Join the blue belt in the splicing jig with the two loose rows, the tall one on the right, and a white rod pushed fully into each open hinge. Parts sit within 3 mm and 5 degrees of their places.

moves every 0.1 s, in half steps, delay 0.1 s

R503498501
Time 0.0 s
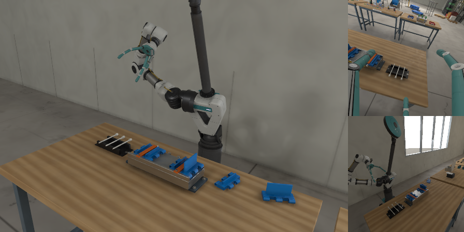C522 R451589629456552427425524562175t500404700i583548700m417548700e449611737

R504494502
R506484505498500501500e493498500
R507470507e497484507
R508456509e499468513
R507446507e503454515
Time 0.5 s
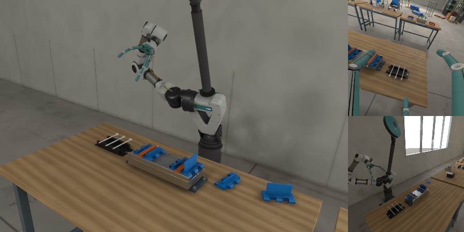C522 R451587629456552427425524562175t500404700i583548700m417548700e450609738

R505438504498500501500e510444518
R506434501e511440519
R506436501e510440518
R503442501e506444515
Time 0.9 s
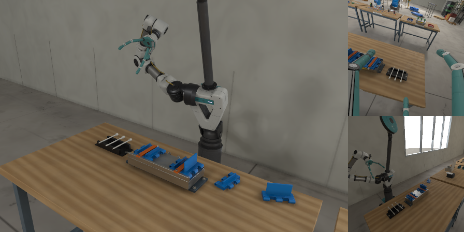C522 R452577630456551426425524562175t500404700i583548700m417548700e453598742

R503446501e506448515
R503450501e504450517
R504444499e506446515
R503446501e506448515
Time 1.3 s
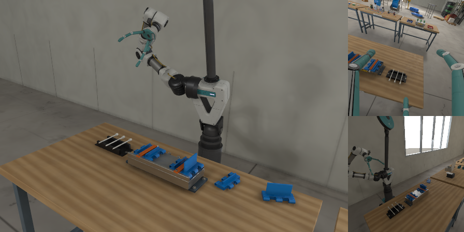C522 R452567630456551426425524562175t500404700i583548700m417548700e456586745

R502446499e505448514
R502452499e502450513
R502448499500500500500e505446514
R503446498e505446514
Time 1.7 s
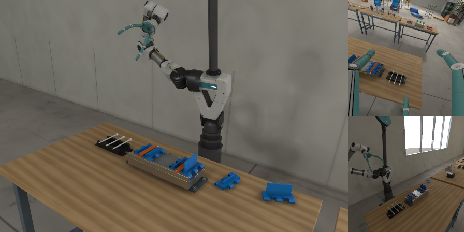C522 R452558630456551426425524562175t500404700i583548700m417548700e459575748

R503448498e504448512
R502448496e502450511
R502450499500500500500e502452511
R502450499e501452509
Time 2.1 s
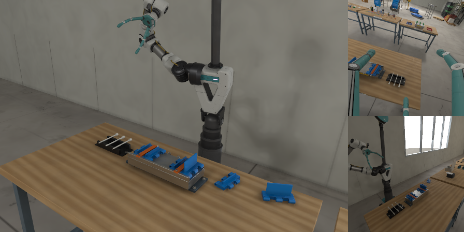C522 R452549630456551426425524562175t500404700i583548700m417548700e461563751

R502450496e501450509
R502454496500500500500e498452508
R502464496e494458509
R501476497502500499500
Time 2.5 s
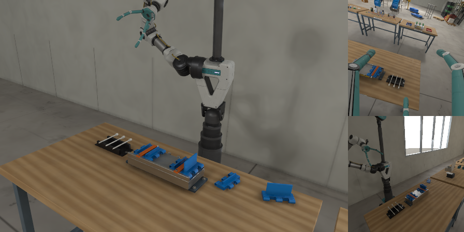C522 R451541629456552427425524562175t500404700i583548700m417548700e463552752

R501488497
hold
hold
hold
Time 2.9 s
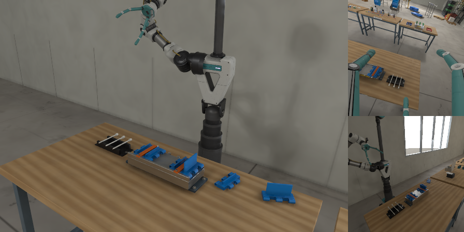C522 R451538629456553427426524562175t500404700i583548700m417548700e463548753

hold
hold
B501501501
B506507509
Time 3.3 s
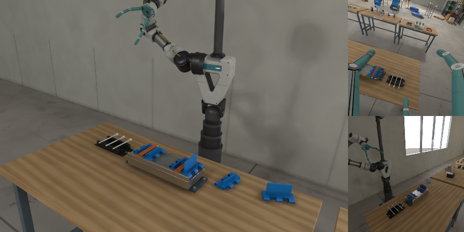C522 R451538629456553427425524562175t500404700i583548700m417548700e463548753

B516517522
B526528536
B533537547
B538543555
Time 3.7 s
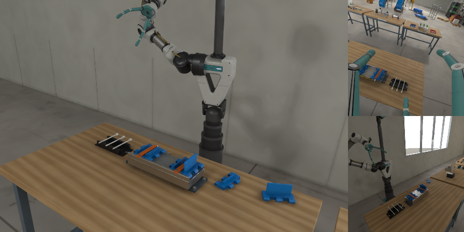C522 R455538615461552424422525557175t500404700i583548700m417548700e461546738

B540544557
R504496499 B538541554
B532535547
B525526537
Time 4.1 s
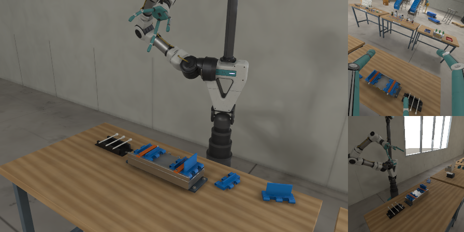C522 R477538571473553419413524544175t500404700i583548700m417548700e461546696

B516516523
hold
hold
hold
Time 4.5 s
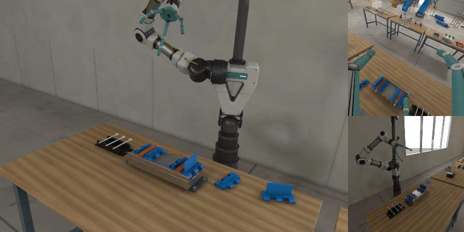C522 R488538553479553418410524538175t500404700i583548700m417548700e461549677

hold
hold
hold
hold
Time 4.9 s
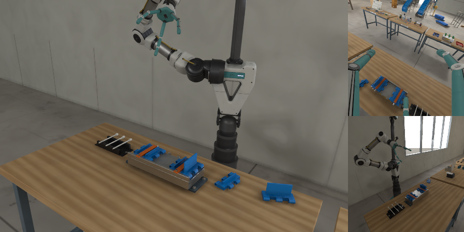C522 R485538555480553417411525538175t500404700i583548700m417548700e461548677

hold
hold
hold
hold
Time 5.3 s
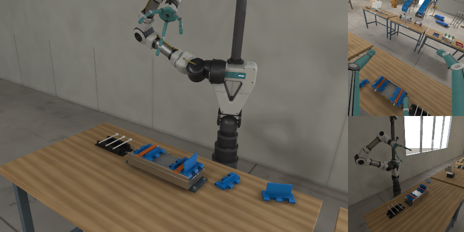C522 R487538555479553417411524538175t500404700i583548700m417548700e462548677

hold
R501512494499498491500t500504500i497498500m503498500
R496528488498494480500t500509500i492495500m508495500
R491552477497492463500t500512500i490494500m510494500
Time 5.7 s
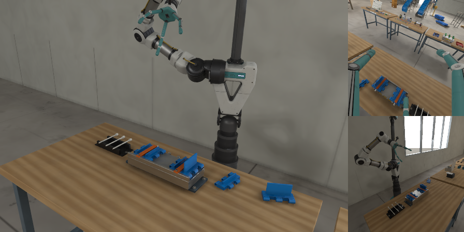C522 R487538555480553417411525537175t500405700i583548700m418548700e461548677

R487568467498490455500t500511500i490495500m510495500
R494574463501490456500t500511500i490495500m510495500
R501570463504492463500t500511500i490495500m510495500
R507564464506494469500t500511500i491494500m509494500
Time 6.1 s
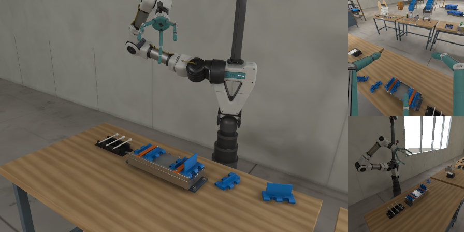C522 R485550550498554416418547532147t500420700i569540700m431540700e449566668

R513568459510494472500t500511500i491494500m509494500e450624364
R523586445516492470500t500511500i491494500m509494500e466626356
R531600432522494468500t500511500i490495500m510495500e481604384
R542604430524494469500t500511500i490495500m510495500e493574420
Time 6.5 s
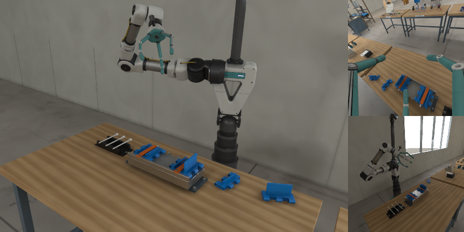C522 R487564543513557419427561531118t500435700i557533700m443533700e441586648

R551604433527494472500t500511500i490494500m510494500e500554430
R560602432529494475500t500512500i490494500m510494500e502554421
R566598430531492478500t500512500i490494500m510494500
R573598433531492481500t500512500i490494500m510494500e513546406
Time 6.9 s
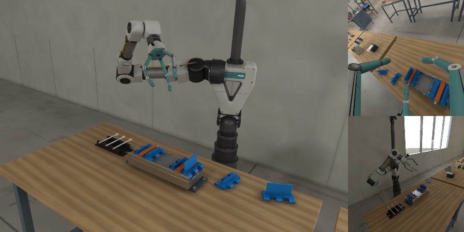C522 R496584531527566430437568539089t500450700i545526700m455526700e440598632

R579596438530494484500t500512500i490494500m510494500e518542410
R582594443531494488500t500512500i489494500m511494500e524540408
R586592445530494491500t500513500i489494500m511494500
R592590446533494495500t500513500i489494500m511494500
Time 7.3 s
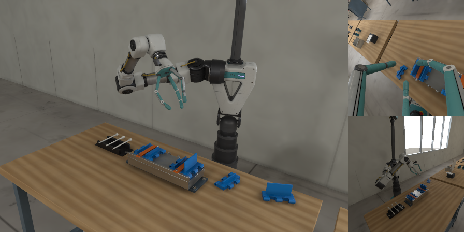C522 R510602520538575445443565549059t500466700i532518700m468518700e443606613

R595590451532496497500t500506500i489494500m511494500
R600586455533496502500t500506500i495497500m505497500
R604586460531494506500i495497500m505497500
R608584467530494511500t500508498i493496497m507495497
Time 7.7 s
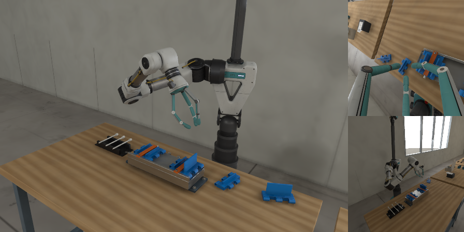C522 R524617513541582460443557559034t500477700i520512700m480512700e452613593

R611584474527494515500t500501500i498499500m502499500
R613584481526494521500
R611588482524494527500e582496404
R605594483523496533500e582478407
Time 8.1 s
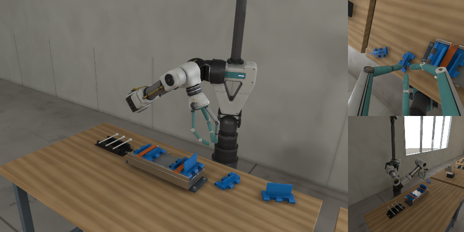C522 R545636507536591480436539566024t500481700i516510699m484509699e465616574

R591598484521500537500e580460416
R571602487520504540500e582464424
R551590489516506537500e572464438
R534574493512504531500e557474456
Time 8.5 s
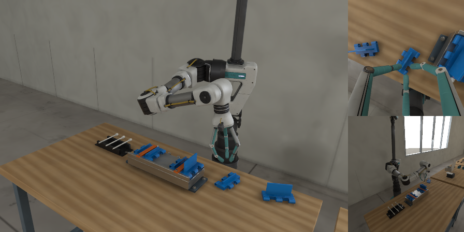C522 R560654505515599495430514569026t500481700i517510700m483510700e480610557

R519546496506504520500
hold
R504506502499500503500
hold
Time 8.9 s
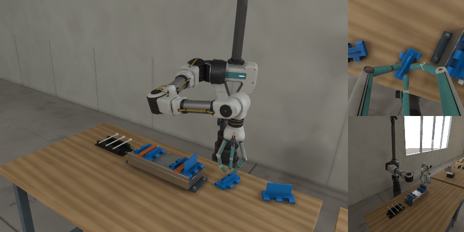C522 R563664504500600500430500572026t500481700i517510700m483510700e489607551

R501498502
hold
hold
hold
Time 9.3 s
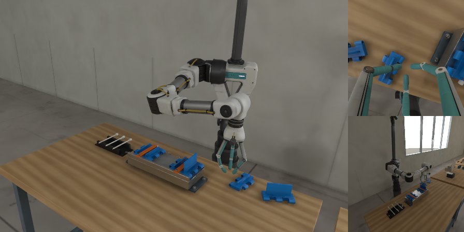C522 R563665504500600500430500571026t500481700i517510700m483510700e489607551

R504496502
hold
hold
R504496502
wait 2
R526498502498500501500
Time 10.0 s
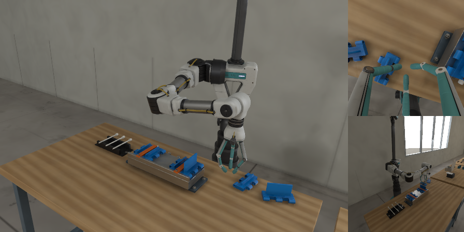C522 R564664504500600500430500571026t500481700i517510700m483510700e489607551

R548500503494500499500
R566502503485498496500
R568504507478498493500
R564504505491496497500
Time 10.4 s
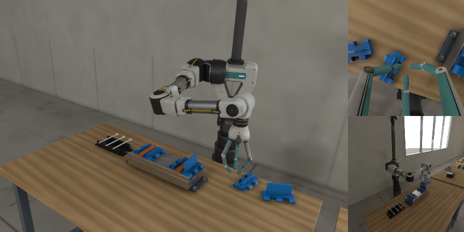C522 R570665504501600497430503571026t500481700i517510700m483510700e493607549

R562506501507496503500
R551510496516498506500
R540514499515498504500
hold
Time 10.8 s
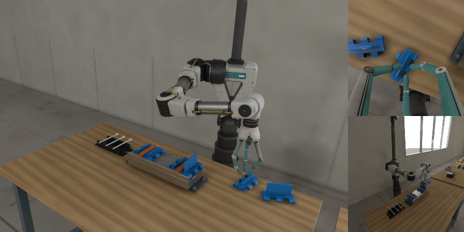C522 R581666504501600496428503570026t500481700i517510700m483510700e501608545

R508504502503500501500
hold
hold
hold
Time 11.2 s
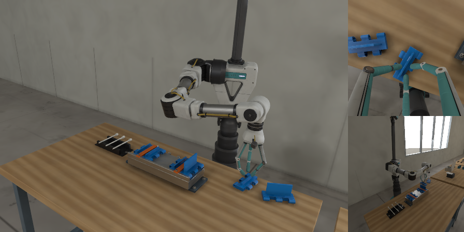C522 R583667504500600500428500570026t500481700i517510700m483510700e504608544

R503514501
R501528502
R501538502
R501534502
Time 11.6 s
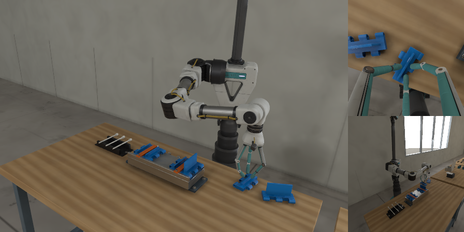C522 R583670504500600500428500570026t500481700i517510700m483510700e504609544

R501522502
hold
hold
hold
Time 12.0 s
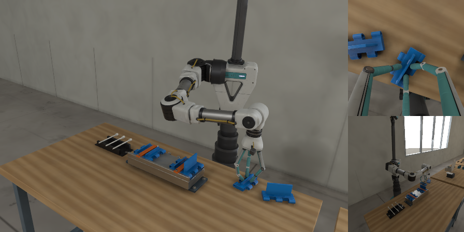C522 R583675504500600500428500570026t500481700i517510700m483510700e504612545

Rt500504500i497498500m503498500
Rt500506500i495497500m505497500
Rt500506500
Rt500506500i495497500m505497500
Rt500506500i495497500m505497500
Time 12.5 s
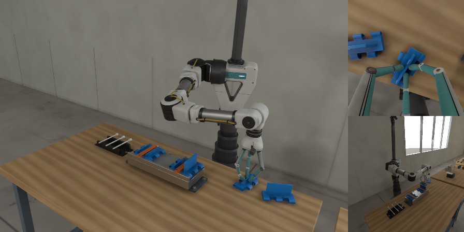C522 R583675504500600500428500570015t500487700i512507700m488507700e504612545

Rt500506500i495497500m505497500
Rt500501500i499499500m505497500
Rt500500499m506496499
Rm506495499
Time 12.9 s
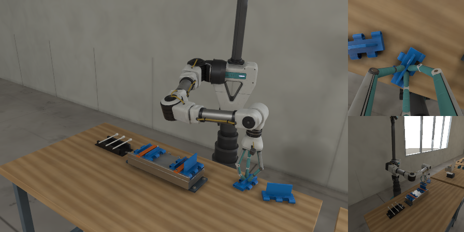C522 R583674504500600500428500570008t500489701i509506700m492506701e504612545

Rt500508498i494496498m504497498
Rt500513496i489493495m507495496
Rt500516495i485491494m511492494
Ri488490494m512489494
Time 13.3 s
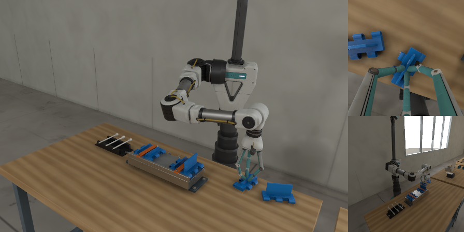C522 R583675504500600500428500570004t500491700i506505699m495505700e504612545

Rt500513495m511489494
Ri490490495
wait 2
R501478502501504502500i491489495m510488494
R499456503501508502500
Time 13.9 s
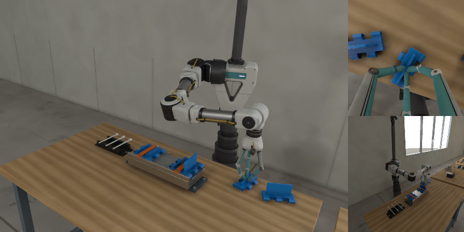C522 R583675504500600500428500570003t500491700i505505699m496505699e504612545

R497440502500520500500
R493436505500534500500e488462496
R486432505500550500500e482448498
R477428506500558500500i491489495m509488495e474434501
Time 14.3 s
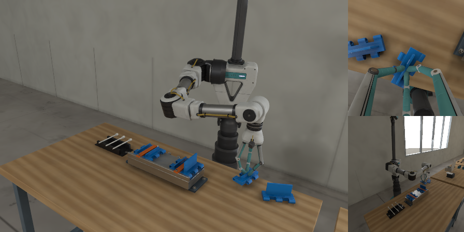C522 R582668505500600500434500575002t500491700i506504699m496505699e503607544

R470428509500564500500e466432507
R462432512500566500500e464446511
R453438513500568500500e455454516
R446444513500568500500e452450521
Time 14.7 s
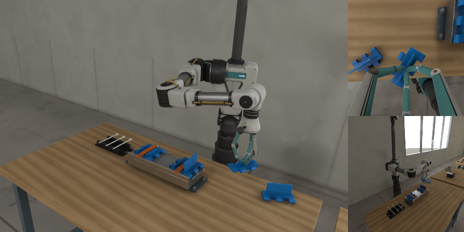C522 R577654506500600500469500595002t500490700i506504699m496504699e498596545

R440450515501566502500i492489495m508488495e443452527
R435456515501566502500
R432464518501566502500
R429470517500568500500
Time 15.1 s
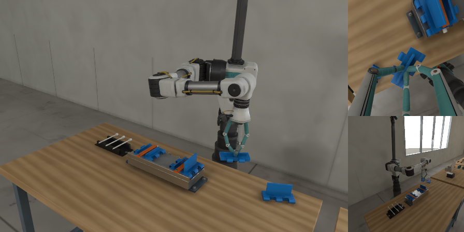C522 R566645508500600500510500599002t500490700i506504699m495504699e489588549

R428474518500568500500i493489496m507488495e441484541
R428478518500568500500e440470546
R426482517501566502500e442470547
R426484517501566502500e445480547
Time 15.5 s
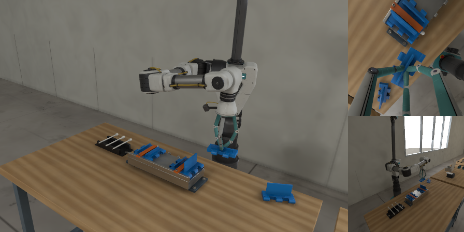C522 R553641511500600500550500587002t500490700i506504699m495504699e478584556

R428486518501566502500
R426484517499566503500
R426484519499566503500
R425484518501568502500
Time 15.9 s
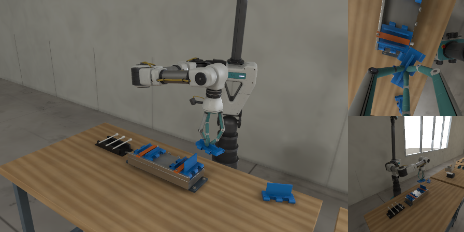C522 R539638514499600500580501560002t500490700i506504699m495504699e469581565

R425488518500568500500
R425490518500566500500
R426496519499566503500i494489496
R425502518499566503500
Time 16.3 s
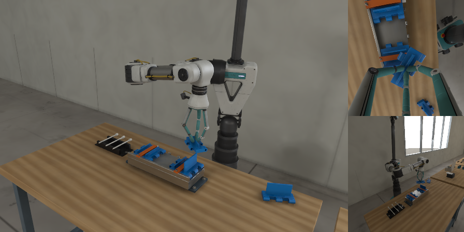C522 R525637517499600500598501522002t500490700i506503699m495504699e460581574

R428512516501568502500
R431522516500568500500
R438534516500566500500
R447542515499562503500
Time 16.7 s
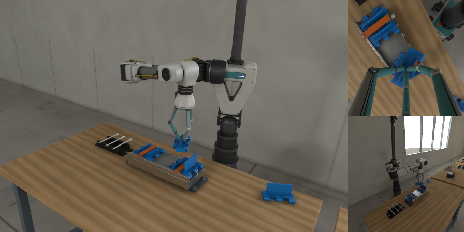C522 R512639520499600501598501480002t500490700i506503699m495503699e454583584

R461550510499554503500
R474554508501546502500e485518527
R485554506500530500500
R492546503500516500500
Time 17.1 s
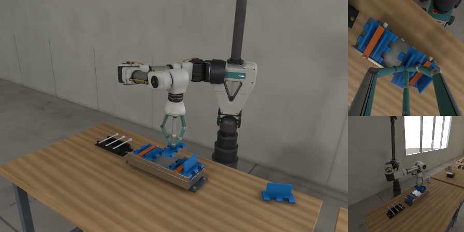C522 R504646522498600501587502451002t500490700i506503699m495503699e450586590

R499530503
hold
R503500501498500501500
hold
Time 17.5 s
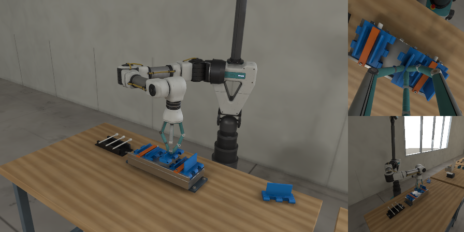C522 R502654522499600502581502442002t500490700i506503699m495503699e449588591

hold
hold
R503502501501500502500
R506506501502502503500
R507510500503502505500
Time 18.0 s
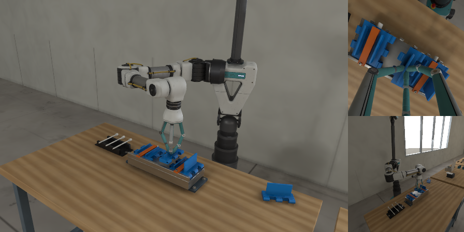C522 R502654522498600501581502442002t500490700i506503699m495503699e449588591

R507510500
R503510501
R501510502
R501510502
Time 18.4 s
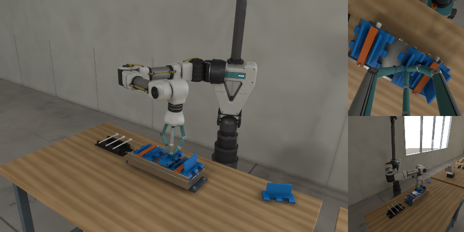C522 R502657522496600503581505441002t500490700i506503699m495503699e450589589

R503510501
R503510501
R503510501
R503510501
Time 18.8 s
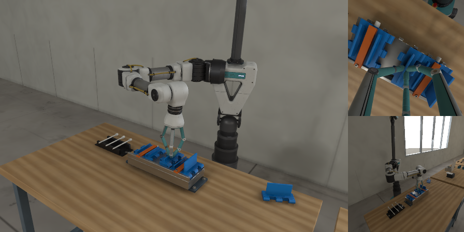C522 R502659522496600503581505441002t500490700i506503699m495503699e450590589

R501510502
R501510502
R502510503t500516494i494489496m506489496
hold
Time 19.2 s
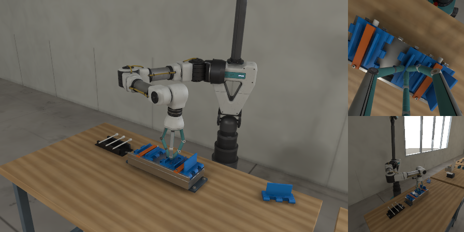C522 R502661522496600503581505441002t500490700i506503699m495503699e450591589

hold
R503498501
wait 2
Rt500508497i497495498m503494498
Rt500500501i500500501m501500500
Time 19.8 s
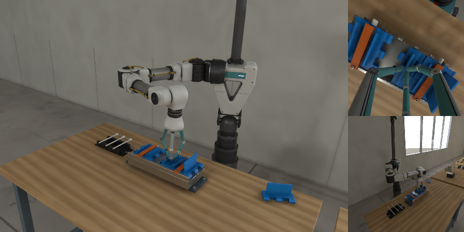C522 R502662522496600503581505441002t500490700i506503699m495504699e450591589

Rt500499500i501500500m499500500
Rt500499500i502501500m498501500
Rt500498499i502501499
Rt500498500i503501500m497501500
Rt500493499i507503500m491504500
Rt500496500
Ri505503500
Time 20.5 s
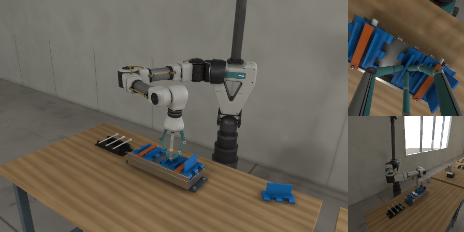C522 R502662522496600503581505441013t500485700i510506699m491506699e450591589

hold
R504482502501498502500t500499499i503502500m498501500
R507456500500494500500
R518430498494482502500t500499500
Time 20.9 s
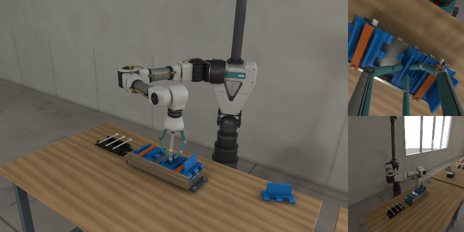C522 R502662522496600503581505441023t500482700i515509699m485509699e450591589

R533412495488468504500
R554414490478454508500e506460491
R575426482472448509500
R592448475465444509500
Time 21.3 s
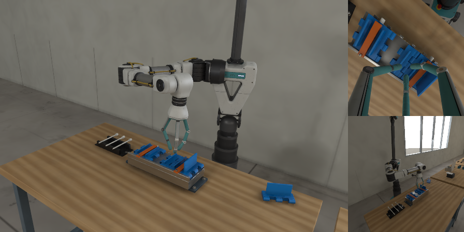C522 R507649520494600496589503455026t500481700i517510699m484510699e451586588

R603470473464444511500
R609490471464442511500
R613504471464442511500
R617514468466442511500e528506456
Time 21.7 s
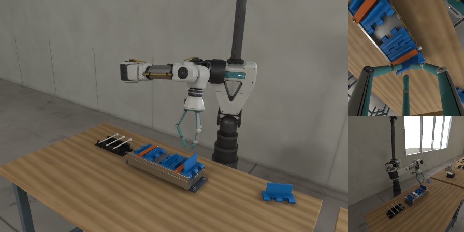C522 R524642514493596472599504488026t500481700i517510699m484510699e455582582

R617518465471440510500e535506452
R619520462479438512500e544508443
R620520459487438514500e559510435
R621522458499438516500e569508428
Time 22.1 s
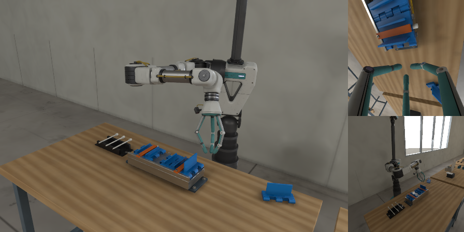C522 R545645506500589454597512523026t500481700i517510699m484510699e462583572

R622520455508440519500e582504422
R621520453518440519500e597504419
R618518453524442520500e608504421
R615516455528442520500e619506426
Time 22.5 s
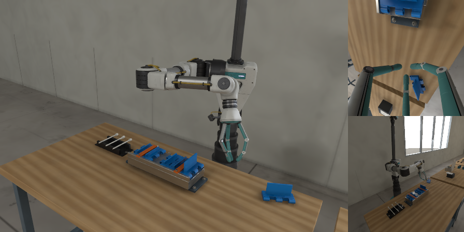C522 R566649498507591459579520558026t500481700i517510699m484510699e478583557

R613516456531442520500e634506430
R610516456532444519500
R610518456532444519500
R604520457529446517500
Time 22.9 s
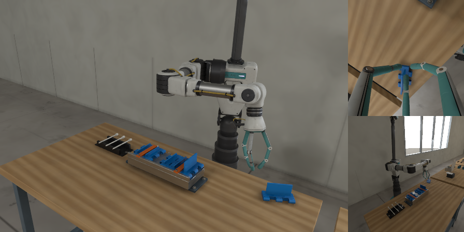C522 R586653491506598480552514584026t500481700i517510699m484510699e502584543

R596518463523450513500
R581518469516458509500
R565518477509468506500
R543516485504480502500
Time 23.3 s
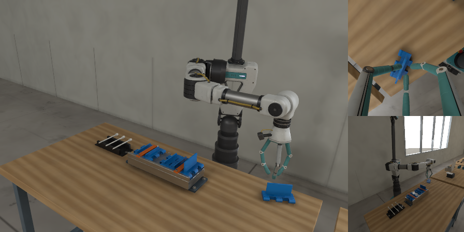C522 R603657485501600498522501597026t500481700i517510699m484510699e529586537

R523508491
R508502497
hold
hold
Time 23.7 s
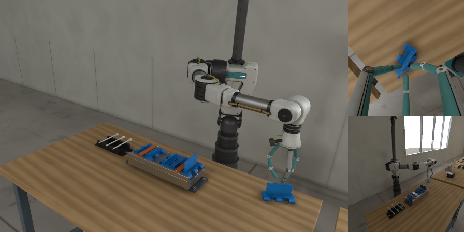C522 R609659483500600501514499599026t500481700i517510699m484510699e538587537

hold
hold
R501516502
R501532502
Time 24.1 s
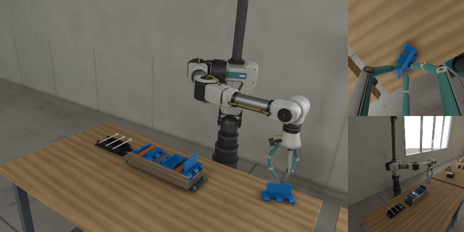C522 R609659483500600500514500599026t500481700i517510699m484510699e537587537

R499546503500498500500
R499542503
R501528504
hold
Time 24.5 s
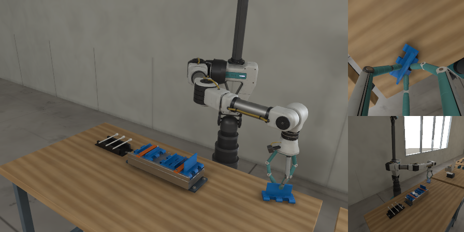C522 R608666483500600500513500599026t500481700i517510699m484510699e537591537

hold
hold
Rt500503500i499499501m502498500
Rt500505500i497498501m504497500
Rt500505500i496498500
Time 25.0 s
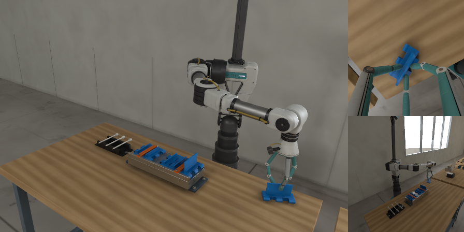C522 R608667483500600500513500599025t500482700i517510699m484510699e537592537

Rt500505500i495497500m504498500
Rt500505500i495497500m504498500
Rt500505500i496498500m504498500
Rt500505500i495497500m504498500
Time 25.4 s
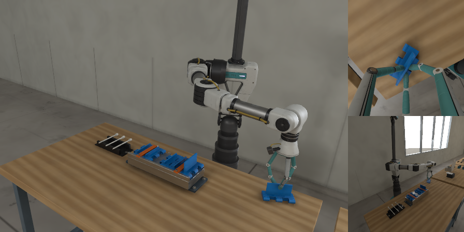C522 R608667483500600500513500599011t500489700i511506700m489506699e537592537

Rt500500499i495497500m500499500
Ri495496500
Rt500505498i497497498m503497498
Rt500511497i494496496m509495496
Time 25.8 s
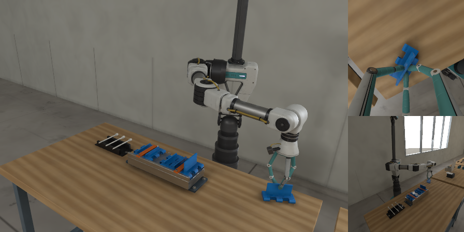C522 R608667483500600500513500599008t500488699i507505700m490506700e537592537

Rt500515496i490493495m513492495
Ri488490494m512491495
Rm509490496
Ri490489495m508490496
Ri491489495m507489496
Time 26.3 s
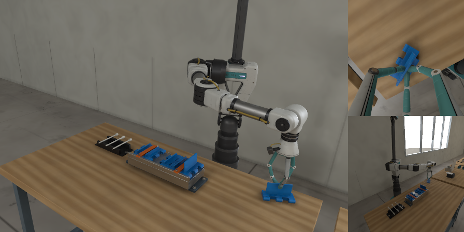C522 R608667483500600500513500599003t500492699i505505699m495506698e537592537

hold
hold
R499476503
R496448505498498501500
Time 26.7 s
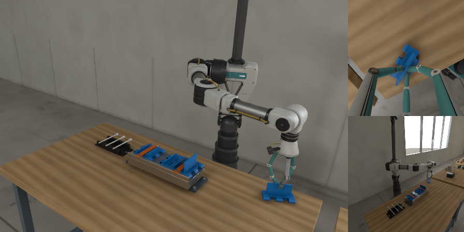C522 R608667483500600500513500599003t500491700i505505699m495505698e537592537

R488416508498490501500t500513495i493489495m507489496
R475400513500480500500
R452394521500474500500
R430400529500472500500
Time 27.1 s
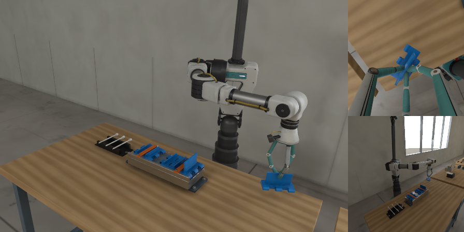C522 R605653484500600500505500600003t500490700i505504699m494504698e534585537

R410416538501470502500i494490496m506490496
R394434544501470502500
R385456548503470501500
R379470550500470500500t500514495i495489497m505489497
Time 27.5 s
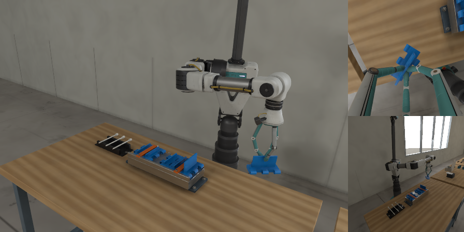C522 R592640489500600499489501599003t500490700i505504699m494504698e518578539

R378482552500470500500
R378488552501470502500
R380492551503472501500
R380492551503472501500
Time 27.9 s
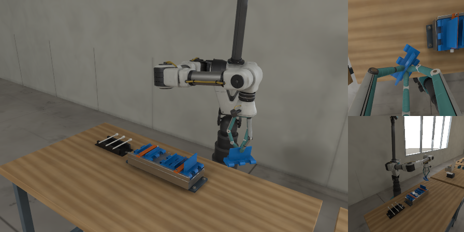C522 R567636499500600499469501595003t500490700i505504699m494504699e495577547

R380492551501472502500
R378490552501470502500
R380490551501470502500
R379490550501470502500
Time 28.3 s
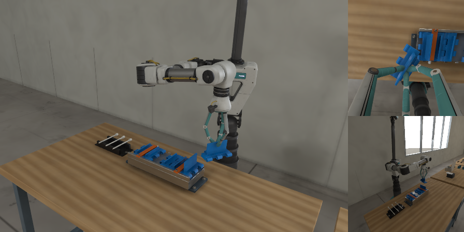C522 R545635508501600499453501588003t500490700i505504699m494504699e476579559

R379490550500470500500
R377490551500470500500
R378494552500470500500
R380498551501470502500
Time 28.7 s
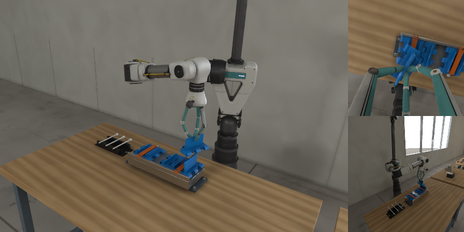C522 R522634517501600499437502578003t500490700i505504699m494504699e460581575

R380506551501470502500
R383518549501472502500
R396534543501474502500e455520597
R417550535501476502500e466520582
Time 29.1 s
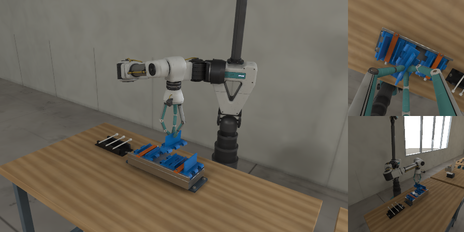C522 R503635525501600499425501567003t500490700i505504699m494504699e449584593

R447556525
R473550514
R490532507
hold
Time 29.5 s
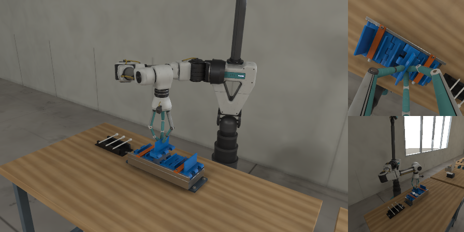C522 R491646530501600500419501558003t500490700i505504699m494504699e444587604

hold
hold
R503496501499498498500
R501500502498498497500
R499506503495496493500
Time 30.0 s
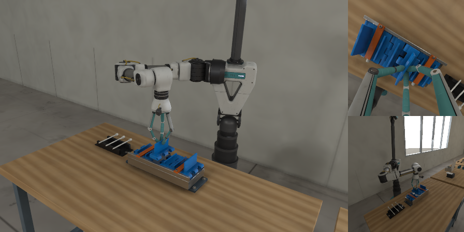C522 R491647530501600500419501558003t500490700i505504699m494504699e444588605

R501508504495496493500
R501510504495496493500
R501510502
R501510502
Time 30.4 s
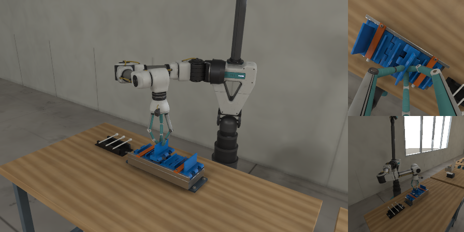C522 R490649530505600497417506556003t500490700i505504699m494504699e443589608

R503510501
R503510501
R503510501
R503510501
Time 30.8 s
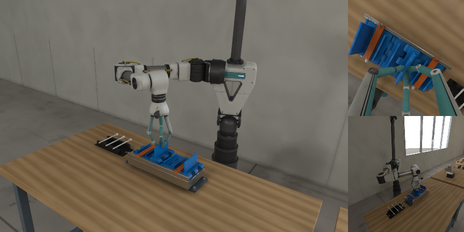C522 R490651530505600497417506556003t500490700i505504699m494504699e443590609

R501510502
R501510502
R501510502t500515494i495489496m504490497
R503508501501500497500
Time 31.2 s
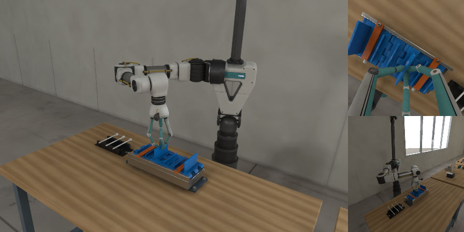C522 R490654530506600497417506556003t500490700i505504699m494504699e443591609

R503504501
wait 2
R503500501t500508497i498495498m502495498
Rt500501500i500500501m500500501
Rt500499500i501500500m499501500
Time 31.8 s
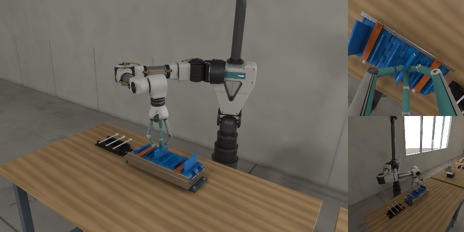C522 R490655530507600497417507556005t500489700i506505699m494505699e443591609

Rt500498500i502501500m498501500
Rt500498500m498500500
Rt500498500i503501500m497501500
Rt500494499i508503500m493503500
Rt500496499
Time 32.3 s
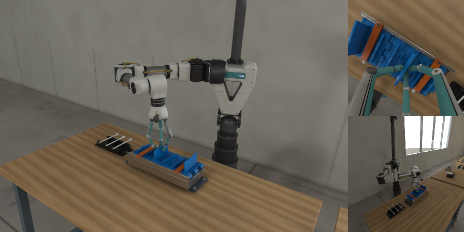C522 R490655530507600497417507556010t500486700i508506699m491506699e443591609

Rm495502501
hold
R502488503499500503500t500498500i502501500m497502500
R502476503495500506500m498501500
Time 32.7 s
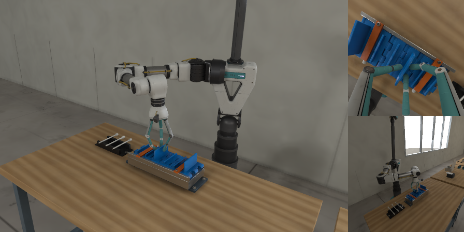C522 R490655530507600497417507556022t500483699i515508699m485508700e443591609

R505464504486502515500i502501500
R506460505476502521500
R505462504469502529500
R502464499464502532500
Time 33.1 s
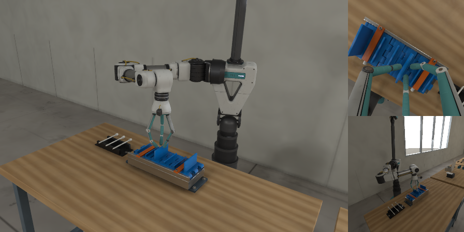C522 R490650530497599488417505556026t500481699i517510699m483509699e442590611

R500470493462502533500
R499476491466500531500
R496482491472500526500
R497486492478502520500
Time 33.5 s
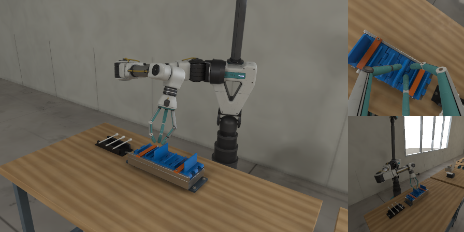C522 R488645527478592466417501556026t500481699i517510699m483509699e442588613

R498490494486502515500
R501494497493500507500
hold
hold
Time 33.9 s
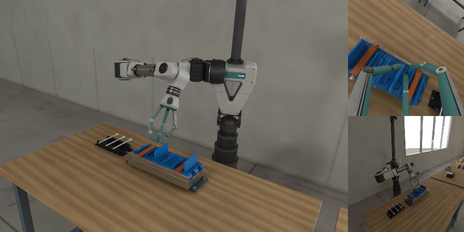C522 R487643525471587459417499556026t500481699i517510699m483509699e442587613

hold
B498501497
B492501488
B484502474
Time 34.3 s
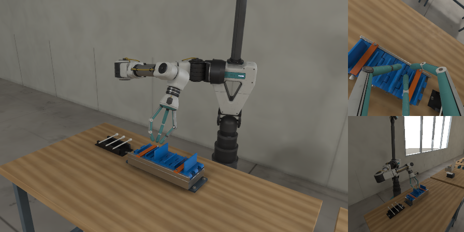C522 R486643526471587460418499557026t500481699i517510699m483509699e442587614

B476503461
B468504449
B461505440
B457506432
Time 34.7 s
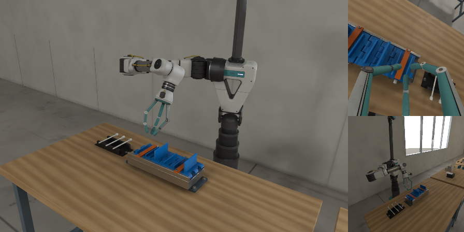C522 R478643551466587464426499567026t500481699i517510699m483509699e444587639

B454506427
B453507424
B453507425
B455507427
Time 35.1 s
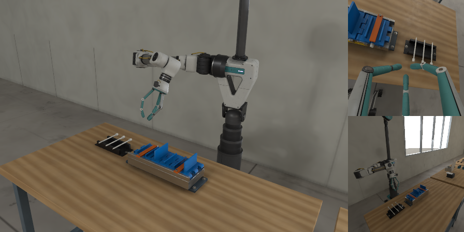C522 R471643595459587472442499581026t500481699i517510699m483509699e457587687

B458506433
B463505441
B469504451
B477503462
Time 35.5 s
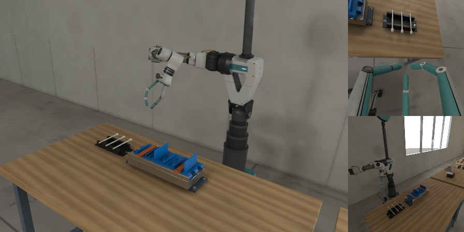C522 R473643634454587480458499591026t500481699i517510699m483509699e477587728

B485501475
B493500489
hold
hold
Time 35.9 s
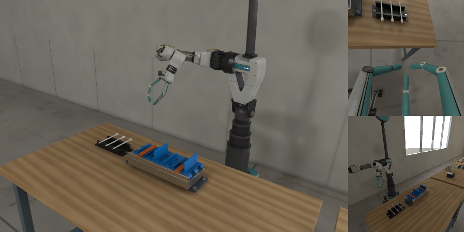C522 R475643647453587483464499593026t500481699i517510699m483509699e488587744

hold
hold
R500500493494496495500
R493504483487492485500
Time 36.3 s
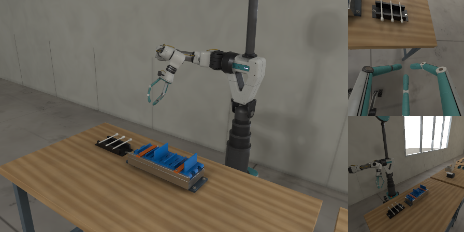C522 R475643646453587483464499593026t500481699i517510699m483509699e488587744

R487510475479488476500
R482512466471484469500
R478514461465480463500
R477516455459480462500
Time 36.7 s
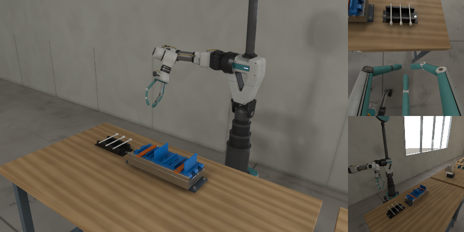C522 R473646640469590468458517589026t500481699i517510699m483509699e491589750

R474518452457482462500
R474522448454484461500
R471524444452490462500
R472526442449496465500
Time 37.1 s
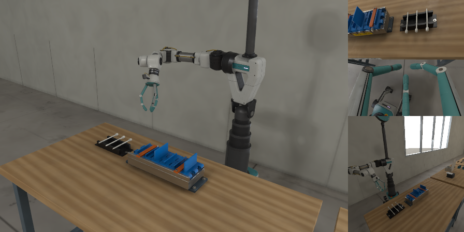C522 R470649630495582444457549576026t500481699i517510699m483509699e495593757

R472528439448504467500
R476532437450510469500
R477536435452520472500
R479538434452530477500
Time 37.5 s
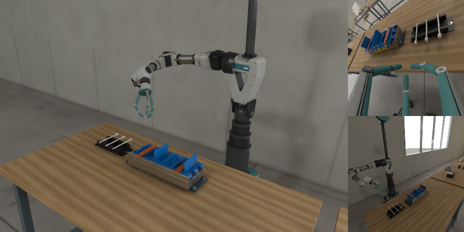C522 R466653618509561421471577557026t500481699i517510699m483509699e495600757

R483538436458540481500
R487538439461546483500
R489538442467550487500
R493540444472554490500
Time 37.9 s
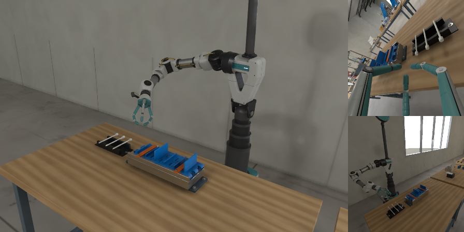C522 R461659606495539408493592539026t500481699i517510699m483509699e496611755

R494538449477558494500
R496536452483558497500e533620456
R498532458487556499500e530606448
R499530464492550498500e525590444
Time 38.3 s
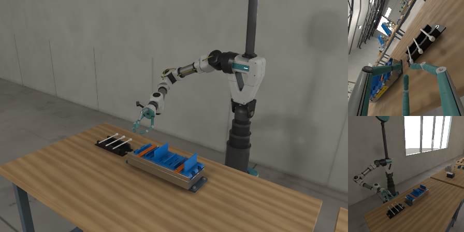C522 R458666598469529409507596528026t500481699i517510699m483509699e500630750

R501522473494540499500
R501516480497528499500
R502506489498516501500
R502500496
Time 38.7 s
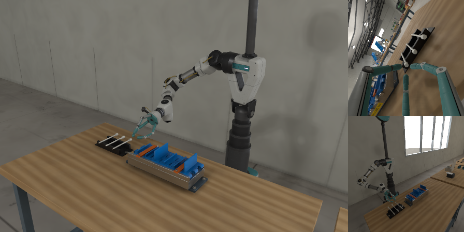C522 R455671593446526420515597522026t500481699i517510699m483509699e504643741

hold
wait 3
R501496502
hold
hold
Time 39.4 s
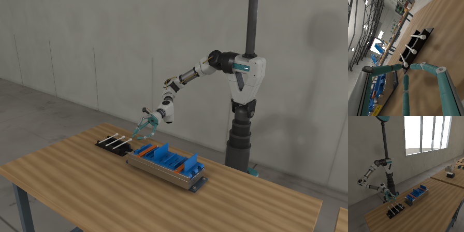C522 R455671593445526421515597521026t500481699i517510699m483509699e504645739

hold
R491504484
R480510468
R474510459
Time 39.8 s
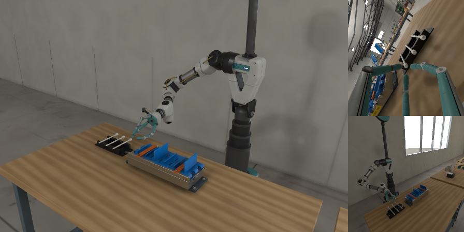C522 R454672592445526421515597521026t500481699i517510699m483509699e504645739

R478504464
R487498477
hold
hold
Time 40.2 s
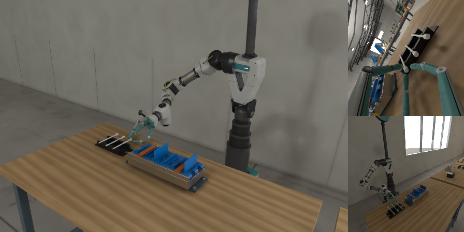C522 R450673586445526421515597521026t500481699i517510699m483509699e503647733

hold
Rt500502500i498499500m503499500
Rt500504500i496498500m504498500
Rm504498500
Rt500504500i496498500m504497500
Rt500504500i496498500m504498500
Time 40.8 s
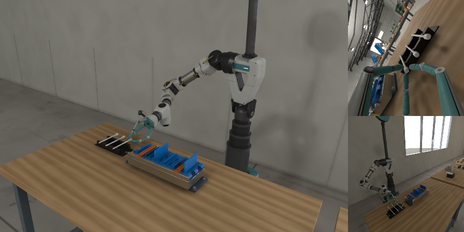C522 R450673586445526421515597521019t500484699i514508699m487508699e503647732

Rt500504500m504498500
Rt500504500i496498500m505498500
Rt500504501i501500500m501500500
Rt500504501
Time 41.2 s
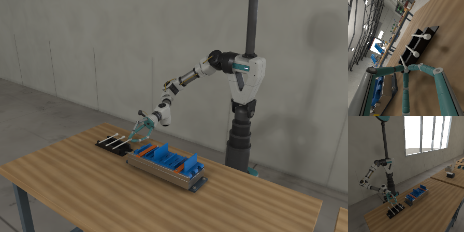C522 R450673586445526421515597521011t500489699i511506700m490506700e503647732

Rt500502499i494497498m506497498
Rt500505497i487493496m512492495
Rt500508495i482490493m517490493
Rt500509496i484492494m516492493
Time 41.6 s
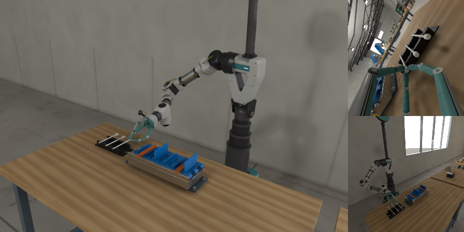C522 R450673586445526421515597521009t500490699i511506700m490505700e503647732

Ri485493494m516494494
hold
hold
R508476504
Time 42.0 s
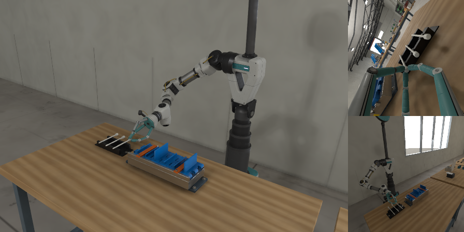C522 R450673586445526421515597521008t500491698i511505699m491504699e503647732

R518458509
R547452519
R580464525
R606478531
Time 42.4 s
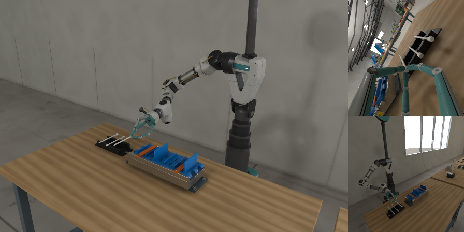C522 R452669587444526421515597521008t500491698i511505699m491504699e502644734

R618488533498502501500i484494494m516495494
R624496531
R625500526497500502500
R626500513
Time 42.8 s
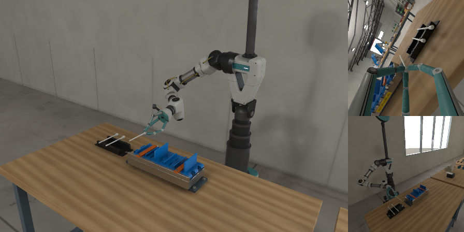C522 R472666593444525421515597521008t500491698i511506699m491504699e505646740

R625500499
R623500478498500501500
R619500462
R615502445
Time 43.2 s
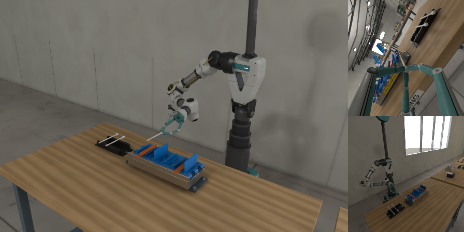C522 R494666594444524421514597519008t500491698i511506699m491504699e512654737

R607502436498500501500
R584502435
R560502439t500507498m517496494
R530500445
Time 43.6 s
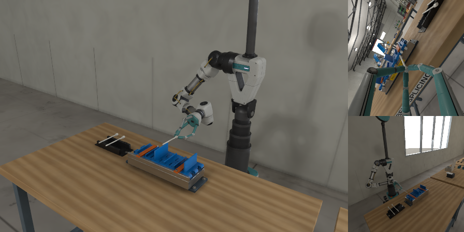C522 R513667584444523421513597519008t500491698i511506699m491504699e521667722

R507500454
R497500471
hold
hold
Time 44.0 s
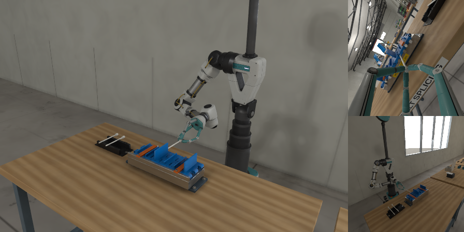C522 R516667576443523421513597519008t500491698i511506700m492505700e523670713

hold
hold
R501496497502500499500
R499496491503502498500
R496494488503502498500
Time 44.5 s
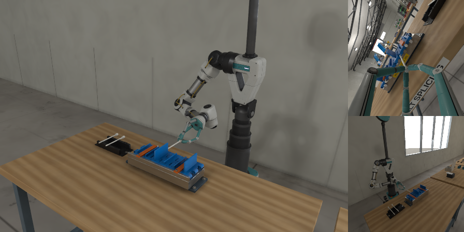C522 R516667575444523421513597519008t500491698i511506700m492505700e523670713

R495496489503502498500i483494494
R495496489
R495498489
R495498489
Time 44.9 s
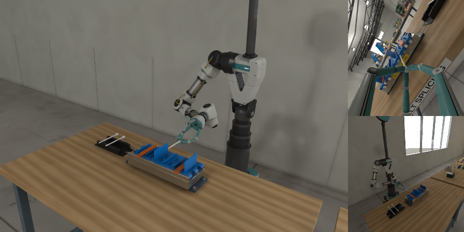C522 R514667573443525422515597520008t500491698i511506700m491505700e523670710

R495498489
hold
hold
hold
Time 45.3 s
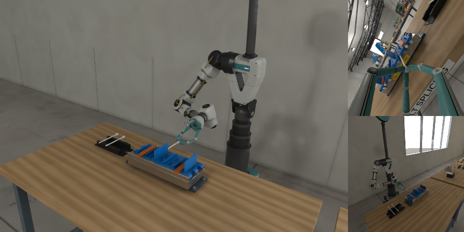C522 R513667571443525422515597520008t500492698i511506700m491505700e522670708

hold
Rt500506498i482494493
hold
R503500501
hold
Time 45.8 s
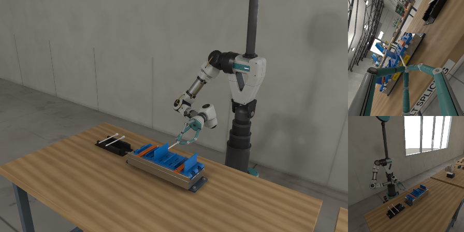C522 R513667571443526422515597521008t500491698i511506700m491505700e522670708

hold
hold
R495498489
R487498477
R480496468
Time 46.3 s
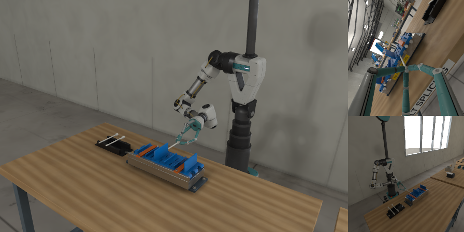C522 R513667571443526422515597521008t500491698i511506700m491505700e522670708

R479496466502498499500
R474496459t500505499m517496494
R468496454
R465498449
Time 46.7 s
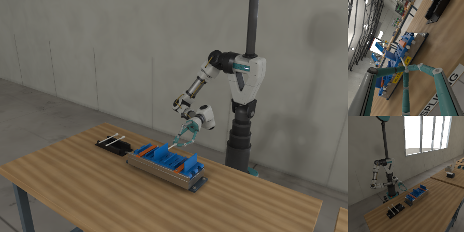C522 R509667565444526422515597521008t500491698i511506700m491505700e521668704

R465496446
R466498448
R469498451
R476498461
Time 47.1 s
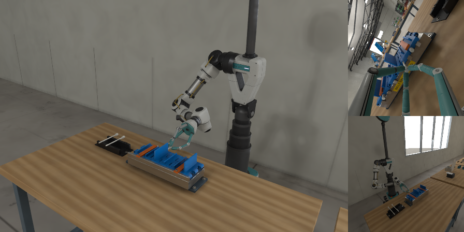C522 R502667555444526422515596521008t500491699i511506700m491505700e519666696

R483498473
R489498481
R491498484
hold
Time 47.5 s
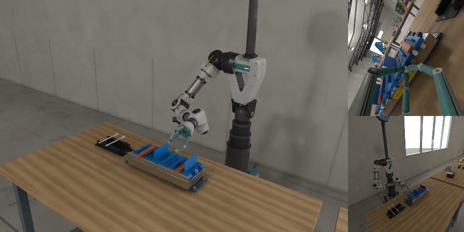C522 R498667550444526422516596521008t500491699i511506700m491505700e518665692

R499498496
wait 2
Rt500502499i491497497m509498497
Rt500499500i500500501m500500501
R501500497i501500500m499500500
Rt500498500i501501500m499501500
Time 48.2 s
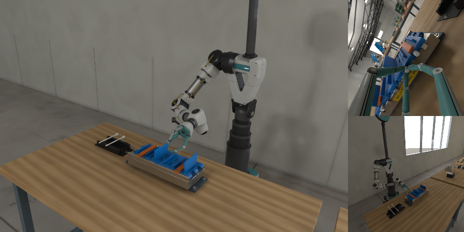C522 R497667548444526421516596521010t500490699i512507700m491505700e518665691

Rt500498500i501501499m498501500
Rt500497500i502502500m497502500
Rt500494500i505504499m492505500
Rt500494500i506504500m491506500
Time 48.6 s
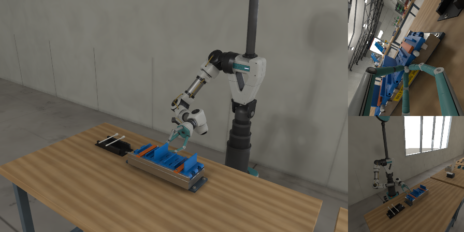C522 R497667548444526421516596521013t500487699i513508699m490505699e518665691

Ri507503500m490505501
Rm491504502
Ri507502501m491503502
Ri507501502m490503503
hold
Rm489502503
R503500501i507501502
R505500504i508501503
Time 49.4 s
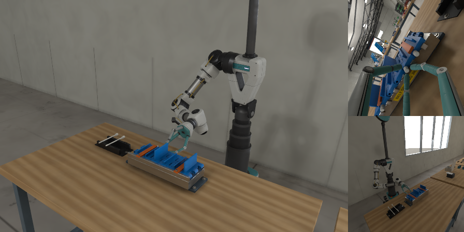C522 R497667548444526422516596521023t500482699i515511698m487510698e518665691

R508500519t500499500i504500502m493501502
R511500541m493501502
R493500563i499499500m499500500
R461502578i497499499m503499499
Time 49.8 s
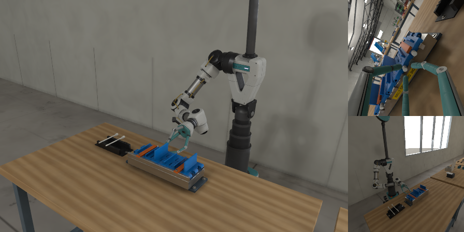C522 R497668550444527422516596521030t500481699i520511700m480511700e518665694

R427504582m504499499
R412504580
R409504580
R409504580
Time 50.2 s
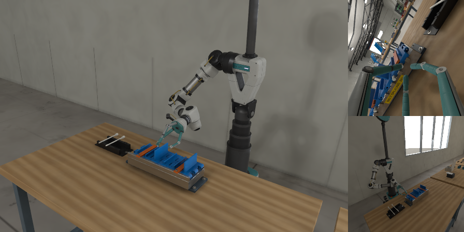C522 R487668565444526422516596521027t500481699i517510699m482510699e512662710

R409504580
R406504579
R408504578
R408504578499500503500
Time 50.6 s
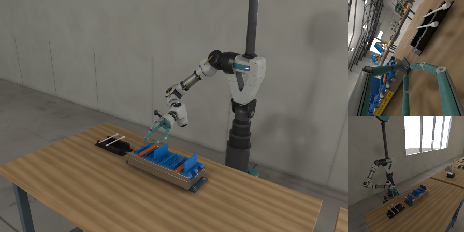C522 R471670580444526421516596521026t500481699i517510699m483510699e507654726

R411504578
R412504577
R421502564
R435500547
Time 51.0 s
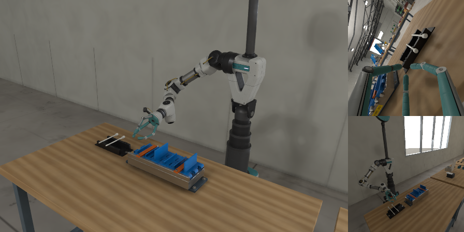C522 R456671592444526421515597521026t500481699i517510699m483510699e506646740

R458500527
R480498514500500500500
hold
hold
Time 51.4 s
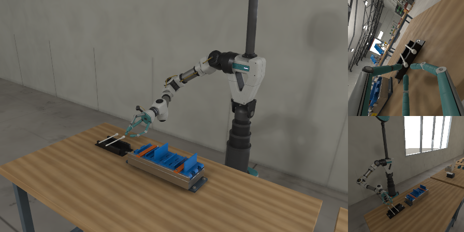C522 R445671600444526421515597521026t500481699i517510699m483510699e506643745

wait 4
R503496498
hold
hold
R502496499
hold
hold
R491504484
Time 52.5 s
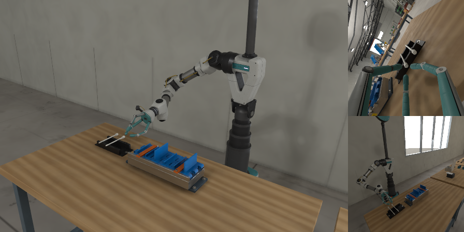C522 R445671600444526421515597521026t500481699i517510699m483510699e505643744

R481510469
R476510461
R478502464
R488498479
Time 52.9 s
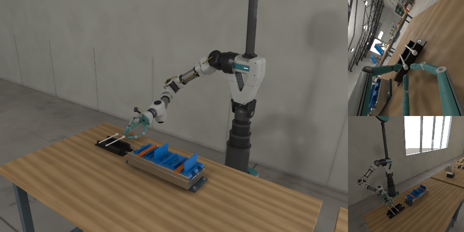C522 R442673596444526421515597521026t500481699i517510699m483510699e505645740

hold
hold
hold
hold
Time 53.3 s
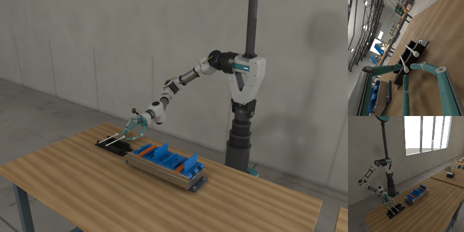C522 R440673593444526421515597521026t500481699i517510699m483510699e504645737

R502496499
hold
R500496500
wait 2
Rt500504500i496498500m504498500
hold
Ri496498500m504498500
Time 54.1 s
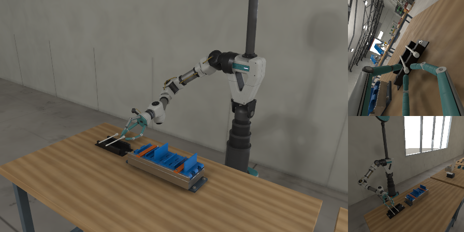C522 R440673593444526421515597521025t500482699i516509699m483509699e504645737

Rt500504500i496498500m504498500
Ri496498500m504498500
Rt500504500i496497500m504498500
Rt500504501i496497500m504497500
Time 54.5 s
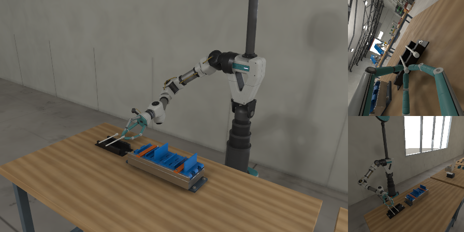C522 R440673593444526421515597521013t500487699i511507700m489507699e504645737

Ri500500499m500500499
Rt500501500i497499499m503499499
Rt500504498i491496497m509496497
Rt500507496i486492495m514492495
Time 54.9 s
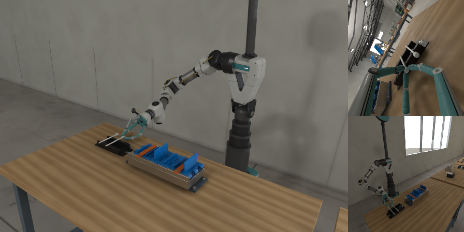C522 R440673593444526421515597521011t500490700i511506700m489506700e504645737

Rt500510496i485491494m516491494
Ri485492494m515492494
Ri485493494m515493494
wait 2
R509478503
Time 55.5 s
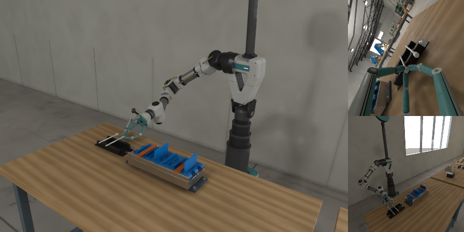C522 R440673593444526421515597521008t500491699i510505699m490505700e504645737

R520460508
R548452510
R578462512
R606478512498500501500
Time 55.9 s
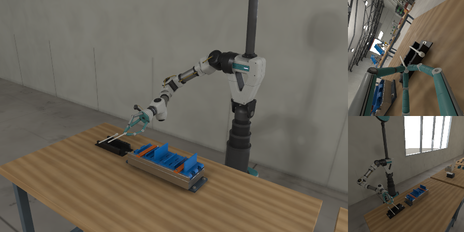C522 R444667595444526421515597521008t500491699i510505699m490505700e503642739

R621488514
R630496512
R631496510498500501500
R630498505
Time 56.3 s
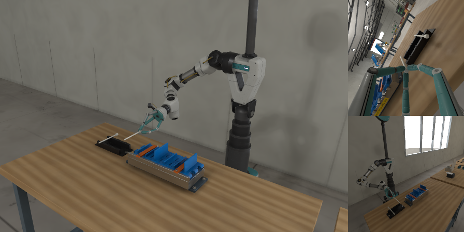C522 R462665597444525421514597520008t500491699i510505699m490505699e505643743

R629498501498500501500
R630500488497500502500
R628500475
R623502459m516494494
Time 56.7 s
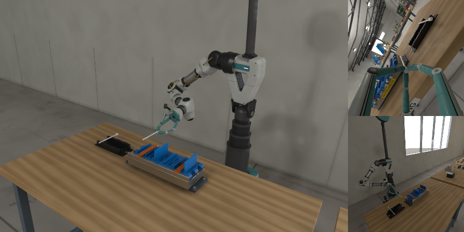C522 R488666596444523421513597519008t500491699i510505699m490505699e511651742

R616500447498500501500
R613502434
R609502430498500501500
R605502427
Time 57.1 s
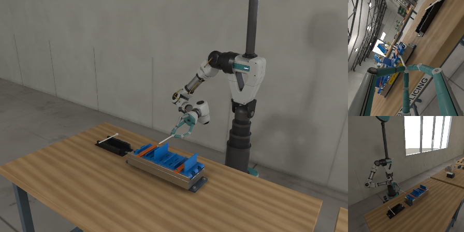C522 R508666587443522421513597518008t500491699i510505699m490506700e520664729

R599502432498500501500
R579500436t500508497i484494494
R555500443498500501500
R525500449
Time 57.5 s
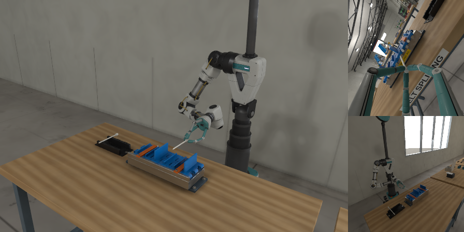C522 R524667575443521421512598517008t500491699i510505700m490506700e530674712

R504500456
R497498471
hold
hold
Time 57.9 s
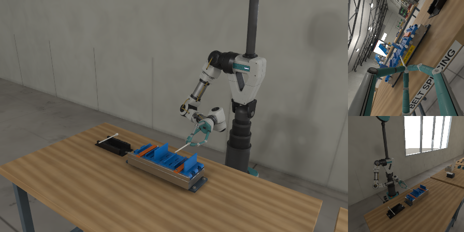C522 R526667567443521421512598517008t500491698i510505700m490506700e533676704

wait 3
R503498501
R503500501
hold
hold
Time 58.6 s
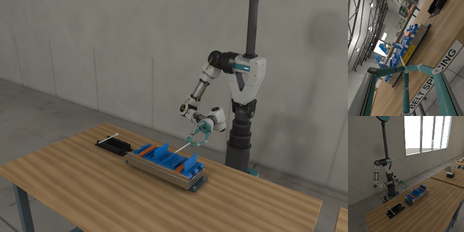C522 R526667567443521421512598517008t500491698i510505700m490506700e533676704

R503498501
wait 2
R501498497
R498496494503500498500
R496496491505500497500
R495494489505502497500
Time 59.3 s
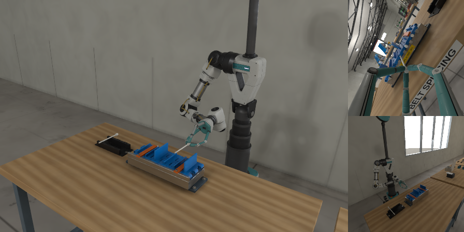C522 R525667567443522421513598518008t500491698i510505700m490506700e533676703

R495498489
R495498489
R496498491
R495498489
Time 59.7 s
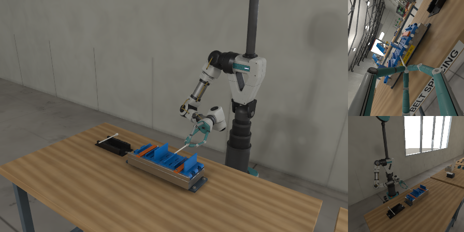C522 R524667565443524422514597520008t500491698i510505700m490506700e533676701

R496498491
hold
hold
hold
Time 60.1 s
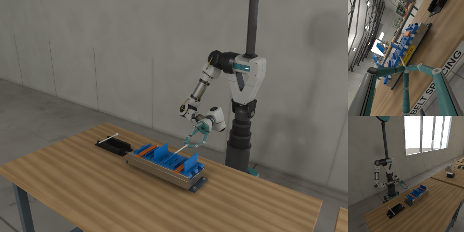C522 R523667564443524422514597520008t500491698i510505700m490506700e532675700

R495498489
R488498479
R481496469
R479498466
R474498459
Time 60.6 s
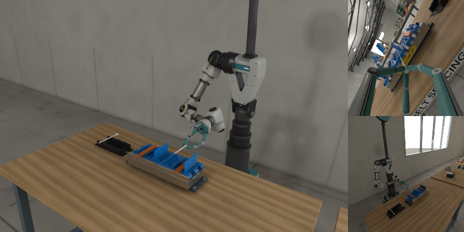C522 R521667561443524422514597519008t500491698i510505700m490506700e531675697

R470496453
R466496448
R465498446
R464498447t500507498i484495494m517494494
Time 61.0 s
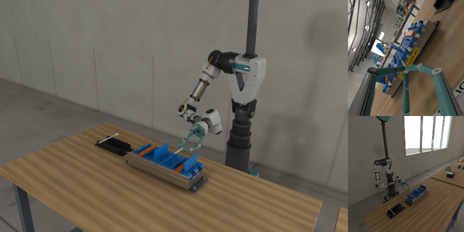C522 R515667553443524422514597519008t500491698i510505700m490506700e530673691

R469498451
R474498462
R485498474
R489498481
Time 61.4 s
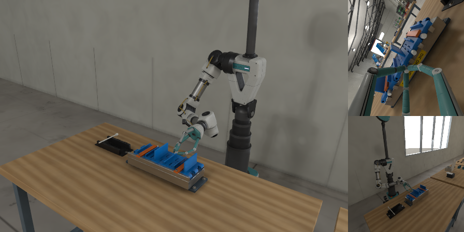C522 R509667545443524422514597519008t500491699i509506700m490506700e528670685

R493498486
R495496489
hold
hold
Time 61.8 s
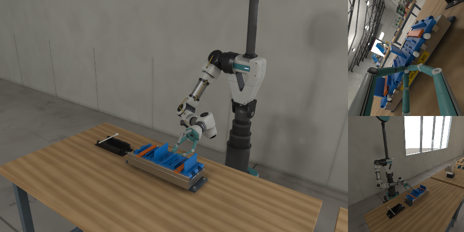C522 R507667541443524422514597520008t500491699i509506700m490506700e528669683

hold
R502500499t500503499i492497497m508497497
Rt500499500i500499500m500499500
Ri501500500m499500500
R501500497t500499500i501501500m498501500
Rt500498500i502502500
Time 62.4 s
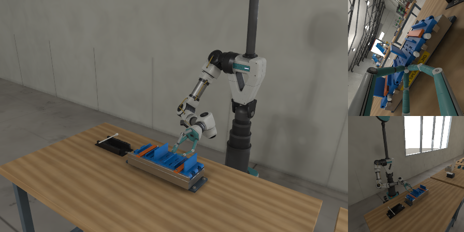C522 R507667541443524422514597519010t500490699i511506700m490506700e527669683

R502502499t500497500i503502500m497502500
R504502502t500493500i507504500m493504500
R507502510t500497500i505503501m494503501
R508500533t500495500i508504501m492504501
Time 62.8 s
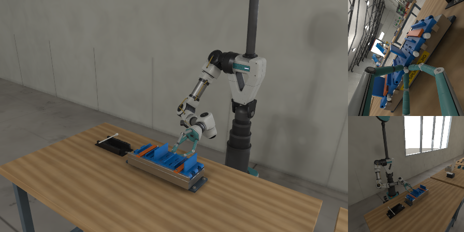C522 R507667541443524422514597520018t500484699i513508699m487508699e528670683

R503498557i506503501m494502501
R473500574i502501500m499500500
R439500581i498499500
R415502581m502499500
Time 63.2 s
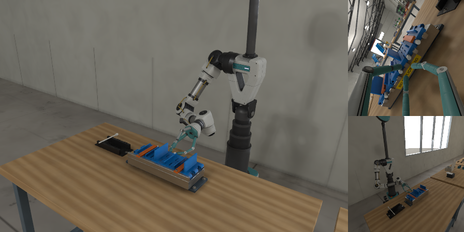C522 R505668551443524422514597520029t500481699i519511700m481511700e526670690

R405502580502500499500
R406502579
R404500579
R405504580
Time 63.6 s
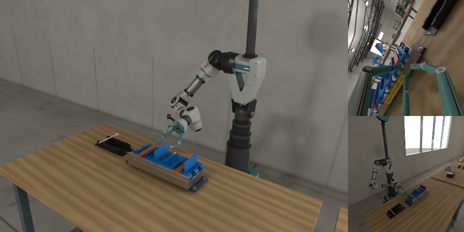C522 R488669566443525422515597520026t500481699i517510700m483510700e517666708

R405502580500498500500
R405502580
R404502579
R404502579
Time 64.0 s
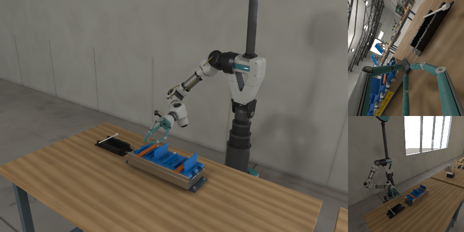C522 R470669580444525421515597520026t500481699i517510700m483510700e511658725

R404502579
R405502577
R405502577
R407502576
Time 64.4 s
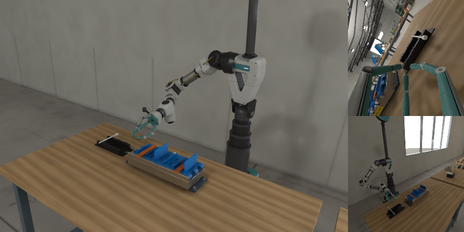C522 R453670594444525421515597520026t500481699i517510700m483510700e507649738

R412502573
R426500558
R442498540503500501500
R468498520
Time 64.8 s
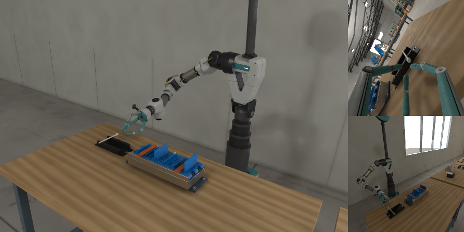C522 R438671606444525421515597521026t500481699i517510700m483510700e507643747

hold
R500498500500500500500
hold
hold
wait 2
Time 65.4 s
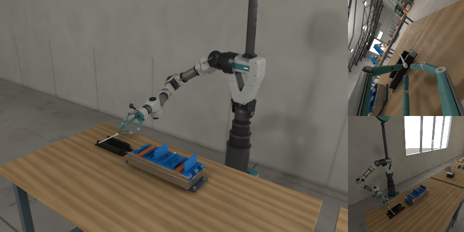C522 R434671608444526421515597521026t500481699i517510700m483510700e507641748

R504496499
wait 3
R493504483
R482508466
R476508458
R478502464
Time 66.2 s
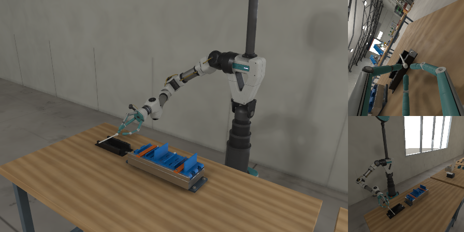C522 R434672607444526421515597521026t500481699i517510700m483510700e506643746

R487498477
hold
hold
hold
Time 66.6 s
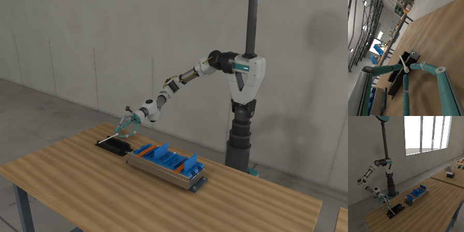C522 R430673601444526421515597521026t500481699i517510700m483510700e504644741

Rt500501501i497498500m503498500
Rt500504501i495497500m505497500
Ri495497500m505497500
Rt500506500i495497500m505497500
Rt500506500i495497500m505497500
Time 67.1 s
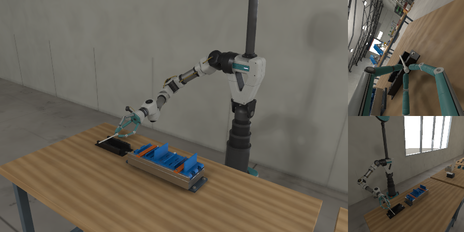C522 R430673601444526421515597521017t500484700i512507700m487507700e504644740

Rt500506500i495497500m505497500
Rt500506499i499500499m501500499
Rt500504498i494497497m506497497
Rt500507497i489494495m511494495
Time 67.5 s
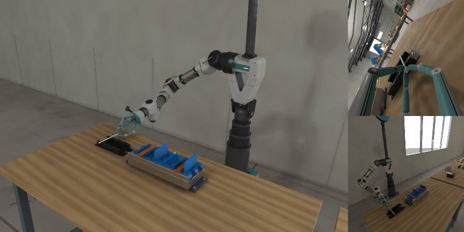C522 R430673601444526421515597521010t500490700i510506701m489506701e504644741

Rt500510496i483490493m517490493
hold
hold
R511478502i484492494m516492494
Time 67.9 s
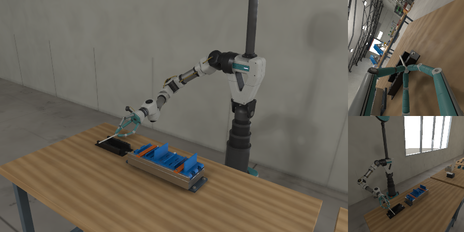C522 R430673601444526421515597521008t500491699i510505700m490505699e504644741

R522460504
R552452505498498501500
R583460504
R613478502
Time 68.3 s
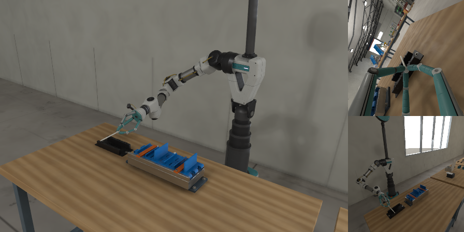C522 R433668601444526421515597521008t500491699i510505700m490505700e503640743

R628488499
R638496495498500501500
R639496494
R639498494
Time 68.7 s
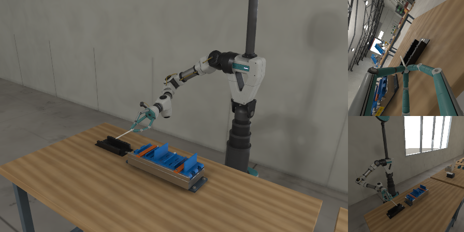C522 R451666601444526421515597521008t500491699i510505700m490505700e506641747

R638498492498500501500
R638498485i484493494
R637498476498500501500
R634500461
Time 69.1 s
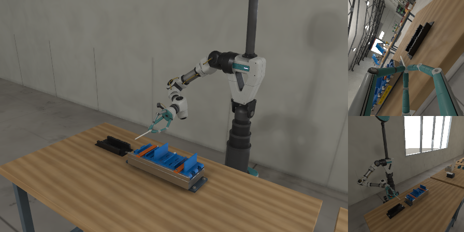C522 R478666600444524421514597520008t500491699i510505700m490505700e511648746

R629500450498500501500
R624500437
R619500430498500501500
R616500425
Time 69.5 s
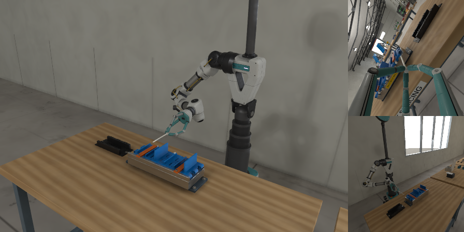C522 R499666593444524421514597519008t500491699i510505700m490505700e519662734

R615500421
R615500421498500501500
R613500420i483494494m516493494
R600502424
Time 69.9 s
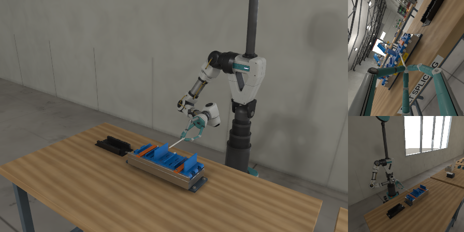C522 R519666580444523421513597519008t500491699i510505700m490505700e530674715

R583500426498498501500
R548500435
R517500447
R499498467
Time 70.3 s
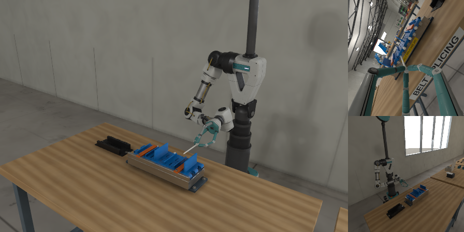C522 R536667564443522420513598518008t500492699i509506700m490506700e541679698

hold
hold
hold
hold
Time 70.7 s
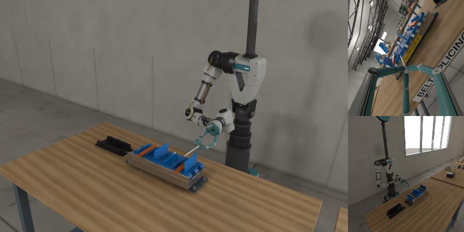C522 R536667560444522420513598518008t500492699i509506700m490506700e541679695

hold
R503500501
Rt500509497m517494494
hold
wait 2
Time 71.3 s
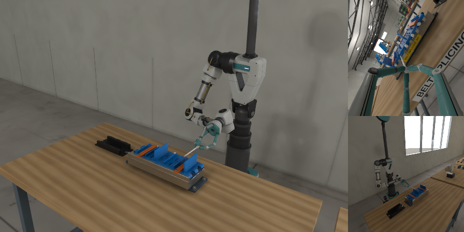C522 R536667560444522420513598518008t500492699i509506700m490506700e541679695

R499498496502500499500
R497498492
R495498489502502499500
R495498489
R495498489
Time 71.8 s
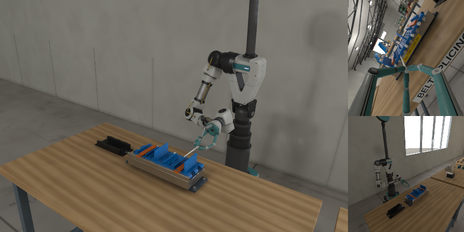C522 R535667559444522420513597518008t500492699i509506700m490506700e541679694

R495498489503500501500
R495498489
R495496489
hold
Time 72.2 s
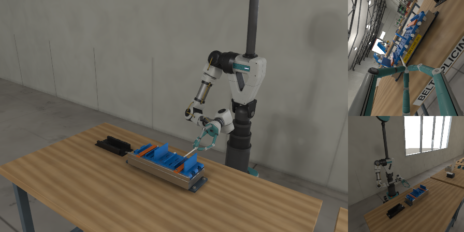C522 R534667558443524421514597519008t500492699i509506700m490506700e541678692

hold
hold
R495498489t500508497i482494493
R487498477
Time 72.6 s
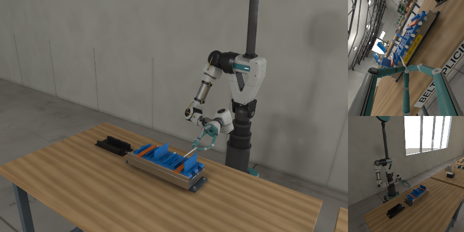C522 R533667556443524421513597520008t500492699i509506700m490506700e541678691

R480498468
R479498466
R474496459
R470498453
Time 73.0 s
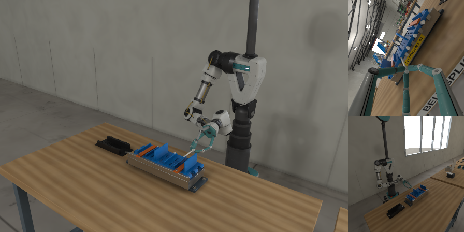C522 R529667551443524421513597519008t500492699i509506700m490507700e539677688

R465496446
R464496445
R466498448
R469498451
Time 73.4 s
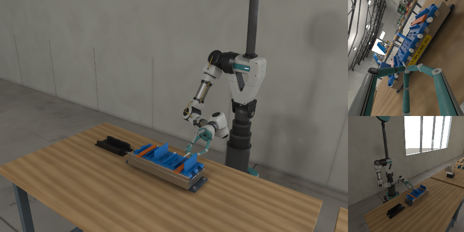C522 R524667543443524421513597519008t500492699i509506700m490507700e537675682

R477498463
R482498474
R489498481
R491498484
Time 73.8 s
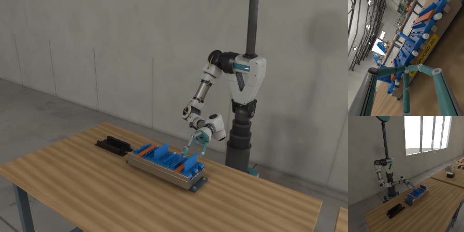C522 R518667535443524421513597520008t500492699i509506700m490507700e536672676

R495498489
hold
hold
hold
hold
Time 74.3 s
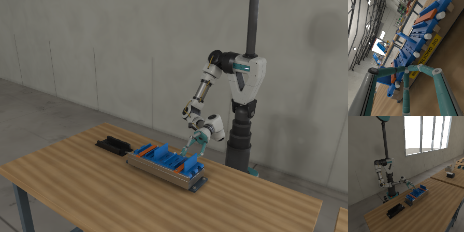C522 R517667534443524421514597520009t500491699i510507700m490507700e536671675

Rt500503499i491497497m509496497
Rt500501500i500500501m500500501
R501500497t500499500i501500500m499501500
Rt500498500i502501500m498501500
R501502497t500498500m498501500
Rt500497500i503502500m497502500
R504502502t500493500i507504500m492504500
R510500510t500497500i505502500m495502500
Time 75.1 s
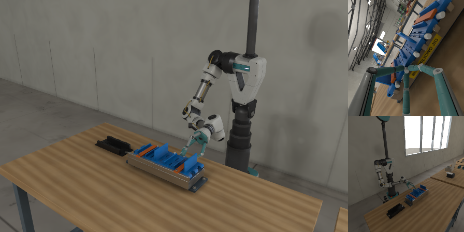C522 R517667534443524421514597519013t500488699i510507699m489508699e536671675

R523498530t500493500i510504501m490504501
R538488549t500490500i513506500m488505500
R548466562t500485500i513507500m487507500
R547444565t500484500i512507500m489506500
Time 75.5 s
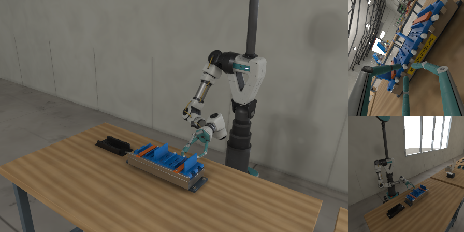C522 R521666539444524421514597520038t500477699i523513699m477513699e536673678

R539438553i507504500
R529446538i503502500
R518466519
hold
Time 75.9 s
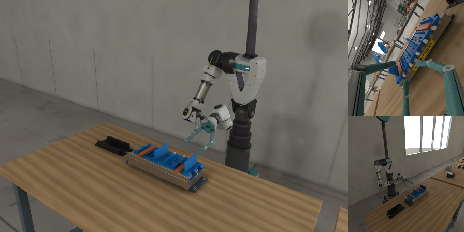C522 R527657548444524421514597520060t500464699i531518699m469518700e537675682

hold
hold
R503498501
hold
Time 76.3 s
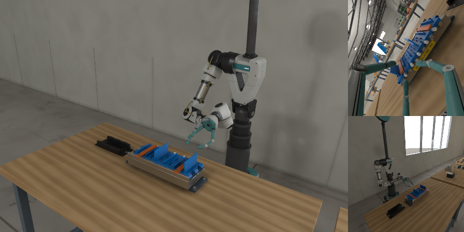C522 R528656549443524421514597520060t500464699i531518699m469518700e538675681

hold
hold
hold
hold
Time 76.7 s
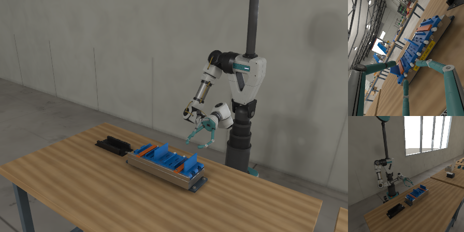C522 R528656549443524421513597520060t500464699i531518699m469518700e538675682

done
